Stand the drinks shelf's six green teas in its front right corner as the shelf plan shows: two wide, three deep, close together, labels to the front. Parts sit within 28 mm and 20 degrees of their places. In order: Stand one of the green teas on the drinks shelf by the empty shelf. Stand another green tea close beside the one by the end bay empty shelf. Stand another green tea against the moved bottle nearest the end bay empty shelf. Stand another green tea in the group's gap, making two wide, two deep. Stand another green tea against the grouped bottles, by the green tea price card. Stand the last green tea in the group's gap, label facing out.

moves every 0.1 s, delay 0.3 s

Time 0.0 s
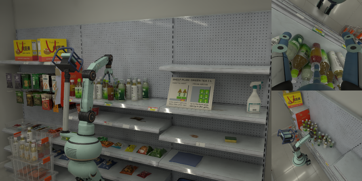C509 R429584902500600500412500547142t500418647i571541647m429541647e392557832

hold
R500496500
R500488500e500490500
R500481500501500500500e499479498
R501478502e498473497
R501484502e499476498
R500491500499500500500e499484498
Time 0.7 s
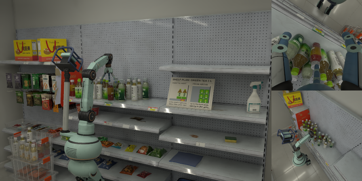C509 R429579902500600501412500547142t500418647i571541647m429541647e392553832

R499500499
hold
R499499498
hold
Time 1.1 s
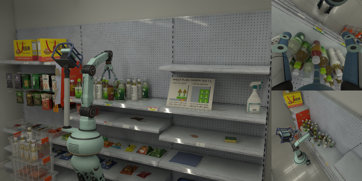C509 R430574903500600500412500547142t500418647i571541647m429541647e392546832

hold
R500500503501502500500t500511500i491495500m509495500
R498499504503505501500t500512500i490494500m510494500
R497498506505508501500t500511500i491495500m509495500
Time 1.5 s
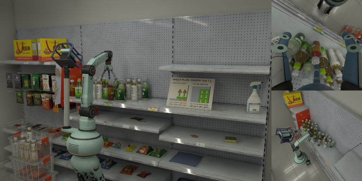C509 R429575902500600500412500547142t500418647i571541647m429541647e392546832

R497497508506511502500t500507499i491495499m509495499
R495496511508513503500t500506500i491495500m509495500
R495495512509515503500t500505500i491495500m509495500
R494494511509516504500t500506500i490494500m510494500
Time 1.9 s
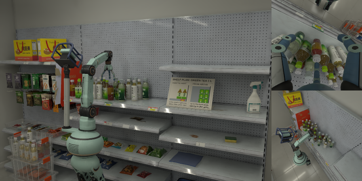C509 R428574905499600507418495557120t500432647i559534647m441534647e391546831

R494493510509516504500t500507500i490494500m510494500
R494492510509516505500t500508500i490494500m510494500
R494492509509516506500t500508500i490494500m510494500
R495492509508516506500t500508500i490494500m510494500
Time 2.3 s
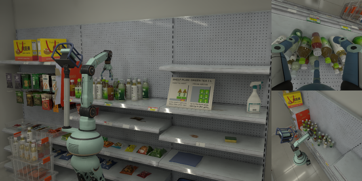C509 R426572910497598519432484572100t500438647i549528647m451528647e390546829

R495491508508515506500t500508500i490494500m511494500
R494489507508515507500t500508500i495497500m505497500
R494489506507515508500t500511500i495497500m505497500
R494489505507515508500t500512500
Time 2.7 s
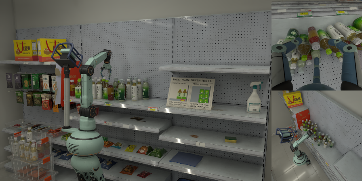C509 R423568914495595532453470583075t500448647i537521647m463521647e389546826

R494488504507515508500t500503500i495497499m505497499
R493487504507515509500t500511497i483490494m517490494
R493488503507515509500t500504499i495497499m505497499
R494487502506515510500t500513497i489494496m511494496
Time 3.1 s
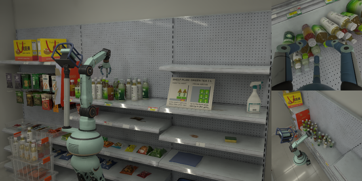C509 R421563917493590543477456587058t500461647i531518647m469518647e387546823

R494486501506514510500t500499502i509505503m491505503
R493486501506514511500
R493486500505514511500m490506503
R493485499505514511500t500498500i504503501
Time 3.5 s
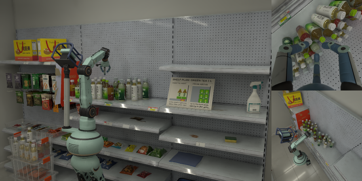C509 R418557919491583555507446584035t500470645i521512644m479512644e384546819

R493485498505513512500
R493485497505513512500
R493484496505513512500
R493484495504513513500
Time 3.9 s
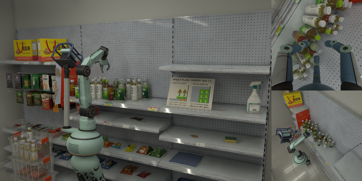C509 R414550919489577563534444575053t500465647i530517647m470517647e382546816

R493485495504512513500
R493485495504512513500
R493484494503512513500
R493485493503511512500
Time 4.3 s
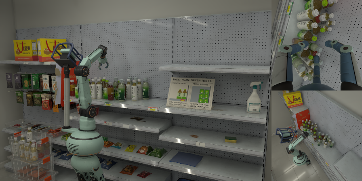C509 R412544917488572569555447564053t500465647i530517647m470518647e380546814

R494487493503509511500
R495491495502507508500
R497494497501504506500
R499497499500502503500
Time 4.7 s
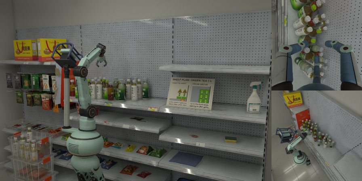C509 R409537915488566574575457551053t500465647i530517647m470518647e377547811

hold
hold
hold
hold
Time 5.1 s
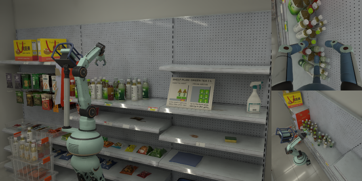C509 R408535914487564576580462546053t500465647i530517647m470518647e376547810

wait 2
R499503500500502500500
R499506501500505500500
R499509502500508500500
R499512503499510500500
R499513504499511500500
R499512503499511500500
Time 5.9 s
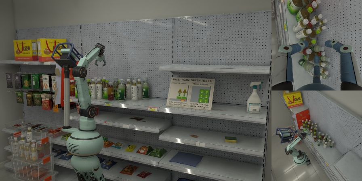C509 R408537914491564576583462542054t500465647i530517647m470518647e376548806

R499511503499510500500
R499510503499510499500
R500510503499510500500
R500509503499510500500
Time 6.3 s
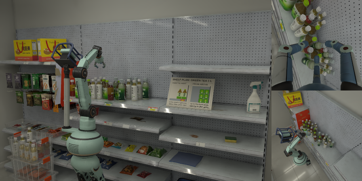C509 R407541915502565576588462530054t500465647i530518647m470518647e379549801

R499509503499510500500
R499510503499510500500
R499511503499510500500
R499510503499511500500
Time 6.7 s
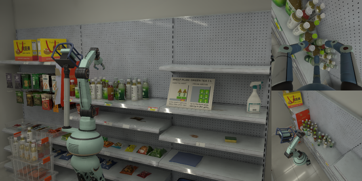C509 R407546917515566573591462516054t500465647i530518647m470518647e387549797

R499511504499512500500
R499513505499513500500
R499515505499514501500
R499515505499516501500
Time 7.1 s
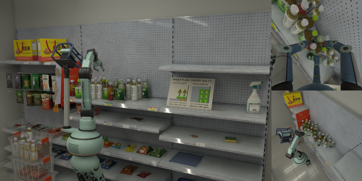C509 R407551918526567569593463501054t500465647i530518647m470518647e393549798

R499516506499517501500
R499518507499518500500
R499519507499518500500
R499519507499518501500
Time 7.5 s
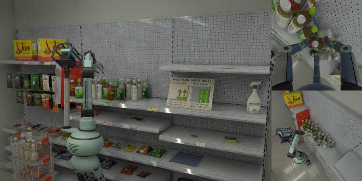C509 R407556920538568562592464484054t500465647i530518647m470518647e396548802

R499518507499517501500
R499516506499514501500
R500512504500510500500
R500508502500507500500
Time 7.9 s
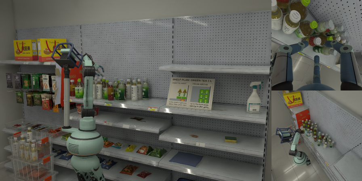C509 R407565923554570547583464458054t500465647i530518647m470518647e396547814

R500503501
hold
hold
hold
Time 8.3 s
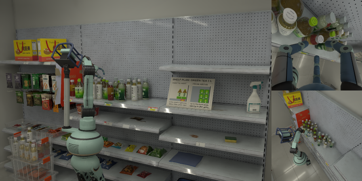C509 R407570924559570540577464447054t500465647i530518647m470518647e395546818

B500501500
B500503500
B500507500
B501511500
B501514500
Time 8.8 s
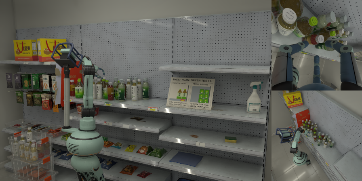C509 R407570924559570539577465447054t500465647i530518647m470518647e394546819

B501518500
B501521501
B501524501
B502526500
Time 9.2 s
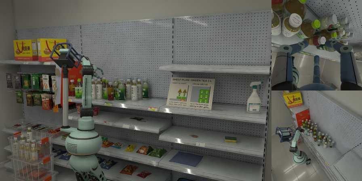C509 R403570927559570539577465447054t500465647i530518647m470518647e391546821

B502529500
B502532500
B502534501
B502536501
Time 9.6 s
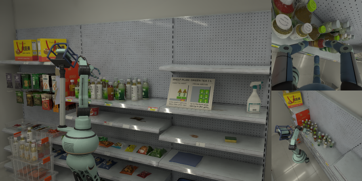C509 R392570933559570539577465447054t500465647i530518647m470518647e380546828

B502536500
B502537500
B502538501
B502538501
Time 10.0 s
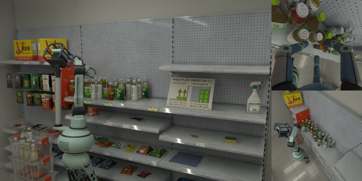C509 R380570941559570539577465447054t500465647i530518647m470518647e370546834

B502538500
B502538500
B502538501
B502537501
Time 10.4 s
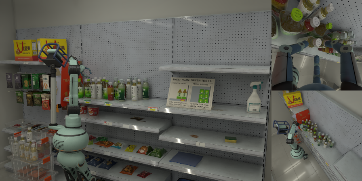C509 R366570949559570539577464447054t500465647i530518647m470518647e356546843

B502535500
B502533500
B502531501
B501529501
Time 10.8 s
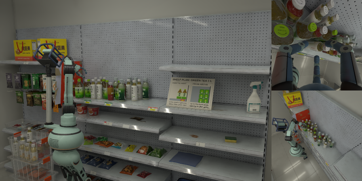C509 R350570959559570539577464448054t500465647i530518647m470518647e338546854

B501526500
B501523500
B501521500
B501518500
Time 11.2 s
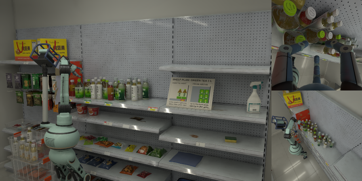C509 R339570966559570540577464448054t500465647i530518647m470518647e328546860

B501514500
B501510500
B501506500
hold
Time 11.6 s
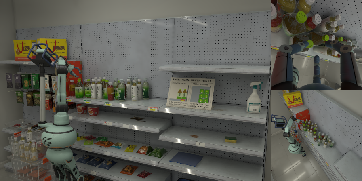C509 R333570970559570540577464448054t500465647i530518647m470518647e322546864

hold
hold
hold
hold
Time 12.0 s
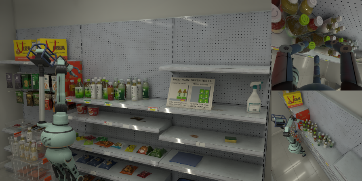C509 R331570971559570540577464448054t500465647i530518647m470518647e320546865

R500507499
R501515498
R502520498
R502522499500499500500
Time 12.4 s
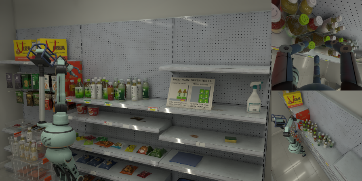C509 R331571970559570539577464448054t500465647i530518647m470518647e320546865

R504522500
R506520502
R507516504
R507512504
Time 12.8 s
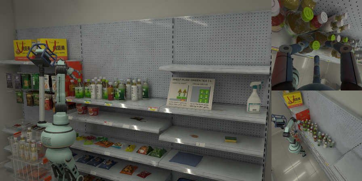C509 R332579970559570540578464448054t500465647i530518647m470518647e320546863

R504507503
hold
hold
Rt500505500i495497500m505497500
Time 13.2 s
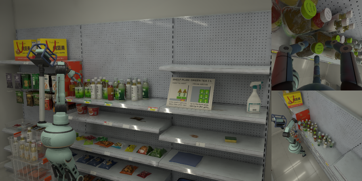C509 R335586972559570540578464448054t500465647i530518647m470518647e319546862

hold
Rt500505500m505497500
Rt500505500i495497500m505497500
Rt500505500i495497500m505497500
Rt500505500m505497500
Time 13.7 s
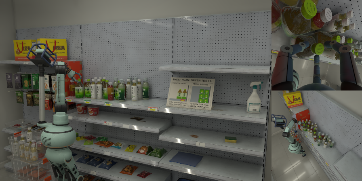C509 R335586972559570540578464448046t500469647i527516647m473516647e319546862

Rt500505500i499499500m505497500
Rt500505500m505497499
Rt500505500m505497499
Rt500505498i492495497m507496497
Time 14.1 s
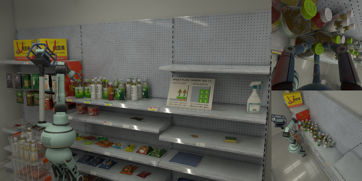C509 R335586972559570540578464448034t500475646i523513647m479512647e319546862

Rt500515493i478487489m520489489
Rt500521488i471483482m527485482
Rt500520489
Rt500521488i472484482m527485482
R500499500500500501500t500524486i469483479m530484479
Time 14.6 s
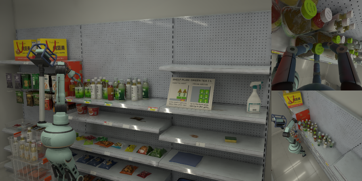C509 R335586972559570540578464448028t500479646i521512647m482510646e319546862

Rt500526484i466481476m532483476
Rt500527483i464480474m533483475
hold
hold
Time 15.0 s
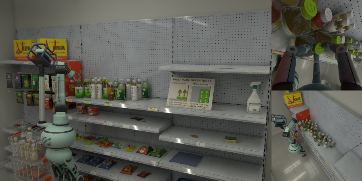C509 R335586972559570540578464448025t500480646i520511646m484508645e319546862

R499498499
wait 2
R499493499
R499489499
R499485497500500502500
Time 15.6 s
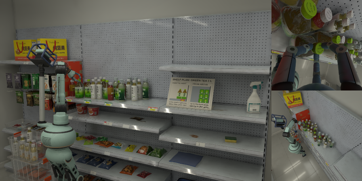C509 R335586972559570540578464448025t500481645i520511646m484508645e319546862

R499484494t500527484i467480474m535486475
R498487486500500501500
R497490477499500501500
R498494471
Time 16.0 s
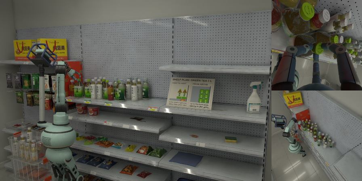C509 R335581971558572540578465449024t500481645i518512646m483507645e319546862

R500496469500501501500
R506498467500503501500
R513498464500504501500
R522498461500505500500i467479474m535486474
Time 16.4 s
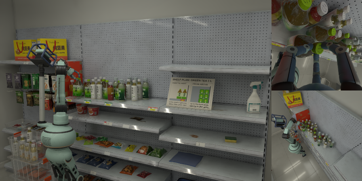C509 R334579961557572539579466449024t500481645i519511646m483508645e322547856

R528497460500506499500
R528497464500507498500
R524497470501506498500
R517497478501504499500
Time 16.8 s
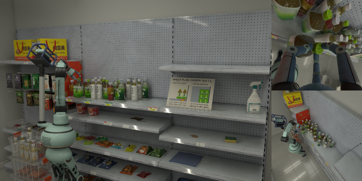C509 R344580943560572535575466443024t500481645i519511646m484508645e324552838

R511497486500503500500
R505498493
hold
hold
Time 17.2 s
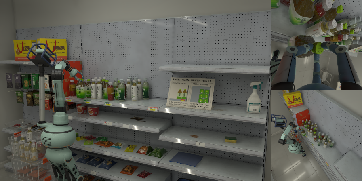C509 R352579933563571531570465438024t500481645i520511646m484508645e320555829

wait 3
R500498500
Ri466479473m534486475
R499498499
hold
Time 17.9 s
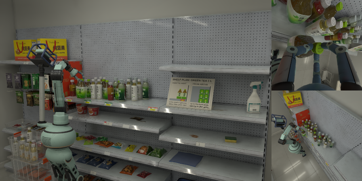C509 R353579933563571531570465438024t500481645i520511646m484508645e319555829

hold
B500499500
B500497500
B500494500
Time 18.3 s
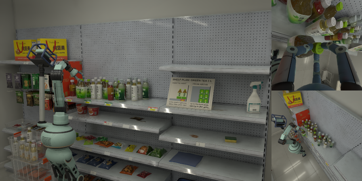C509 R353580933563571531570465438024t500481645i520511646m484508645e319555829

B500490500
B500487500
B500483500
B500480500
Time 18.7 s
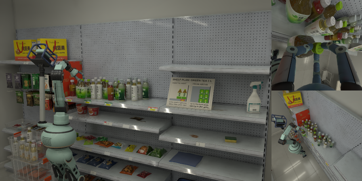C509 R355580932563571531570465438024t500481645i520511646m484508645e321555828

B500478500
B500476500
B500473500
B500471500
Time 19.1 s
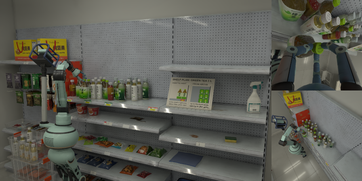C509 R362580928563571531570465438024t500481645i520511646m484508645e329555824

B500468500
B500466500
Rm535487475 B500465500
B500464500
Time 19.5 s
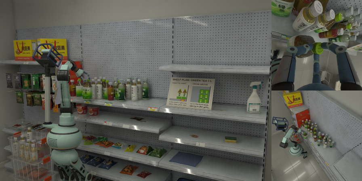C509 R372580923563571531570465438024t500481645i520511646m484508645e337555820

B500462500
B500461500
B500461500
B500461500
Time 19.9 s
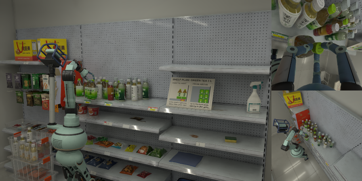C509 R387580914563571531570465438024t500481645i520510646m484509645e354555811

B500462500
B500462500
Ri465480472m534486476 B500462500
B500462500
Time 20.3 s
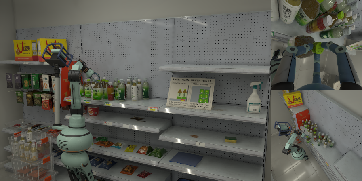C509 R401580907563571531570465438024t500481645i520510646m484509645e365555804

B500464500
B500466500
B500468500
B500470500
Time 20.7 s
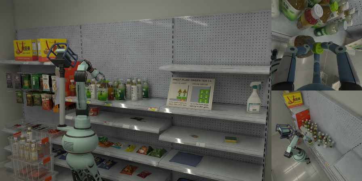C509 R415580899563571531570465438024t500481645i520510646m484509645e380555797

B500472500
B500474500
B500476500
B500479500
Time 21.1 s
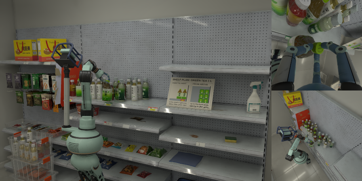C509 R429580892563571531570465438024t500481645i520510646m484509645e395555788

B500483500
Ri464480471m533486476 B500486500
B500488500
B500492500
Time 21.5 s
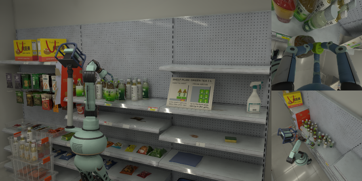C509 R437580888563571531570465438024t500481645i520510646m484509645e403555784

B500495500
hold
hold
hold
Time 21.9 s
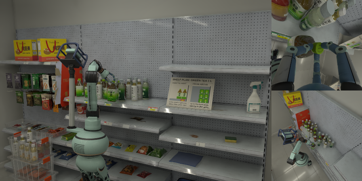C509 R440580886563571531570465438024t500481645i520511646m484509645e407555782

hold
hold
R506497500500501500500
R513497501500502500500
R524497502500503500500
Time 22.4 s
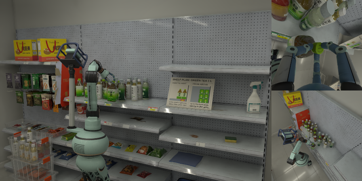C509 R440580886563571531570465438024t500481645i520511646m484509645e407555782

R533497503500504500500
R541496503501505499500
R546496503501506499500
R548496502500506499500
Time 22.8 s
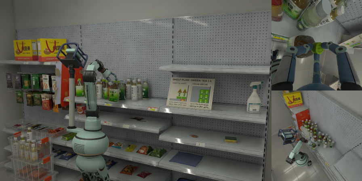C509 R446579886564572529568465436024t500481645i520511646m484509645e399554784

R549496503500506499500
R550496503501506499500
R552496503501506499500
R552496503500506499500
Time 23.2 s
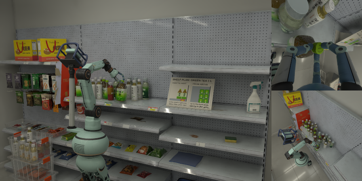C509 R469579888566572523562465430024t500481645i520511646m484509645e385549801

R552496503500506499500
R551496503501506499500
R551496504501506499500t501526485i463480470m533486477
R551497505
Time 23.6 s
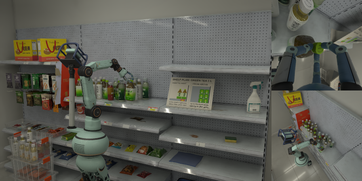C509 R489578889568572517556465425024t500481645i520511646m484509645e389547814

R551498507500501499500
R551498508
R551499508
R551499508501499499500
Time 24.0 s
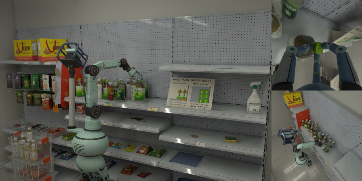C509 R515578891569572512550465421024t500481645i519511646m484509645e406546832

R551499508
R550499507500499499500
R550499507500498499500
R550499508
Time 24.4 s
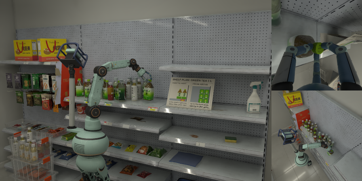C509 R535579894569572512550465421024t500481645i519511646m484509645e420549840

R548498507
R542499506501499499500
R532499505
R519501503
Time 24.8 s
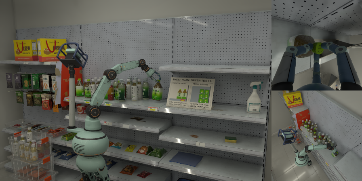C509 R558580897568572513552465422024t500481645i519511646m484509646e442560849

R509504501
R502505500
R499505500
R498503499
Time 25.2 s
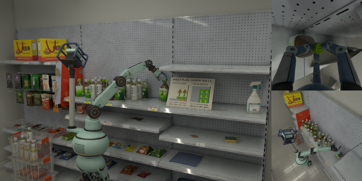C509 R573582900568572514552465422024t500481645i519511646m484508646e461576855

R498503499
hold
hold
hold
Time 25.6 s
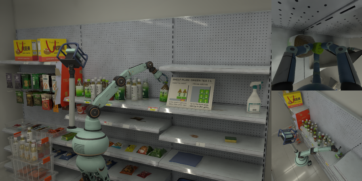C509 R574585900569571514552465422024t500481645i519511646m484509646e459574854

R501503500t500520489i470483479m526488484
R500502500t500507497i489493495m510496496
Rt500499500i501500500m499500500
R500501499t500497500i502501500m497502500
Rt500495500i503502500m496503500
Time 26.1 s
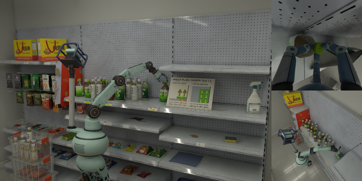C509 R573585900569571515552465422025t500481645i520512646m484509646e458573854

R499500499t500486500i510507500m487509500
R496495499t500485500i512508500m488508500
R493489498499500500500t500486500i508505500m491505500
R487481497499499500500t500493500i502501500
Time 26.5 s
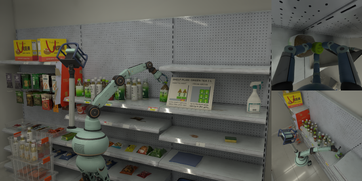C509 R573585899569571514552465422038t500473646i524514647m478512646e458573854

R483476497t500501501
R485479497t500505501i498499500
R490486498
R495494499
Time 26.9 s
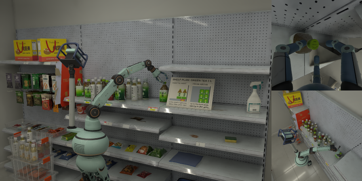C509 R568578898569571514553465423058t500460646i532518647m470517646e455570853

hold
hold
hold
hold
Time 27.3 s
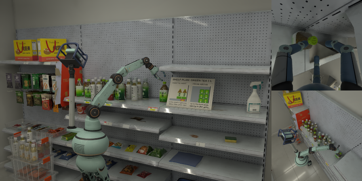C509 R565574898569571514553465423054t500465647i530518647m470517646e453568853

hold
R500500501
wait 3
R494500502500499500500
R486499505500497500500
R474496509500495500500
R464496512500493500500
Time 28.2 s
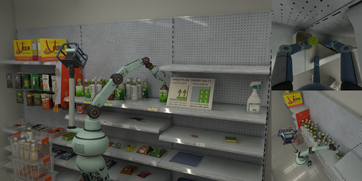C509 R564575898568571515553465423054t500465647i530518647m470517646e452568852

R456495515500491500500
R451495517500490500500
R449495518500490500500
R450495518500490501500
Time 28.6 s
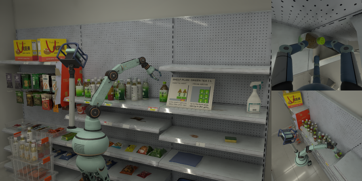C509 R550573904567571522561464429054t500465647i530518647m470517646e437557848

R451495518500489501500
R450496518500489501500
R449497517500489501500
R450497517501488501500
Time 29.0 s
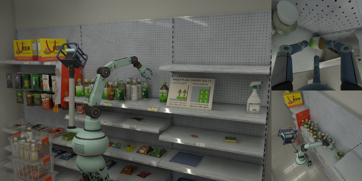C509 R528571912563571532571464439054t500465647i530518647m470517646e421550842

R450497518501488501500
R450498518500488501500
R451499518500488501500
R451499517500488500500
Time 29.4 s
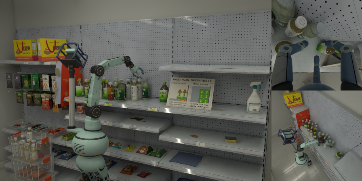C509 R505570920557570542580464452054t500465647i530518647m470517646e409547835

R451498517500488500500
R450497518500488501500
R450498518500488501500
R451499518500488501500
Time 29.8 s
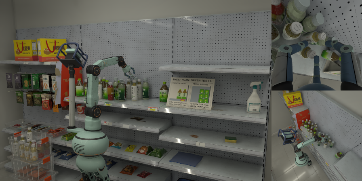C509 R483569927550570552587463466054t500465647i530518647m470517646e401546828

R451498518500488501500
R450498519501488501500
R450498519501488501500
R451498518500488501500
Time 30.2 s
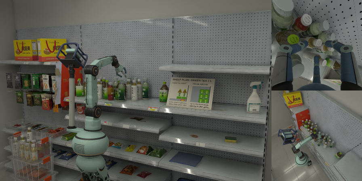C509 R461568935540570559591464482054t500465647i530518647m470517646e399546823

R450498519500488500500
R450499520500488500500
R450499520500488501500
R450498519500488501500
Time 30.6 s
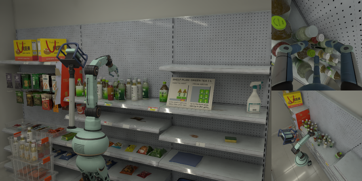C509 R442567942530570565593464496054t500465647i530518647m470517646e400546821

R450498519501488501500
R450499519501487501500
R450501519501488501500
R450503518501488501500
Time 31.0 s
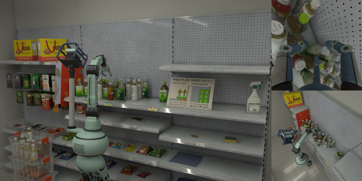C509 R420567950519570569592463512054t500465647i530518647m470517646e403546823

R450507517500488500500
R450509516501488500500
R450511516501488501500
R451511515501489501500
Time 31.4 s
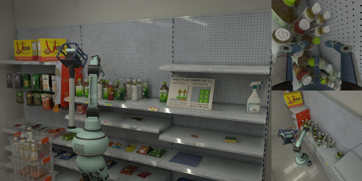C509 R397568958506569572589463527054t500465647i530518647m470517646e403546828

R455510514501490501500
R461509512501491501500
R471506509501493501500
R482504506500495500500
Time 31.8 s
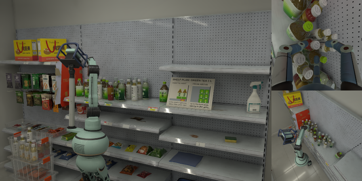C509 R373572965493568573583463542054t500465647i530518647m470517646e401547837

R492502503500497500500
hold
hold
hold
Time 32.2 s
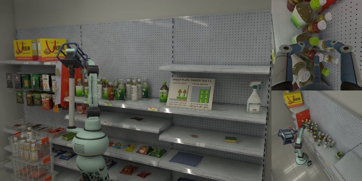C509 R364574968488568572579463549054t500465647i530518647m470517646e399547841

hold
R499500500
hold
hold
hold
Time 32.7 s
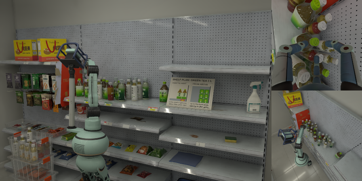C509 R364574968487568572579463549054t500465647i530518647m470517646e399547841

R500504502
R499508505499499500500
R498513508
R497517511499498500500
R497518512
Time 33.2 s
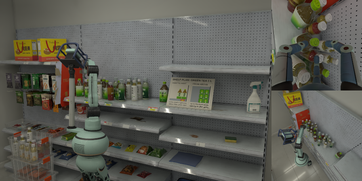C509 R364576968487568572579463549054t500465647i530518647m470517646e399548842

R498516511
R498512508
R499508506
R500504503
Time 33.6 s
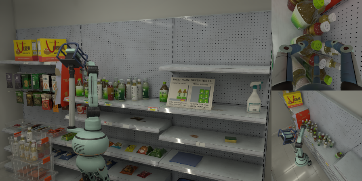C509 R363582973486569571578464551054t500465647i530518647m470517646e398549847

R500501501
hold
Rt500506500i496497500m504498501
hold
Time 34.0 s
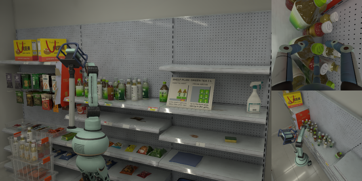C509 R362585975486569571578464551054t500465647i530518647m470517646e398549848

Rt500506500i496497500m504498500
Rt500506500i496498500m505497500
Rt500506500i496498500m505497500
Rt500506500i496498500m505498500
Rt500506500i496498500m505497500
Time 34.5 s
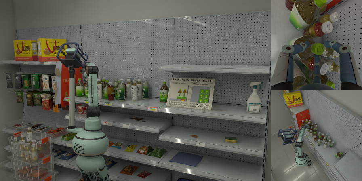C509 R362585975486569571578464551045t500471647i527515647m473515647e398549848

Rt500506500i496498500m505497500
Rt500506500i496498500m505497500
Rt500501500i499500500m501499500
Rt500512494i486491493m515491492
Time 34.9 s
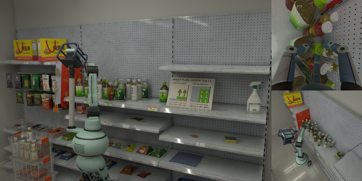C509 R362585975486569571578464551031t500479647i522513647m479512647e397549848

Rt500523487i473484483m528484481
Rt500530480i465479473m537479471
Rt500529481i466480474m536480472
Rm535480473
Rt500528483
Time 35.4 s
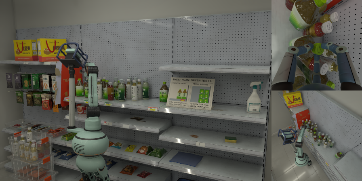C509 R362586975486569571578464551025t500482646i519511646m482511646e398549848

hold
hold
hold
R501498499
R501497498
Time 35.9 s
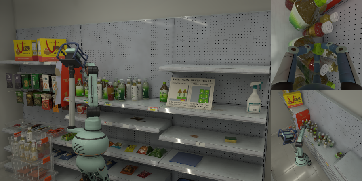C509 R362586975486569571578464551024t500483646i519511646m482510646e398549848

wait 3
R500492498
R500486498501500501500
R500482497
R500481497501499501500
R500486498501499500500
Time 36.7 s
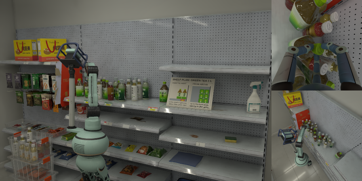C509 R362585975486569571578464551024t500483646i519511646m481510646e398549848

R501493498t500527483m536484473
hold
hold
hold
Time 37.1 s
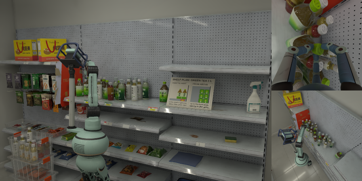C509 R362579974485568572578463551024t500483646i518512646m481509646e398549847

hold
hold
R500498499
hold
Ri467478473m536484473
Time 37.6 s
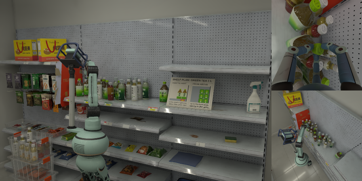C509 R362579974485568572578463551024t500483646i519512646m481509646e398549847

hold
hold
R497497492500498501500
R493495485500495501500
R489493475500491500500
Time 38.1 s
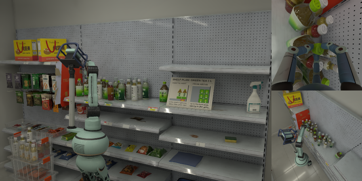C509 R362579975485568572578463551024t500483646i519511646m482509646e398549847

R486493468500488500500
R483492463500487500500
R481491462500485500500
R479491459500484501500
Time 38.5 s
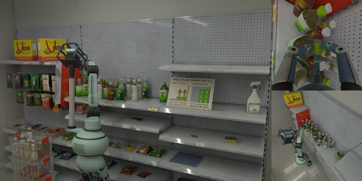C509 R358578967478568570572463558024t500483646i520510646m482510646e399548843

R479492457499483501500
R484492461499485500500t500527484i465480473m535483474
R492493468500489500500
R506495474500494500500
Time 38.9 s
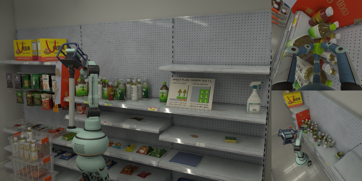C509 R348575948461568562556463575024t500483646i520510646m482510646e404546829

R519497476499497500500
R534498476499500500500
R544498476499503500500
R547499476499504500500
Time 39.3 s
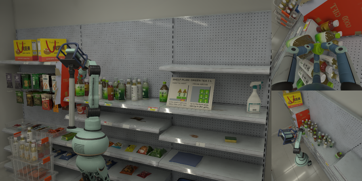C509 R349574936455568558547463580024t500483646i520510646m482510646e407546819

R546499477500504499500i465481472
R546500478500504499500
R546500478499504500500
R547499478499504500500
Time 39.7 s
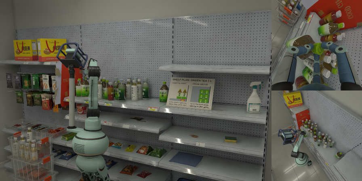C509 R366575927456568559550464579024t500483646i520510646m482510646e408547808

R548499477499505499500
R548500477499505499500
R547500478499504499500
R545500479499504499500
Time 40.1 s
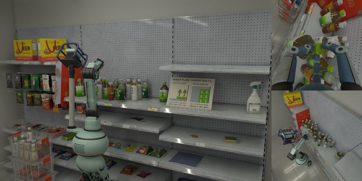C509 R386575918460568562555464576024t500483646i520511646m482510646e399549796

R545500479499504499500
R545500479499504500500
R546500479499505500500
R548501478499505500500
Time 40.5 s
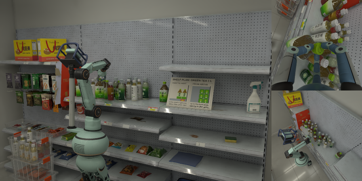C509 R406576909465569564559464572024t500483646i520511646m482510646e383551797

R549501477498504500500i464481471
R550501477498504500500
R549500477499504500500
R546500478499504500500
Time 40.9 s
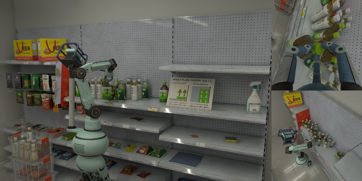C509 R427577899469569566563464568024t500483646i520511646m482510646e374550810

R544500479499504500500
R545501479499504500500
R546501478499505500500
R549501476499505500500
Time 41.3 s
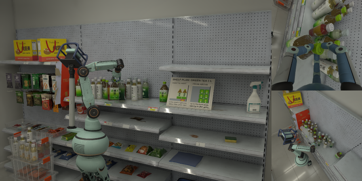C509 R449577889473569567568464564024t500483646i519511646m482510646e383547825

R550501476499504500500
R550501476499504500500
R550501477499505501500
R548501481499507501500
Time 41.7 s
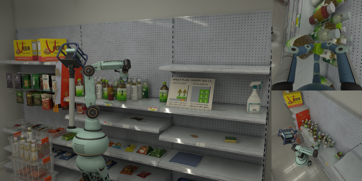C509 R470578879478570568571464560024t500483646i519511646m482510646e398546830

R543500488500508500500
R535499499501511500500
R528499509501513501500
R529499517501514501500
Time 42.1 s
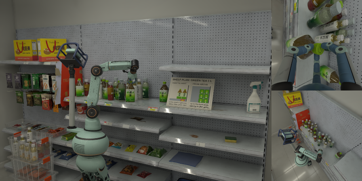C509 R489579872483571569576465555024t500483646i519511646m482510646e411547830

R533500523502514500500
R540499528502512500500t500526484i464481470m536484474
R543499531501510500500
R544499531500509500500
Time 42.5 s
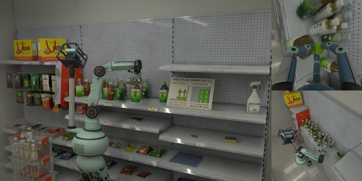C509 R502579877496570572585465540024t500483646i519511646m482510646e419548830

R544498531500509500500
R544498532501509500500
R543498531501508500500
R541499529501507500500
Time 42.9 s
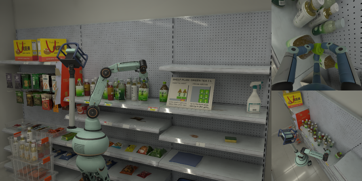C509 R524579892507570571590465526024t500483646i519511646m482510646e435553834

R538499527501507500500
R531499523501506500500
R523500518501505500500
R514502511
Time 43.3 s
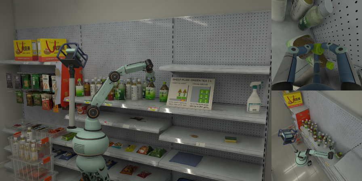C509 R542580905514570570592465516024t500483646i519511646m482510646e453565840

R507504505501502499500
R502505501
R499505500
R499504499
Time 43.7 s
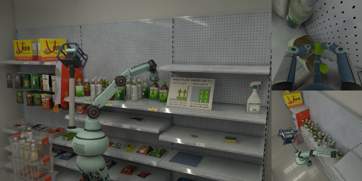C509 R550581910517569570593465512024t500483646i519511646m482510646e462573843

R499503499
R499502499
R498501499t500525485m536485474
R498500499
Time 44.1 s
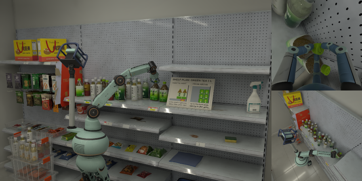C509 R550585911519569570593464511024t500483646i519511646m482510646e460571843

hold
hold
R500500499
R500501499
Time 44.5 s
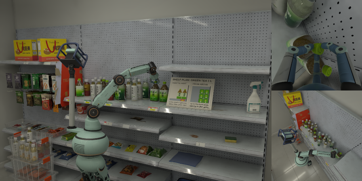C509 R550585911519569570593464511024t500483646i519511646m482510646e459570843

hold
R500501499
hold
Rt500525486i463480469m535485475
R501503500t500519490i470484479m527487483
R501502500t500507497i489494495m510496496
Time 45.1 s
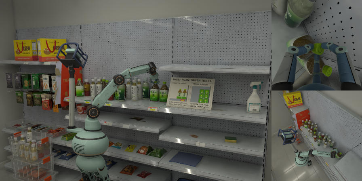C509 R550586911519568571593464511024t500483645i520511646m482510646e459570843

R501502499t500499500i501500500m499500500
R501501499t500497500i502502500m497502500
Rt500495500i503503500m495503500
Rt500484500i511507500m487508500
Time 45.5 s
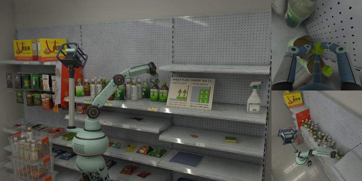C509 R549586910519568571593464511026t500482646i521512646m482510646e459569843

R500499499t500483500i512508500m489506501
R499495496t500485499i507504500m493504500
R498489492t500495500i501501500m498501500
R496482487t500502500i498499500
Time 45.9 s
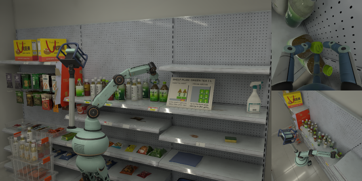C509 R550586910518569570593464511045t500470646i528516647m474515646e459569843

R495478483t500504501
R496480485
R498486490
R499493496
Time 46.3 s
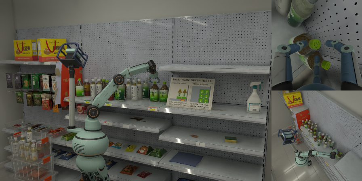C509 R548579905519569570593464511055t500464646i531518646m470517646e459569841

hold
R500500500
hold
hold
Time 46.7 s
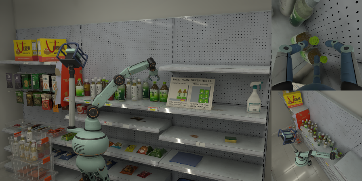C509 R547575902519569570593464511054t500465647i531518646m470517646e460570839

hold
hold
R500500501
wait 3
R493499502499501500500
R485498505499502500500
R472495510499505499500
R462494513499507500500
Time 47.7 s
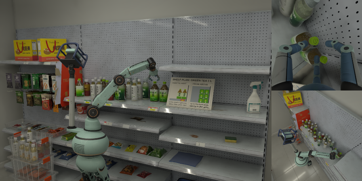C509 R547575903519569570593464510054t500465647i531518646m470517646e458568840

R453492515499508500500
R449492517499510500500
R447493517499511500500
R447494517499511501500
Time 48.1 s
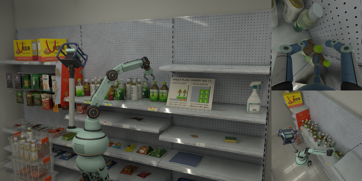C509 R531573908526570567593464502054t500465647i531518646m470517646e437555840

R448494517499511501500
R449494518499511501500
R449494518499511501500
R448494518500511501500
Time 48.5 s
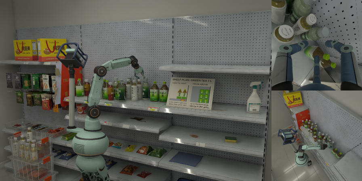C509 R509570915536570561592464486054t500465647i531518646m470517646e413547835

R448495517500511501500
R448495518499512501500
R448495518499512501500
R449496517500511500500
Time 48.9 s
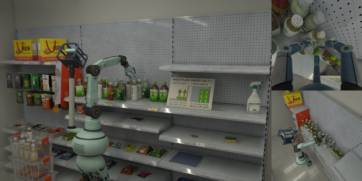C509 R489568922545570555589464473054t500465647i531518646m470517646e402546829

R451502514501510500500
R454510510501510501500
R458515507500509501500
R464517504500507500500
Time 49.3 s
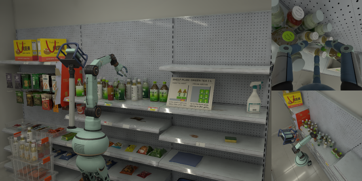C509 R466566929554571546583464459054t500465647i531518646m470517646e400546824

R474514503500504500500
R483509502500503501500
R492505501
hold
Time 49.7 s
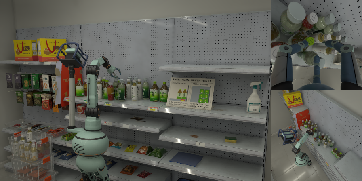C509 R448573932559570540577464448054t500465647i531518646m470517646e402546822

hold
hold
hold
hold
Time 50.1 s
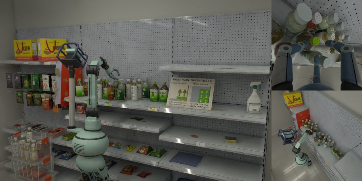C509 R446574932559571539577464447054t500465647i531518646m470517646e403546823

hold
R500502501501502499500
R501505503501504498500
R502509505501507498500
R503512507501509498500
R503512508502509497500
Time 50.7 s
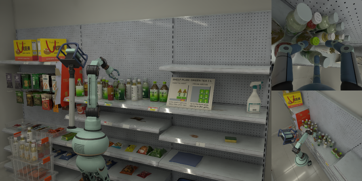C509 R446575932561570538576464445054t500465647i531518646m470517646e403546824

R504512507502509497500
R507512506501506498500
R509514506500504499500
R509513504
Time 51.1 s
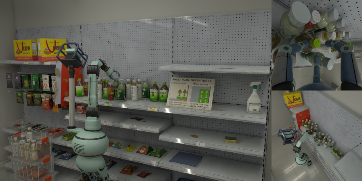C509 R447579935567567532568463437054t500465647i531518646m470517646e403546828

R507509503
R504505501
hold
hold
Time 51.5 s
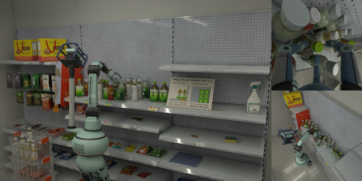C509 R451585937570566528563462432054t500465647i531518646m470517646e403546833

Rt500505500i496498500m504498500
hold
Rt500505500i496498500m504498500
Rt500505500i496498500m504498500
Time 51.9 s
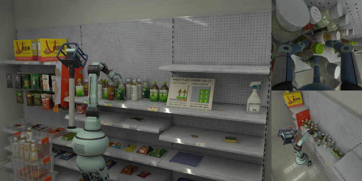C509 R452586937570566528563462432053t500466647i530517646m471517646e403546833

Rt500505500i496498500m504498500
Rt500505500i496498500m504498500
Rt500505500i496497500m504498500
Rt500505500i496497500m503498500
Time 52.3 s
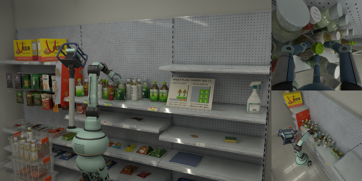C509 R452586937570566528563462432040t500473647i525515646m476514646e403546833

Rt500505500i496497500m503498500
Rt500505500i496498500m503498500
Rt500501500i501500500m504498500
Rt500502499i498499499m501499500
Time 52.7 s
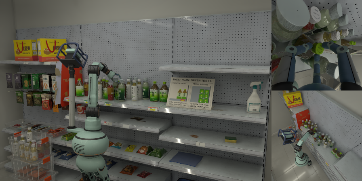C509 R452586937570566528563462432031t500478647i521512647m479512646e403546833

Rt500513494i484491492m514491493
Rt500522488i473484484m524486484
Rt500523488i473484483m526485483
Rt500523488i472483482m526485483
Rt500525486i468482478m529484480
Rt500528483i465480474m531483477
Rt500529482i464480472m532483476
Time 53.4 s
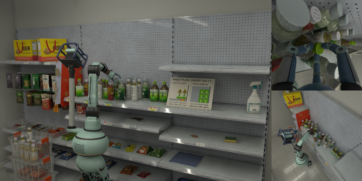C509 R452586937570566528563462432025t500481646i520511646m483510645e403546833

hold
hold
R500498500
R499497500
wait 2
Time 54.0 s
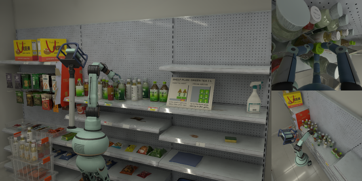C509 R452586937570566528563462432024t500482646i520511646m483509645e403546833

hold
R499493499
R499488499501500500500
R499482498501500499500m533484476
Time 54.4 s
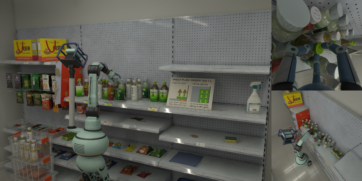C509 R452586938570566528563462432024t500482646i520511646m483509645e403546834

R499475498501500499500
R498471498501500499500
R498472498502500499500
R499472499501500498500
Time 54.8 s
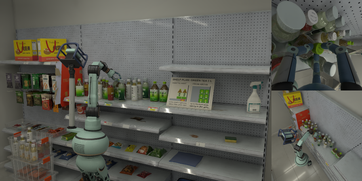C509 R452579937570565528562462432024t500482646i519511646m483509645e403546833

R500471499501500498500i465478472m534485476
R499471499501500498500
R499470499501500498500
R499470499
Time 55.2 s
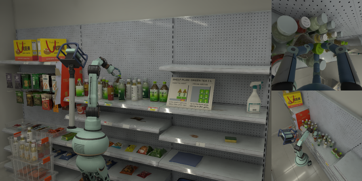C509 R452567937571564529562462431024t500482646i519511646m483509645e403546834

R499470499501500498500
R499470499
R499469499501500498500
R499469500501500497500t501527484i464479471
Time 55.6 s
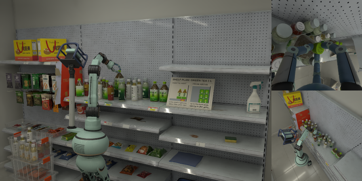C509 R452555937573562530561461431024t500482646i520511647m484510645e403547837

R499469500
R499468499501501498500
R499467499501501498500
R500464499501500497500
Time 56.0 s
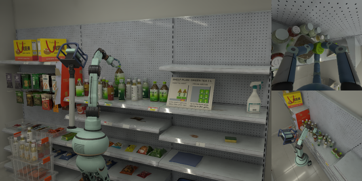C509 R452542937574560530560460431024t500482646i520511647m484510645e403548843

R499463499501500497500
R499470499
R499480500501500498500
R500489500
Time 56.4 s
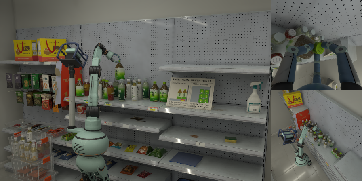C509 R452527937576558530559460430024t500482646i520511647m484510645e403552856

R500494498
Rt501527484i463479470m532485477
R499497498501500499500
hold
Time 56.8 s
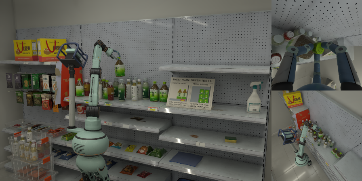C509 R452523938576557531559459430024t500482646i520511647m484510645e402556865

hold
R503497494500498500500
R508495488500496501500
R515492479499494502500
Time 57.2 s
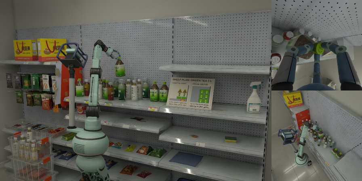C509 R452522937576557531558459430024t500482646i520511647m484510645e402555864

R521492474499493503500
R525491470499491503500
R526490467498490503500t501527484i463479469
R528490464498490503500t501526484
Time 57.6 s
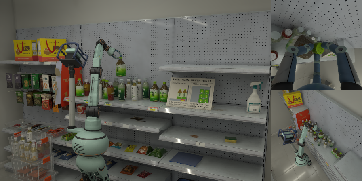C509 R457521932572559535564460435024t500482646i520511647m484510645e405552857

R531493464498491503500t501526484
R534498465499493502500t501526484
R535502466500495500500t501526485
R535505466500496499500
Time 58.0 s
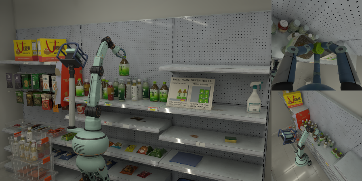C509 R471519916562565544576463447024t500482646i520511647m484510645e410549844

R536507466500497499500
R537507466500497500500
R537508467500497500500t501526485i462479469m532485478
R538512469500497499500t501526485
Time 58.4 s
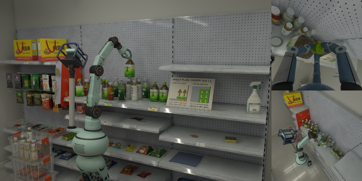C509 R487522902558566548580463453024t500482646i520511647m484510645e409547834

R539517473500497499500t501526485
R539524479499496500500t501526485
R540530485499496500500t501526485
R539533489500496500500t501526485m531485478
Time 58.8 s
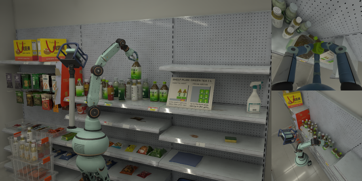C509 R502527890556566551582463457024t500482646i520511647m484510645e410547833

R538533490500496500500t501526485i462479468
R537532490500496499500t501526485
R537533490500497499500t501526485
R537534489500497500500t501526485m531486478
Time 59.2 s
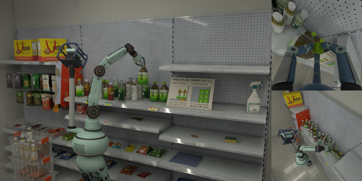C509 R520541884552566554585463463024t500482646i520511647m484510645e416548833

R537533490500496500500t502526485
R537533491t502526486
R537534492500501500500t502525486m531486479
R535534495500505500500t502525486
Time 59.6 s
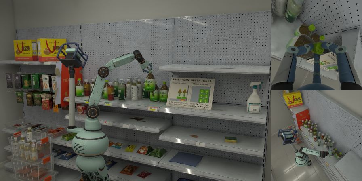C509 R538558880548566557588463469024t500482646i520511647m483510645e429551832

R532532497501508499500t502526485
R524526498501508499500t502526485
R517521498500506499500t502526486
R509515499500504499500t502526485
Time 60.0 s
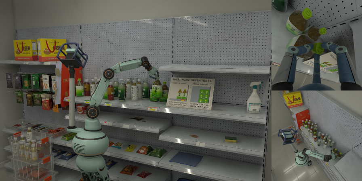C509 R553572877550566555586463465024t500482646i520511647m483510645e437554832

R502511499t502525485m531487479
R498506499t502526485
R498504499t502525485i462479467
R499503500t502525485
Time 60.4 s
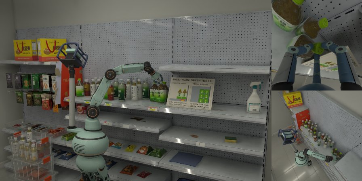C509 R561583877555566551583463459024t500482646i520511647m483510645e441556833

R499502500t502525485
R498500499t502525485
Rt502525485
Rt502525486m531487480
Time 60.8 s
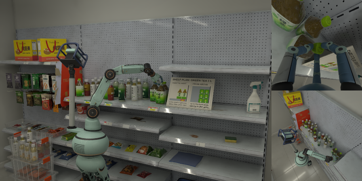C509 R561586877555566551583463459024t500482646i520511647m483510645e440556834

Rt502525486
Rt502525486
Rt502525486
Rt502525486
R499500500t502525486
Rt502525486
Rt502525486
Rt502525486
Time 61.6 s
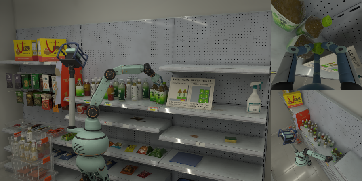C509 R560586877555565551583462458024t500482646i520511647m483510645e440555833

Rt502525486
Rt502525486m530487480
R500502500t501513494i477488487m517493492
Rt500499500i499500500m501500500
R500501499500500501500t500498500i502501500m498501500
Rt500496500i503502500m496502500
R501500499t500489500i508506500m491505500
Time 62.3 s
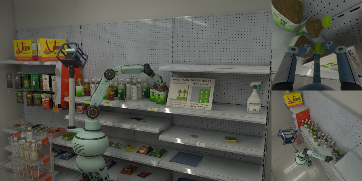C509 R560586877556565552583462458025t500481646i521511647m483510646e440555833

R500500499t500484500i512509500m488507501
R498497498t500485500i509506500m491505501
R495492496t500494500i503502500
R491486493t500501500m498501500
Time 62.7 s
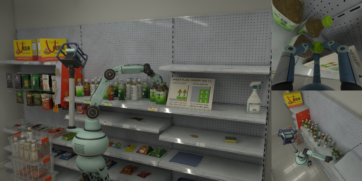C509 R560586876555566551583463458045t500470647i528516647m475515646e440555833

R487480489i498499500
R487478488
R490483490m499500500
R494490495
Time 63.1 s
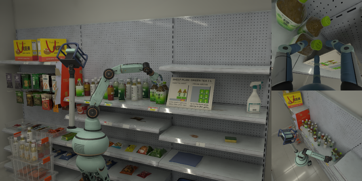C509 R556580873555566552583463458054t500465647i531518647m471517646e436554832

hold
hold
hold
hold
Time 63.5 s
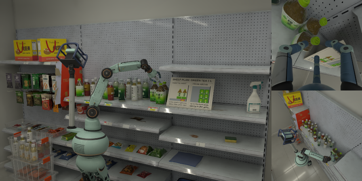C509 R553575871555566551583463458054t500465647i530518647m470517646e434553831

hold
R500501500
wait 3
R495499503
R487499507499501500500
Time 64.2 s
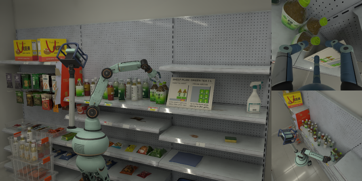C509 R553576871555566551583463458054t500465647i530518647m470517646e434553831

R476497513499503500500
R466495519499505499500
R459495522499506500500
R455495524500507501500
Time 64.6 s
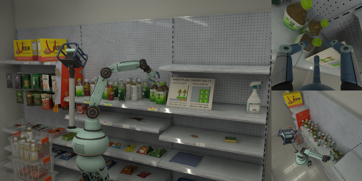C509 R548575874556566550582463457054t500465647i530518647m470517646e428551832

R453495526500507501500
R453495526499507501500
R453494526499508501500
R453494526499508501500
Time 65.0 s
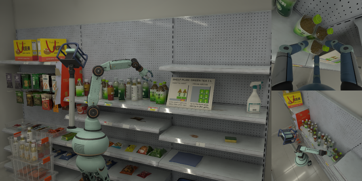C509 R529573884561566544577462449054t500465647i530518647m470517646e409547832

R453495526500508502500
R453496526500508502500
R454495526500508502500
R455495526500508502500
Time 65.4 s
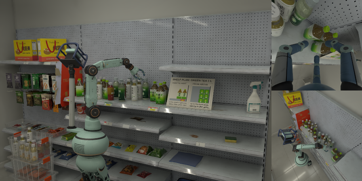C509 R508571895565567535571462440054t500465647i530518647m470517646e396546826

R454495526500508501500
R454495526500507501500
R454495526500507502500
R454496526499508502500
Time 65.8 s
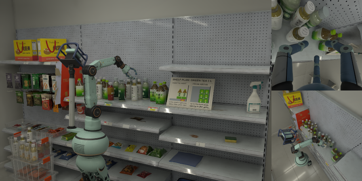C509 R488569906568568527564463432054t500465647i530518647m470517646e396546820

R454497527499508501500
R454499527500508501500
R454503526500508501500
R456507525500508500500
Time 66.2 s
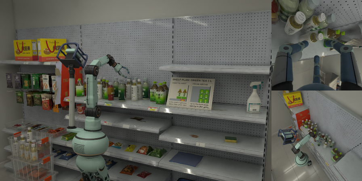C509 R467566917570568519556463426054t500465647i530518647m470517646e402546825

R460510524500507500500
R465511521500506500500
R474509515500505500500
R484505509499503500500
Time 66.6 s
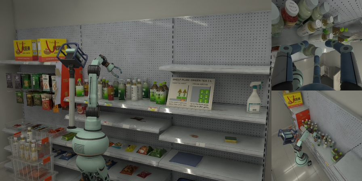C509 R450568927572568512548463420054t500465647i530518647m470517646e403546833

R493503504
hold
R500501500
hold
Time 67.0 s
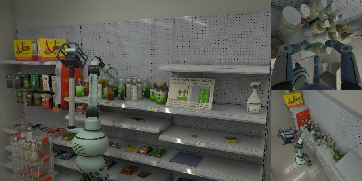C509 R440570932573568507543463418054t500465647i530518647m470517646e402548843

hold
B500504500
B500510500
B500517500
B501523500
B501527500
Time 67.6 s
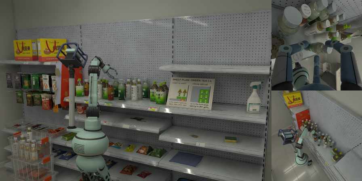C509 R440571932573568507543463418054t500465647i530518647m470517646e401548844

B501531500
B500533499
B500534499
B501533500
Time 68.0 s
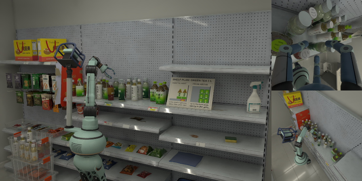C509 R431571938573568507543463418054t500465647i530518647m470517646e390548850

B501531500
B501527500
B500522500
B500517500
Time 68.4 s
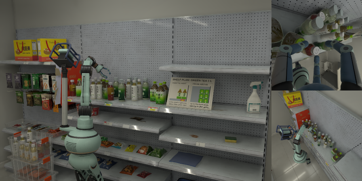C509 R419571944573568507543463418054t500465647i530518647m470517646e381548855

B500510500
hold
hold
hold
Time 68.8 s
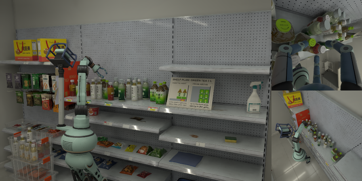C509 R410571949573568507543463418054t500465647i530518647m470517646e372548861

hold
hold
hold
hold
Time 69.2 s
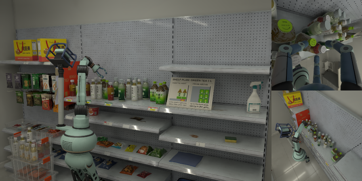C509 R410571949573568507543463418054t500465647i530518647m470517646e371548861

R501501500
R501506501500501500500
R503512502500502499500
R505518503501503499500
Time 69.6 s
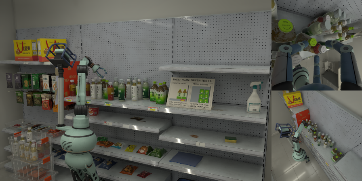C509 R410571950573568507543463418054t500465647i530518647m470517646e371548861

R507521503501503499500
R509521502500503499500
R511520501
R510516501
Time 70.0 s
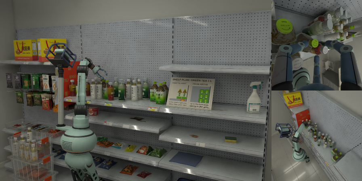C509 R411576950574567506540463416054t500465647i530518647m470517646e371548862

R508511500
R504505500
hold
R500500500
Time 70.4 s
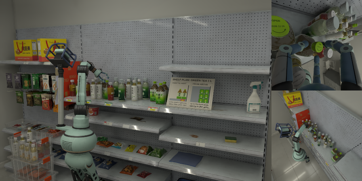C509 R415584951575566503537462415054t500465647i530518647m470517646e372548862

Rt500505500i495497500m504498500
hold
Rt500505500i495497500m504498500
Rt500505500i495497500m504498500
Rt500505500i495497500m504498500
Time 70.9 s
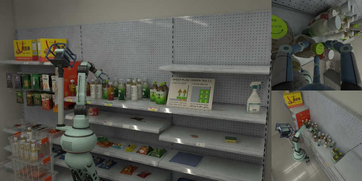C509 R416586951575567504538462415049t500468647i528516647m471517646e372548862

Rt500505500i495497500m504498500
Rt500505500i495497500m504498500
Rt500505500i495497500m504498500
Rt500505500i498499500m504497500
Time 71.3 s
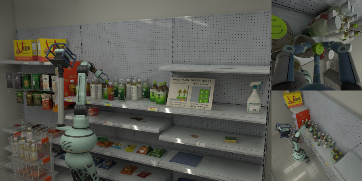C509 R416585951575567504538462415039t500473647i523513647m475514646e372548862

Rt500505500i500500499m504497500
Rt500501500i498499499m500499500
Rt500511495i483490492m514492493
Rt500520489i472484483m525486484
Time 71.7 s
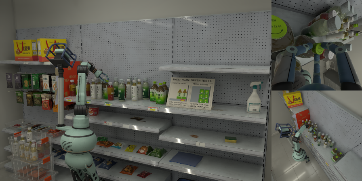C509 R416585951575567504538462415029t500480647i520512647m480512647e372548862

Rt500521488i471483481m526485483
Rt500523487i468481478m529484481
Ri469482478
Rt500518491i474485483m523487486
Rt500513493i479488488m518490490
Rt500509496i485492493m513493494
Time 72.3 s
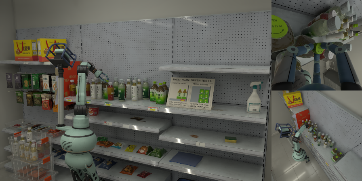C509 R416585951575566504538462415024t500482645i518510647m482511646e372548862

Rt500505498i490495496m507496497
Rt500503499i493497498m505497498
R502503501
Rm506497497
Ri493496497
hold
hold
R501500501500500500500
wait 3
Ri494496498m506496498
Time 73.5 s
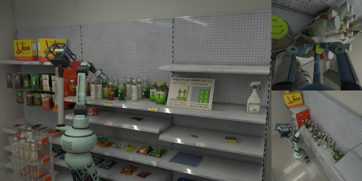C509 R416585951575566504537462415025t500481646i517510646m481511646e372548862

Rt500502499i497498499m503498499
Rt500499500i501500500m499500500
Rt500497500i503501500m498501500
Rt500495500i504503500m496502500
Ri504503500m497502500
Ri503502500
Rt500498500i502501500m500501500
Rt500498500i502500500
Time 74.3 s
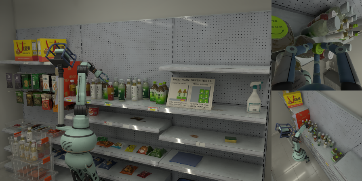C509 R416585951575566504537462415032t500477646i520512646m478513647e372548862

R500501499
R501503499500500501500t500502501i499499501m502498500
Rt500504501i497498501m504497500
R501501500t500505500i496498500m504497500
Rt500506500i499500500m505497500
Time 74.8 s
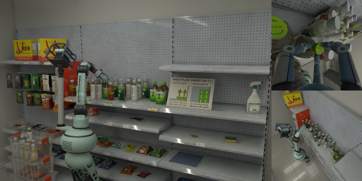C509 R416586951575566504538463415037t500474646i523513646m477514647e372548862

Rt500506500m505497500
Rt500503500m501500500
Rt500508496i487492494m511493494
Rt500519489i473484484m525485484
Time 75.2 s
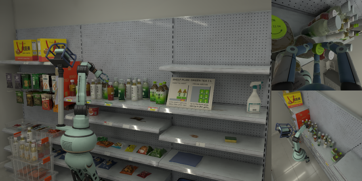C509 R417586951575567504538463415029t500480648i522513647m481512648e372548862

Rt500525485i466481477m532481476
Rt500526484i467482477m532481476
Rt500528482i464481473m534480473
hold
Ri463480472
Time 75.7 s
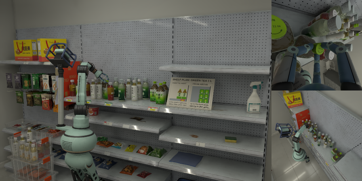C509 R417586951575566504538462415025t500482646i520511646m483510646e372548862

Rt500527483
R500496500
R500491500501501500500
R499484500
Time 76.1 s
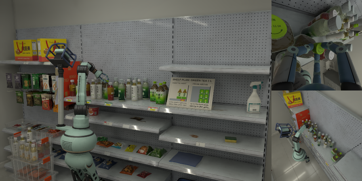C509 R417586951575566503538462416024t500482646i520511646m484510646e372548862

R498479499501500499500
R497474499
R497474500501500498500
R498475500
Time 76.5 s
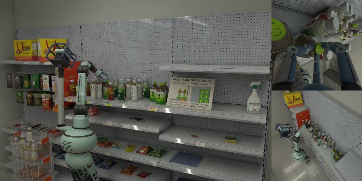C509 R417583951575566503537462415024t500482646i520511646m483509646e372548863

R498476500501500498500
R498476500501500498500
R499476500501500498500
R499475499501500498500
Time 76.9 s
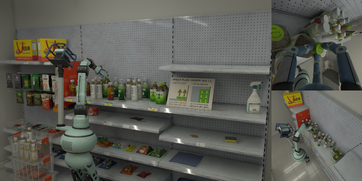C509 R416572951576565503536462415024t500482646i520511646m483509646e372549864

R499475499501500498500
R499475499501500498500i464479472m534482474
R499474500501500498500
R499473500500500497500
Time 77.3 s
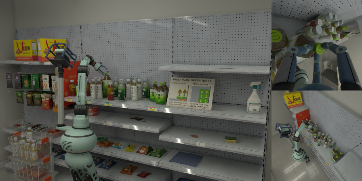C509 R416562951578563504535461415024t500482646i519512646m483509646e371549867

R499472499
R499472499501500497500
R499471499501500497500
R499470499500500497500m535483474
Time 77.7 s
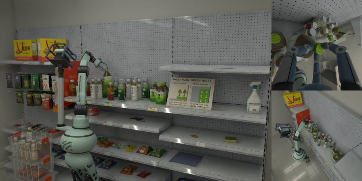C509 R416553951579561504534461415024t500482646i519512647m483509646e371551870

R499470500500500497500
R500473500
R500478500500500497500
R499486499
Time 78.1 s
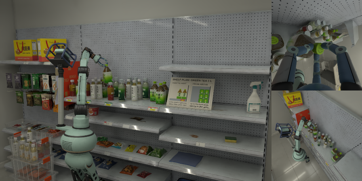C509 R416540951581559504533460415024t500482646i519512647m483509646e370553878

hold
R499497499
hold
Ri464478471m535484474
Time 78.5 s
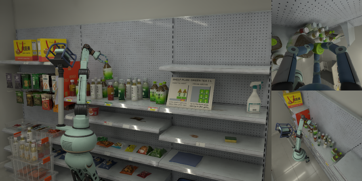C509 R416532951582557504533459415024t500482646i519512647m483509646e368560890

R499498499
R500497494501500500500
R502496487501499501500
R504494475500497502500
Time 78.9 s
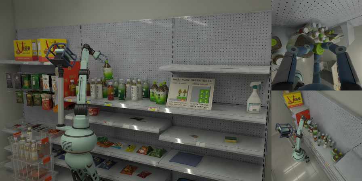C509 R416532951582557504532459415024t500482646i520512647m483510646e368560890

R507494464500496504500
R508493456500495505500
R508492453500495505500
R511492452499494505500
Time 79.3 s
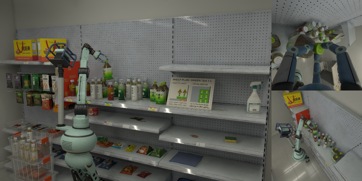C509 R417531947581558505535460415024t500482645i519512647m483510646e369555880

R516493452499494505500
R524495454500494504500t501526484i464477470m535485474
R530498458500494502500
R532500463500495501500
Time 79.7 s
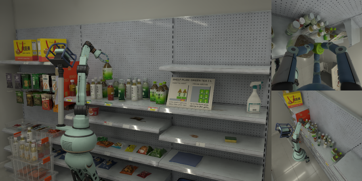C509 R422529927575565511545462419024t500482645i520512647m483510646e372547856

R530500467500495500500
R528500470500495500500
R527500472500496500500
R527499473500496500500t501526484m534485475
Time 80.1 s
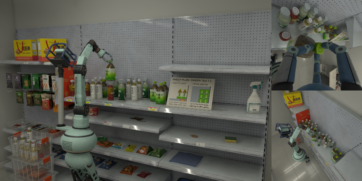C509 R436530907571569518554464424024t500482646i520511647m484510646e367546836

R526499474500496500500
R526500474500496500500
R527501473500496500500
R528501472499496500500
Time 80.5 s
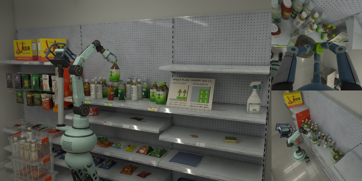C509 R447531896569569522559465427024t500482646i520511647m484510646e361546835

R530501471499496500500
R533506474500495499500
R535512479500495499500t501526484i463478469m534485476
R538520488500496499500
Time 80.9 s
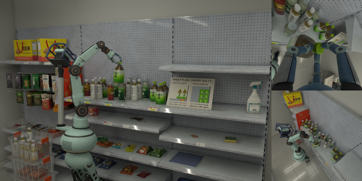C509 R461533883566570527565465432024t500482646i520511647m484510646e359546844

R539527497500496499500
R540532501500496499500
R540534502501495498500
R541534503501495498500t501525485
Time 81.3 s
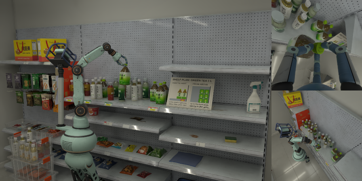C509 R475539876565570531569465436024t500482645i520511647m484510646e365546847

R541533503501496498500
R542532504501497499500
R542530507501497499500
R544527510
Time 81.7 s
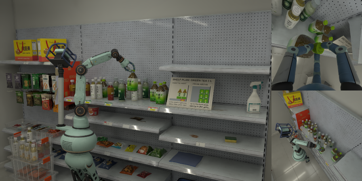C509 R496556877563568537573464442024t500482646i520511647m484510646e377546848

R545524513500501499500t501525485i462479468m533485477
R545521515500502499500
R544519516500502499500
R538517514501502499500
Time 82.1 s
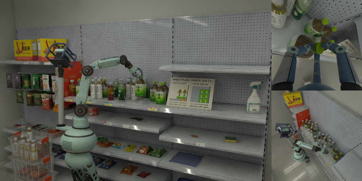C509 R515570881562567539574464444024t500482646i520511647m484510646e394550849

R529514511501502499500
R516511507
R506509504500501499500
R500507501
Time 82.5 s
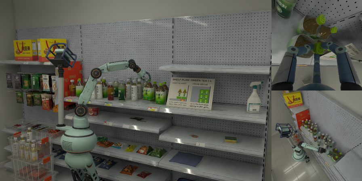C509 R532578886564567538573464442024t500482646i520511647m484510646e408555851

R498504500
R498503500t501525485m533486477
R498503500t501525485
R498501500t501525485
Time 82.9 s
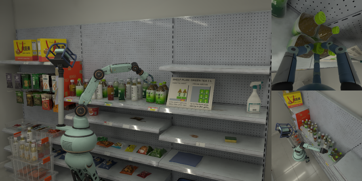C509 R537585888565567536572463441024t500482646i520511647m484510646e412557852

Rt501525485
Rt501525486
Rt501525486m532486478
R500502500t501522487i465480472m529486481
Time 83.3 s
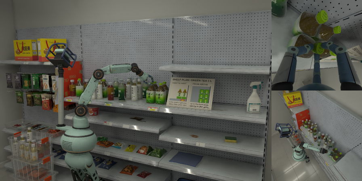C509 R537586888565567537571463441024t500483645i520511647m484510646e411557852

Rt501511495i482490490m515494493
R500501500t500499500i501500500m499500500
Rt500497500i502501500m498501500
R500500499t500496500i503502500m496502500
Rt500487500i510507500m489507500
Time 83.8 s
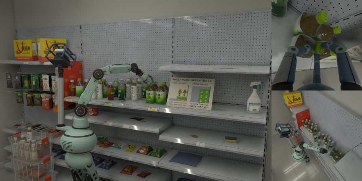C509 R537586888565566537571463441024t500482646i521512647m484510646e411557852

R500500499t500484500i512508500m488507501
R498496498t500485500i507505500
R494491497t500495500i501501499
R488484494t500501500m498501500
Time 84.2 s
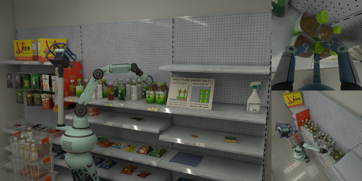C509 R536586888565567537572463441042t500472646i527515647m477514646e411556852

R484478491
R485479491i499499500
R490484494
R495492497
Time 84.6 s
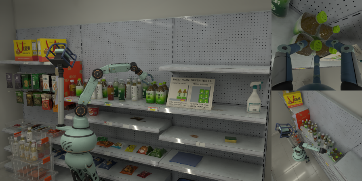C509 R534582886565567537572463441056t500463646i531518646m470517647e408555851

R498497499
hold
hold
R495499504500499500500
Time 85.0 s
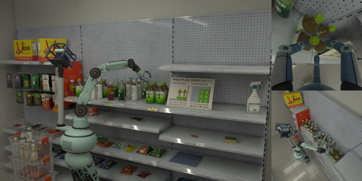C509 R529575883565567537572463441054t500465646i530517646m470518647e404553850

R489499509500498500500
R479497515499497501500
R470496520499495501500
R463494525499494501500
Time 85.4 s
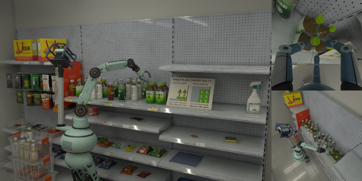C509 R527575885564567538572463442054t500465646i530517646m470518647e402552850

R459493529499494502500
R458493530499494502500
R458494529499493502500
R458494529499493502500
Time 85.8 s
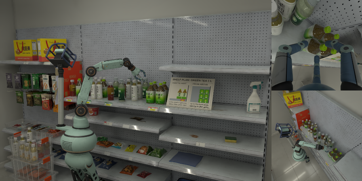C509 R514573894561568541576463447054t500465646i530517646m470518647e394550851

R457494529499493502500
R457495529499492502500
R457496528500492502500
R457496528500492501500
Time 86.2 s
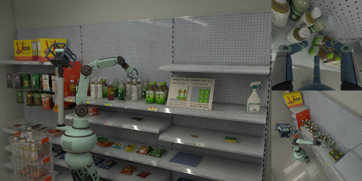C509 R493570909555570546583464457054t500465646i530517646m470518647e379547850

R457496528500491501500
R457496529500491501500
R458496528499492501500
R458496528499492501500
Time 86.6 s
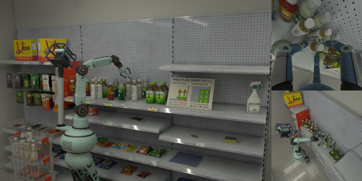C509 R473568921548571551588464467054t500465646i530517646m470518647e371546847

R458497529500491502500
R456499528500491501500
R456502527500491501500
R456504526501490501500
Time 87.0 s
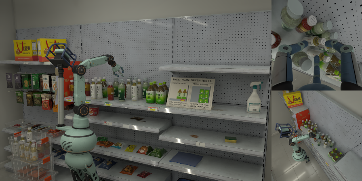C509 R457567932542572555591465477054t500465646i530517646m470518647e367546844

R457507526501489500500
R456508526501489500500
R456508526501490501500
R456508526501490501500
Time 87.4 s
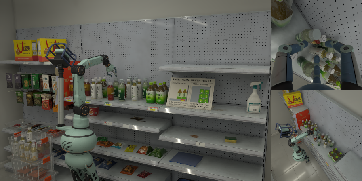C509 R437568944534572561593465489054t500465646i530517646m470518647e366546840

R457508525500490500500
R461507523501490500500
R466506520501491501500
R476505514501494501500
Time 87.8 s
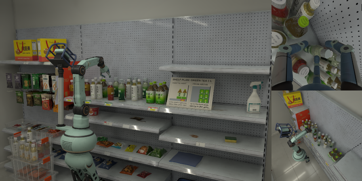C509 R418572955525571565593465503054t500465646i530517646m470518647e367546837

R485503510500496501500
R493502505
hold
R500500500501500500500
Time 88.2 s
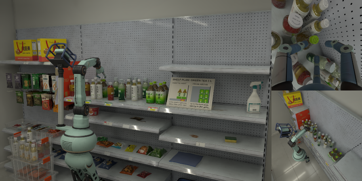C509 R404574963517571568593465513054t500465646i530517646m470518647e370546839

hold
hold
hold
hold
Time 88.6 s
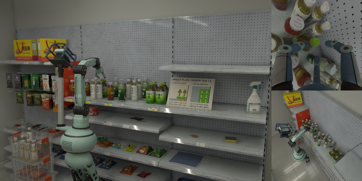C509 R403574964517571569593465513054t500465646i530517646m470518647e370546839

R501504502
R501508504
R502514508
R503517511
R503518512
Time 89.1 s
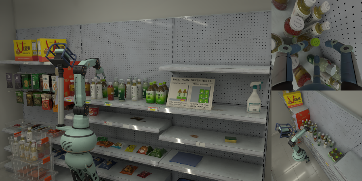C509 R404575964517571569593465513054t500465646i530517646m470518647e370546839

R503517511
R502513509
R501508506
R501505503
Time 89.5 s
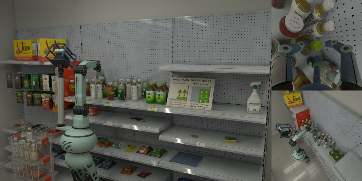C509 R405583970517571568593465513054t500465646i530517646m470518647e371546843

hold
hold
Rt500504500i496498500m505497500
hold
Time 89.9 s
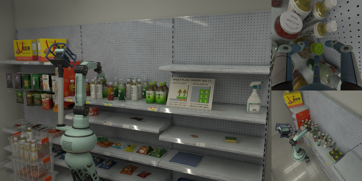C509 R405586971517571569593465513054t500465646i530517646m470518647e372546845

Rt500504500i496498500
Rt500504500i496498500m505497500
Rt500504500i496498500m505497500
Rt500504500i496498500
Rt500504500i496498500m505497500
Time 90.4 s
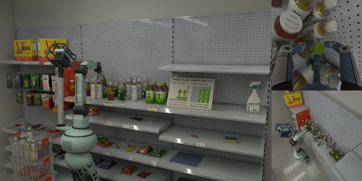C509 R405586971517571569593465513046t500469646i527515646m474515647e372546845

Rt500504500i496498500m505497500
Rt500504500i496498500m505497500
Rt500504500i501500500m501499499
Rt500504500m500500499
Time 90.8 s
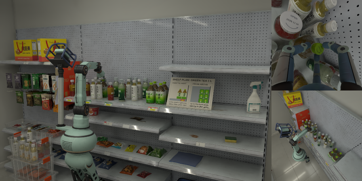C509 R405586971517571569593465513035t500473646i523513646m479512647e372546845

Rt500504500
Rt500509496i484491493m516491493
Rt500519490i471483483m529483482
Rt500527483i463479473m537478471
Ri465481475
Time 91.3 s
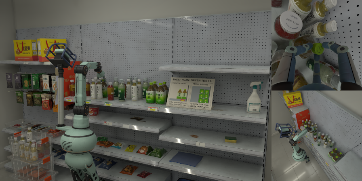C509 R405586971517571569593465513031t500478647i523513647m480512647e372546845

R499499500499500500500m536481472
hold
hold
hold
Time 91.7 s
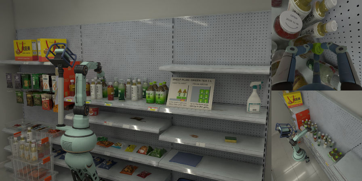C509 R405586971517571569593465513025t500480645i519510645m483509646e372546845

hold
R500498498
hold
R500497498
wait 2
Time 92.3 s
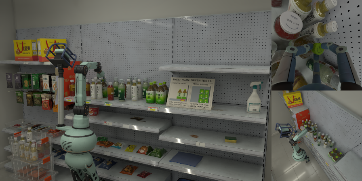C509 R405586971517571569593465514024t500481645i519511645m483508646e372546845

R500494499
R500490498
R499484498i467481475m537484472
R500479498499500500500
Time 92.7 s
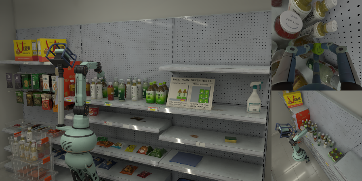C509 R405586971517571568593465514024t500481645i519511645m482508646e372546845

R502473495
R505469493500499501500
R507465492502499501500i467480475m537486473
R509463491502499500500
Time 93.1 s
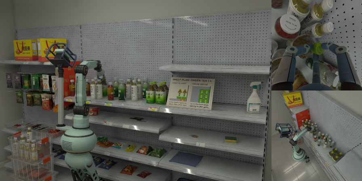C509 R406579971517572567593465514024t500481645i519511646m482507646e372546846

R509462491
R510462491501499500500
R510462491
R510462491502500500500i465481474m537485472
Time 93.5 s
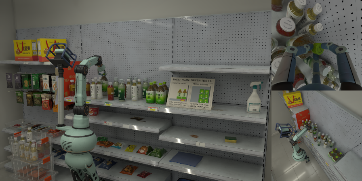C509 R408567968516571569593465515024t500481645i519511646m482508646e372546846

R510460490502500499500
R510459490501499499500
R510457490501499500500
R511457490502499500500i465480473m538486472
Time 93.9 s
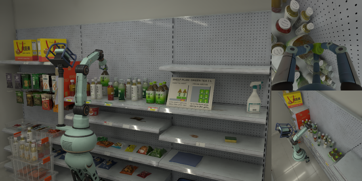C509 R413551965515570570592465515024t500481645i519511646m483508646e373546850

R512459488
R512463484
R512474478501500500500
R512484472
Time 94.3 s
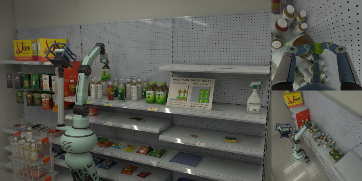C509 R418531960515569571592464516024t500482645i520511646m483508646e381549863

R511490466500501500500
R510495463499501500500
R511499461499501500500t500524486i463482472
R513499459499501500500
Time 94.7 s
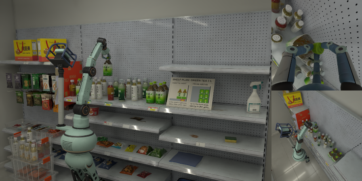C509 R423522953515568572592464516024t500482644i520511646m484509646e387551867

R514498454498501500500
R515498451498502500500
R514499454
R512498461498501500500
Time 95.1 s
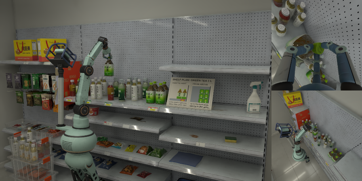C509 R429521936515569571592464515024t500482644i520511646m484509646e382548856

R509498472
R506499482
R502499491
Rt500523487i462482471m537485473
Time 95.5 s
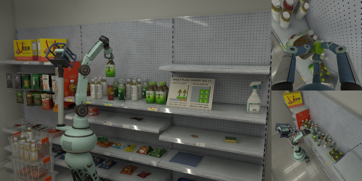C509 R435521917516570569592464514024t500482644i520511647m484509646e378547850

R499498499
R500498499500501501500
R500498499
hold
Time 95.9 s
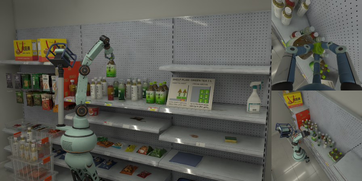C509 R437521912517571569592464514024t500482644i520511646m484509646e378547849

hold
hold
R499499499
R498500500
R498499499i461482470
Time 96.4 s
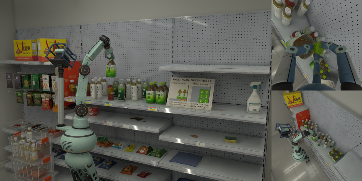C509 R437521912517571569593465514024t500482644i520511646m484509646e379547849

hold
hold
R500498499
B500498500
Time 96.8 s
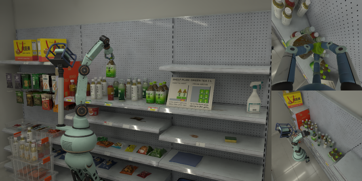C509 R436522912517571569593465514024t500482644i520511646m484509646e377546849

Rt500522488 B500494500
B500488500
B500481500
B499475501
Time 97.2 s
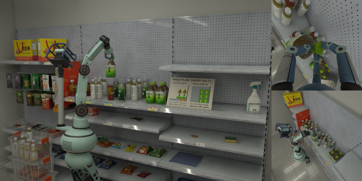C509 R437522912517571568593465514024t500482645i520511646m484509646e378547849

B499471501
Ri461482469m537486473 B500468501
B500466500
B499465500
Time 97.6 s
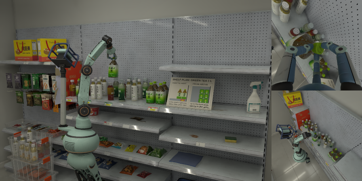C509 R444522908517571568593465514024t500481645i520511646m483509646e384547845

B499467501
B500469501
B500473500
B500477500
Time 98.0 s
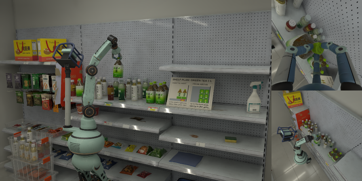C509 R459522900516571569593465514024t500481645i520511646m483509646e400547836

B500483501
B499490501
Rt500521488i460483468
hold
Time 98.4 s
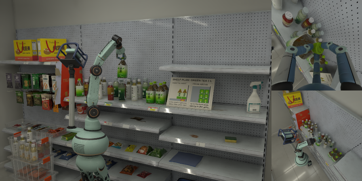C509 R468522895516571569593465514024t500481645i520511646m483509646e408547832

hold
hold
hold
hold
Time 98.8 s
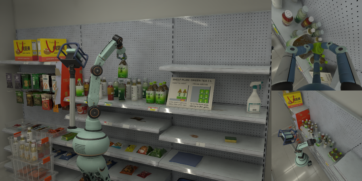C509 R468522895516571569593465514024t500481645i519511646m483509646e410547831

hold
hold
R504501496
R511505492t500521489i461482467m538487473
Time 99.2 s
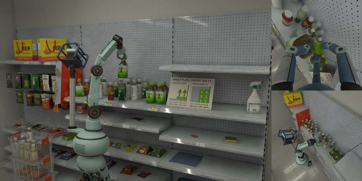C509 R469522894516571569593465514024t500481645i519511646m483509646e410547831

R520511487500501500500
R527517483500502500500
R533522479500502500500
R536525476499502500500
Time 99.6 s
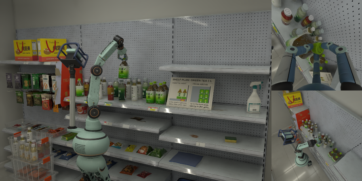C509 R473525892516571569593465514024t500481645i519511646m483508646e410546831

R537526475
R537526475500502500500
R537526476500502500500
R536527476499502500500t500521489m539488473
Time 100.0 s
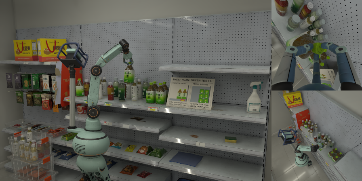C509 R487535884518571568593465512024t500481645i519511646m483509646e410546830

R537527475
R537526475499502500500
R537526475
R537526475500502500500
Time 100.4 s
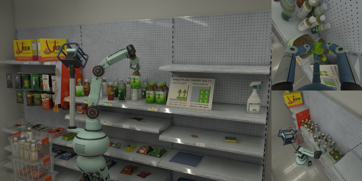C509 R506549872519571567593466510024t500481645i519511646m483509646e418547829

R537526475
R537526476499502500500
R538526479
R539526482500502500500
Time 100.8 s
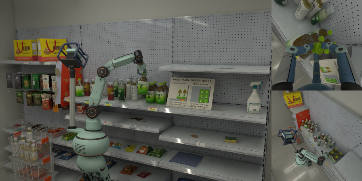C509 R522562861520572567594466508024t500481645i519511646m483509646e429550826

R537523491
R534519498501501499500t500520489i460481466m539489473
R528515503501501499500i461482468
R521512505i460482466
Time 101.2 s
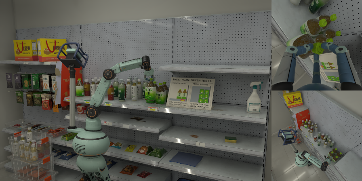C509 R538573854522572566594466506024t500481645i519511646m483509646e440554823

R513510504501501499500
R507510501
R502508499
R499507499i460482467
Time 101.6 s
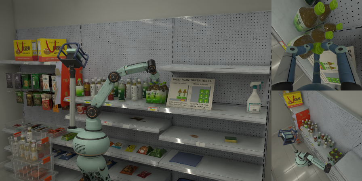C509 R549580856523571566594465505024t500481645i520511646m483509646e452560822

R498505500
R498503500
R499500499i461483468
hold
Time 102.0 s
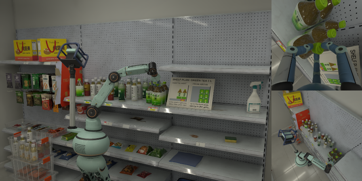C509 R551585856524571567594465504024t500481645i520511646m483509646e452560822

Rt500520490i460482466
hold
R500502500t500515493i468485478m530488481
R500501500t500505498i488495495m512497496
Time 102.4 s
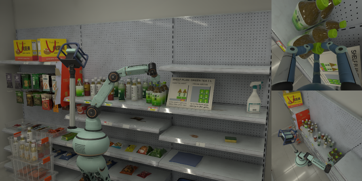C509 R551586856524571567593465504024t500481645i520511646m483509646e451560822

R500500499t500499500i501500500m499501500
Rt500497500i502502500m497502500
R500500499t500495500i504502500m496503500
Rt500486500i510507500m487509500
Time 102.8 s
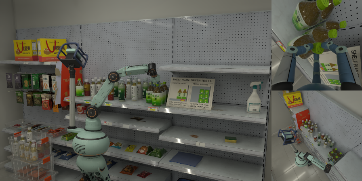C509 R550586856524571567593465504026t500480646i521511647m483509647e451560822

R500498499t500484500i512508500
R499494497t500486500i506504500m491506500
R497489493t500497501i501501500m497502500
R495482487t500502501
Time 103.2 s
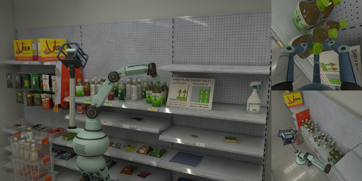C509 R550585855524571567593465504050t500467646i529517647m473516647e451560822

R494477484
R495480486t500502500
R497486491
R499493496t500501500
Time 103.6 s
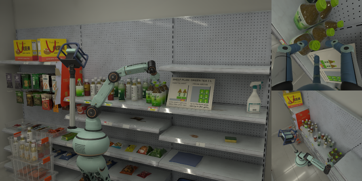C509 R549579851524571566593465504056t500463647i531518647m469518647e452561821

hold
hold
hold
hold
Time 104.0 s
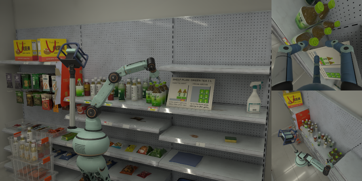C509 R548574848524571567594465504054t500465647i531518647m469518647e453561818

hold
R501500500
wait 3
R494499504
R487499509499501500500
R477498515498501501500
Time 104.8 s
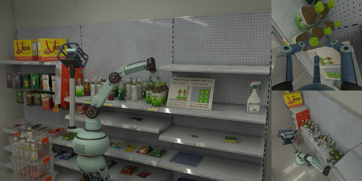C509 R548574848524571567594465504054t500465647i531518647m469518647e453562818

R468497521497501501500
R462496526497502501500
R458496528497502501500
R455496529497502502500
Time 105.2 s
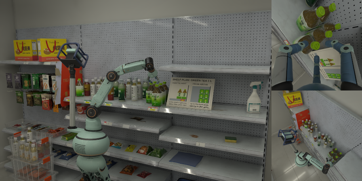C509 R541574853524572565594466504054t500465647i531518647m469518647e442555823

R455496530497502502500
R455496530498502501500
R456496530499502501500
R455496530499503501500
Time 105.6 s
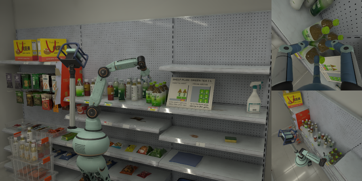C509 R525573863525575562594467502054t500465647i531518647m469518647e426549828

R455496530498503501500
R455496529498502501500
R456497529499502501500
R456497529499503501500
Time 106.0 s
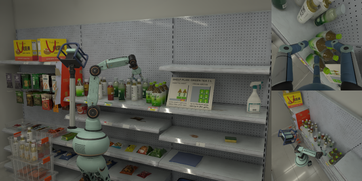C509 R503571878527577559595468499054t500465647i531518647m469518647e401546829

R456497529499503501500
R455497530499502501500
R456496530499502501500
R457496530499502502500
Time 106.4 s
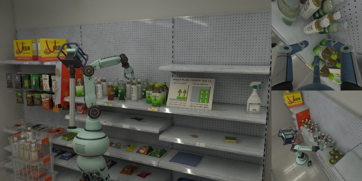C509 R486570889529578556595468496054t500465647i531518647m469518647e391546824

R458497528500502502500
R458498529500503501500
R458498528499503501500
R458499530500503501500
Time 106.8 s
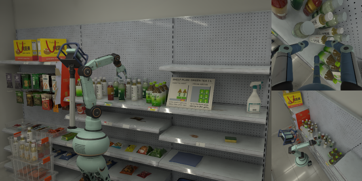C509 R467569902530579553595469493054t500465647i531518647m469518647e387547814

R458500531501503501500
R457501531501503501500
R456502531501504500500
R456502532501504500500
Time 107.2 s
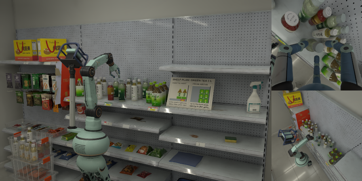C509 R446568917533580551594469487054t500465647i531518647m469518647e398547809

R457502532501504501500
R457502531501504501500
R456502531501504500500
R457502532501504500500
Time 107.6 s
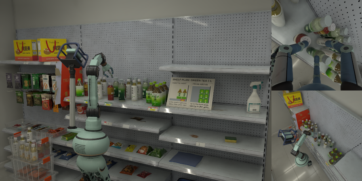C509 R429568928536579549593469482054t500465647i531518647m469518647e404546815

R458502532501503500500
R460502529500503500500
R465502524500503500500
R475502518501502500500
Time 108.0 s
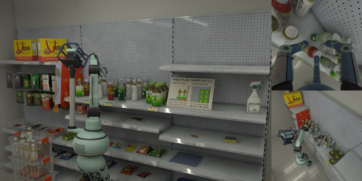C509 R408569944539579548592469475054t500465647i531518647m469518647e403547836

R486501511501501500500
R494500505
hold
hold
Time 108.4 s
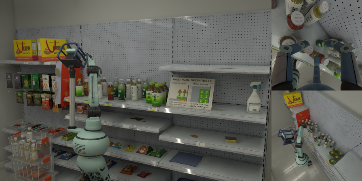C509 R395569953541579546591469471054t500465647i531518647m469518647e398549847

hold
B500501500
B500504500
B500508500
B500512500
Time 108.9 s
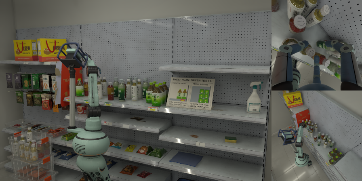C509 R394569954541578546591469471054t500465647i531518647m469518647e397550849

B500516500
B500519500
B500523500
B500526500
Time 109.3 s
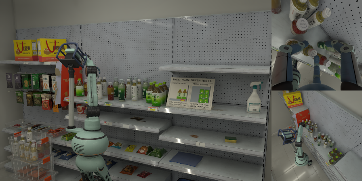C509 R389569956541578546591469471054t500465647i531518647m469518647e392550851

B500529499
B500531499
B500534500
B500535500
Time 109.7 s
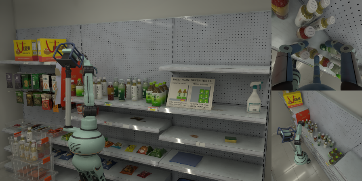C509 R380569961541578546591469471054t500465647i531518647m469518647e383550856

B500536500
B500537500
B500538500
B500538499
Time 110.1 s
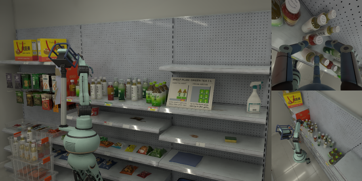C509 R366569969541578546591469471054t500465647i531518647m469518647e369550863

B500538499
B500537500
B500535500
B500533500
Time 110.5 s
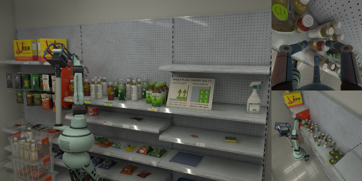C509 R354569976542578546591469471054t500465647i531518647m469518647e358550869

B500532500
B500529500
B500526499
B499523499
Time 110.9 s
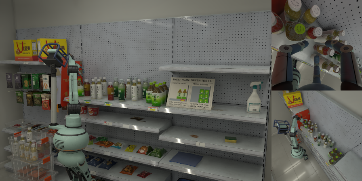C509 R340569983542578546591469471054t500465647i531518647m469518647e344550877

B499520500
B500517500
B500513500
B500509500
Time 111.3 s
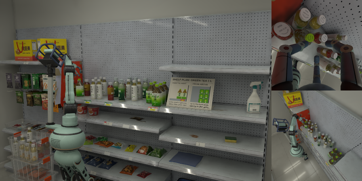C509 R329569988542578546590469471054t500465647i531518647m469518647e332550883

hold
hold
hold
hold
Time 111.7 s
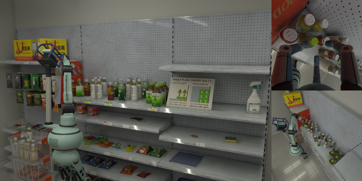C509 R326569991542578546590469471054t500465647i531518647m469518647e329550885

hold
hold
hold
hold
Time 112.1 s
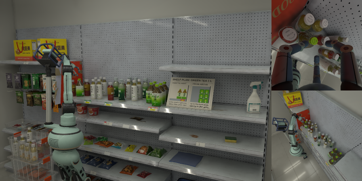C509 R326569990542578546590469471054t500465647i531518647m469518647e329550885

R501506501500499500500
R502512503
R504519505499498500500
R505524507499497501500
R507526509
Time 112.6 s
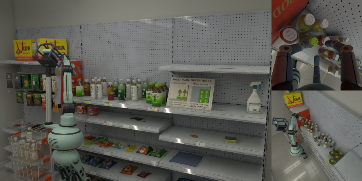C509 R326571991541578546591469471054t500465647i531518647m469518647e329549884

R507524509500498500500
R506518507
R504512504
R502506502
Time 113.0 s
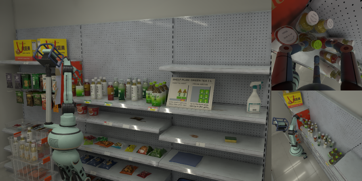C509 R329581994539579547592470474054t500465647i531518647m469518647e330549884

hold
hold
Rt500505500i496497500m505497500
hold
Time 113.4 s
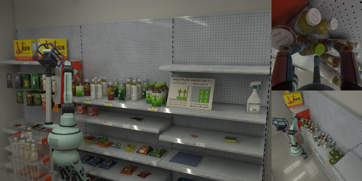C509 R330586996539579547592469475054t500465647i531518647m469518647e331549884

Rt500505500i496497500
Rt500505500i495498500m505497500
Rt500505500i495498500m505497500
Rt500505500i499500500
Rt500505500m505497500
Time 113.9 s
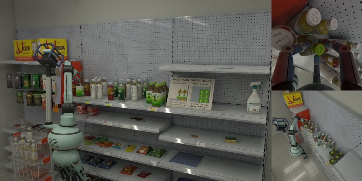C509 R330586996539579547592469475045t500470647i527515647m474515647e331549884

Rt500505500m505497500
Rt500505500m505497500
Rt500505500m501500500
Rt500505500
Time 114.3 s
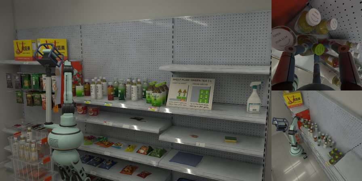C509 R330586996539579547592469475036t500476647i526515647m479512647e331549884

Rt500506497i491495496m510494495
Rt500517491i476486489m525485486
Rt500521488i471483484m529483481
Rt500520489
Ri473486486
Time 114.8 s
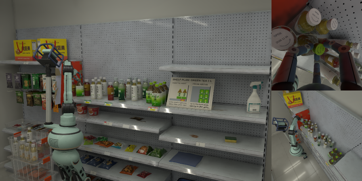C509 R330586996539579547592469475029t500482646i525514646m482510647e331549884

Rm528487483
Rt500521488i473485485m530488481
hold
R500497500
R500493500t500521488m530489481
R500488499t500522487i471483483m532488479
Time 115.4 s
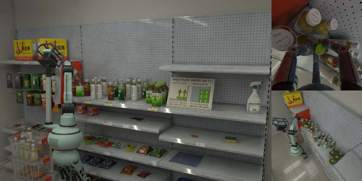C509 R330586996539579548592469475026t500483646i523513645m483507646e331549884

R500484496t500525484i470483481m535486474
R501485489t500527483i468482478m537485472
R501487479t500526483
R502491470499500500500m538485471
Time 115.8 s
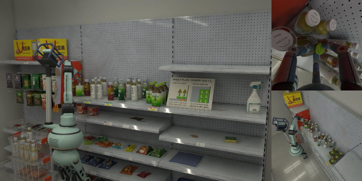C509 R330584996539579547592469475024t500483646i522512645m482507646e331549884

R503496464499500501500
R504498460499499501500
R506498456499496501500t500525485i467482477
R509498459499493500500
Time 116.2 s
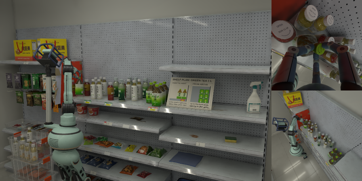C509 R331580986539579547592469475024t500484645i522512646m483508646e334547874

R510497466499490500500
R511497470499486500500
R513497471499483500500
R515497469500482500500t500524485i465483476
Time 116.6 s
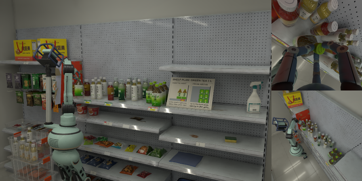C509 R334580969534580549594470483023t500485645i522512646m483509646e340546855

R515497468500482500500
R515497469500482500500
R514497471500483500500
R512497475500484500500
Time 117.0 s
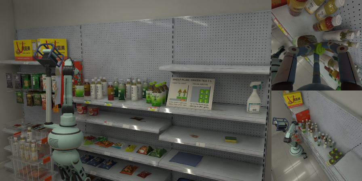C509 R339581959523580555595470504023t500485645i522512646m483509646e342548840

R511497477500485500500
R508496481500489499500
R506497486500492499500
R504497492500495500500
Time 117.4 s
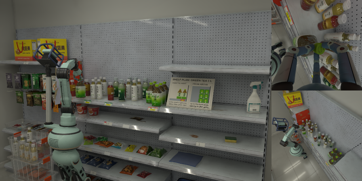C509 R345581946507580560591470528023t500485645i522512646m483509646e333552825

hold
hold
Rt499523486i464484476m537484471
hold
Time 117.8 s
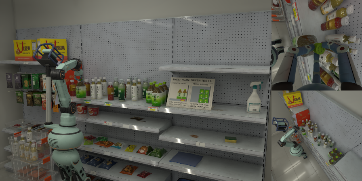C509 R348580940500580561587470540023t500485645i522512646m483509646e323553822

hold
hold
B500498500
B500495500
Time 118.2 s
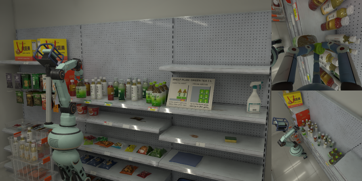C509 R348580940500580560587470540023t500485645i522512646m483509646e323553822

B500491500
B500488500
B500484500
B500481500
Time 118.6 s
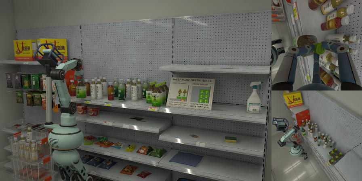C509 R349580940500580560587470540023t500485645i522512646m483509646e325553822

B500478500
Rt499522487i464484475m538485471 B500475500
B500472500
B501470500
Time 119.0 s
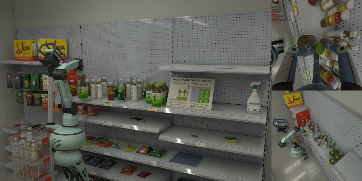C509 R355580937500580560587470540023t500485645i522512646m483508646e330553819

B501469500
B500467501
B500465501
B500463500
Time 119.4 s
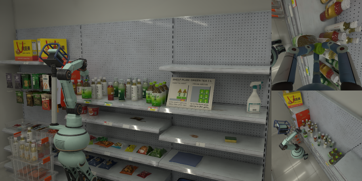C509 R368580930500580560587470540024t500485645i522512646m483509646e344553812

B500462500
B500461500
Rt499521487m538485470 B501462500
B501462500
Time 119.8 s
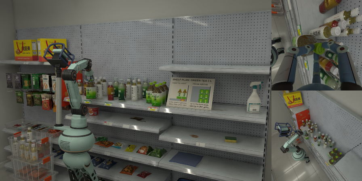C509 R382580922500580560587470540024t500485645i522512646m483509646e358553804

B500462500
Rt499521488m539486470 B500462500
B500463500
B500465500
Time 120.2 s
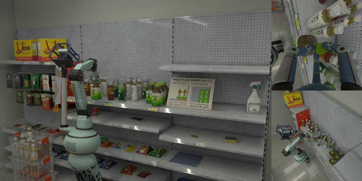C509 R397580915500580560587470540024t500485645i522512646m483509646e373553797

B500467501
B500469501
B500471500
B501473500
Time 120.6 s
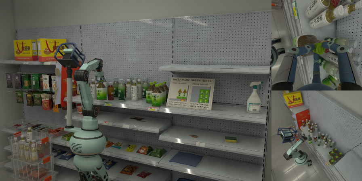C509 R409580908500580560587470540024t500485645i522512646m483509646e383553791

Rt499521488i463484474 B501476500
Rt499521488 B500479500
Rt499520488 B500482500
Rt499520488 B500486500
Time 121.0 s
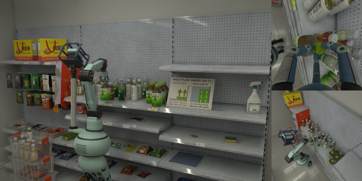C509 R421580902499580560587470540024t500485645i522512646m483509646e397553784

Rt499520489 B500489500
B500493500
B500496500
hold
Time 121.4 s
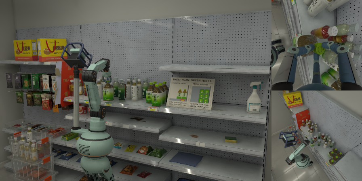C509 R427580899499580560587470540024t500485645i522512646m483509646e402553781

hold
hold
hold
Rt499520489i463485474m539486469
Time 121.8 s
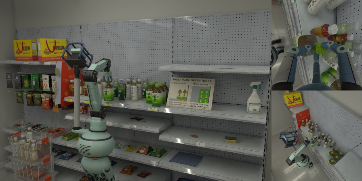C509 R428580898499580560587470540024t500484645i522512646m483509646e404553780

Rt499520489
Rt499520489
Rt499520489
Rt499520489
Rt499520489
R503497497t499520489
R509497495t499520489
R518497491t499520489
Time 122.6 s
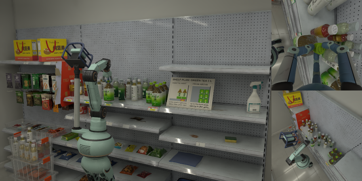C509 R428580898499580560587470540024t500484645i522512646m483509646e404553780

R528497487t499519489
R535497484499500499500t499519489m540487469
R539498483t499519489
R543498482t498519489
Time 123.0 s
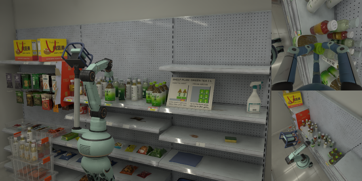C509 R433580896499580561587470540024t500484645i522512646m483508646e398553782

R546498481499500500500t498519489
R548498480t498519489
R550498479499499499500t498519490
R551498479t498519490
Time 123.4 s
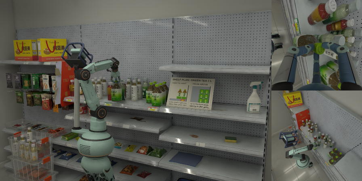C509 R454580887499580560586471541024t500484645i522512646m483509646e385551802

R551498479498500500500t498519490
R551498479t498519489
R551499479t498519489
R551499479499500499500t498519489
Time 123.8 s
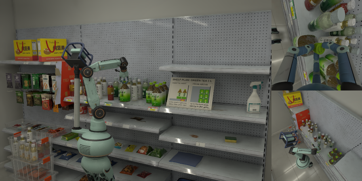C509 R476580878499581559586471542024t500484645i522512646m483509646e395547817

R550498480499499499500t498519489
R551498482499499500500t498519489
R553499485500499500500t498519489
R551500490501498500500t498519489m540487469
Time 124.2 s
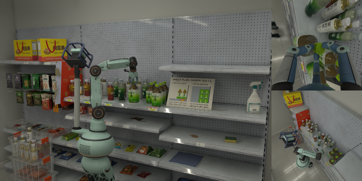C509 R498580869499581558586471543024t500484645i522512646m483509646e414546823

R547500495502497500500t498519490
R538502499502497500500t498518490
R525505500502498499500t498518490
R512507500502499499500t498518490
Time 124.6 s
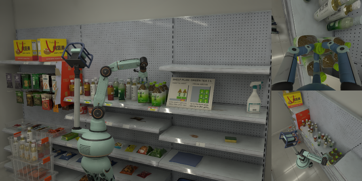C509 R520580865496581559584471545024t500484645i522512646m483509646e438549823

R503507499t498518490m540486468
R500507499t498518490m540487469
R499505499t498518490
R500502500t498518490
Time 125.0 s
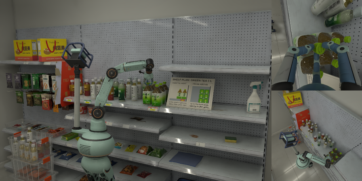C509 R528584865495579561583470547024t500484645i522512646m483509646e446552823

R500501500t498518490
Rt498518490
Rt498518490
Rt498518490i462486473
R500503500t499509496i479491490m522491488
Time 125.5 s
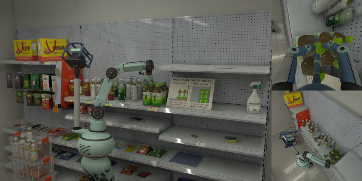C509 R528585865495579561583470546024t500484645i522512646m484509646e446552823

Rt500499500i500499500m501500500
R500501500t500498500i502500500m498501500
Rt500496500i504501501m497503500
R500501501t500487500i509505500m491507499
Rt500483501i514508501m486510500
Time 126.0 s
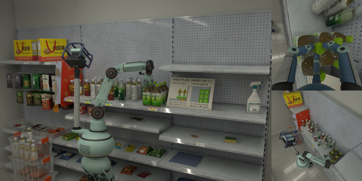C509 R528586865495579561583469546026t500483646i523513646m482509647e446552823

R500497499t500487501i514509501m489507500
R500491495i503503500m495504500
R501484490t500498500i495498500m499500500
R501477486m501500500
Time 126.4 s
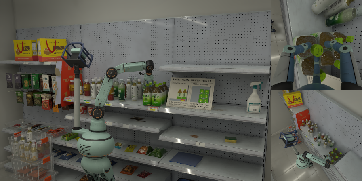C509 R528586865495579561583470547052t500469646i533518646m472516646e446552823

R501476485
R501482489500499500500
R501489494
R500495498
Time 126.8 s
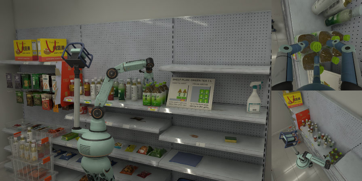C509 R528578860495579561583470547055t500465646i531518646m469518646e448553821

hold
hold
R496496502t500492500i507504500m493504500
R491491505
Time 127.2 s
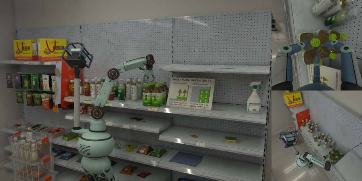C509 R528574857495580560583470547054t500465646i530518646m470518646e450553821

R483484509
R477478513
R474475514
R475476513
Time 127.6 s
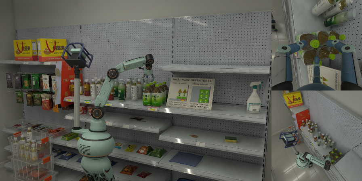C509 R526572858495579561583470547064t500459647i534520646m466520646e449553821

R481482509
R489489506
R495495503
hold
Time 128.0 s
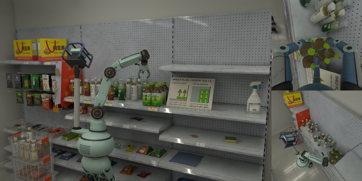C509 R516562864495580560583469547069t500457646i537521646m463522646e441550823

R500500500
hold
hold
hold
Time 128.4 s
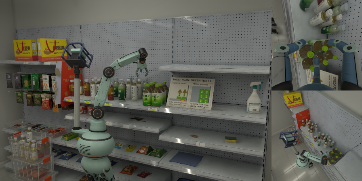C509 R513559866495579560583470547069t500457646i537521646m463522646e440550823

hold
hold
hold
hold
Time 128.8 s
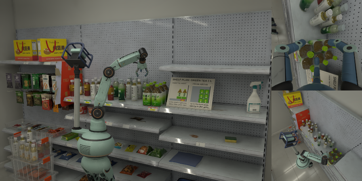C509 R513559866495579561583470547069t500457646i537521646m463522646e440550823

hold
hold
hold
hold
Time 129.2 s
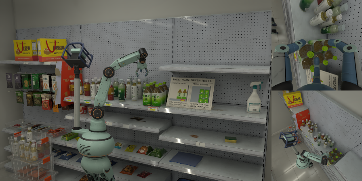C509 R513559866495579561583470547069t500457646i537521646m463522646e440550823

done
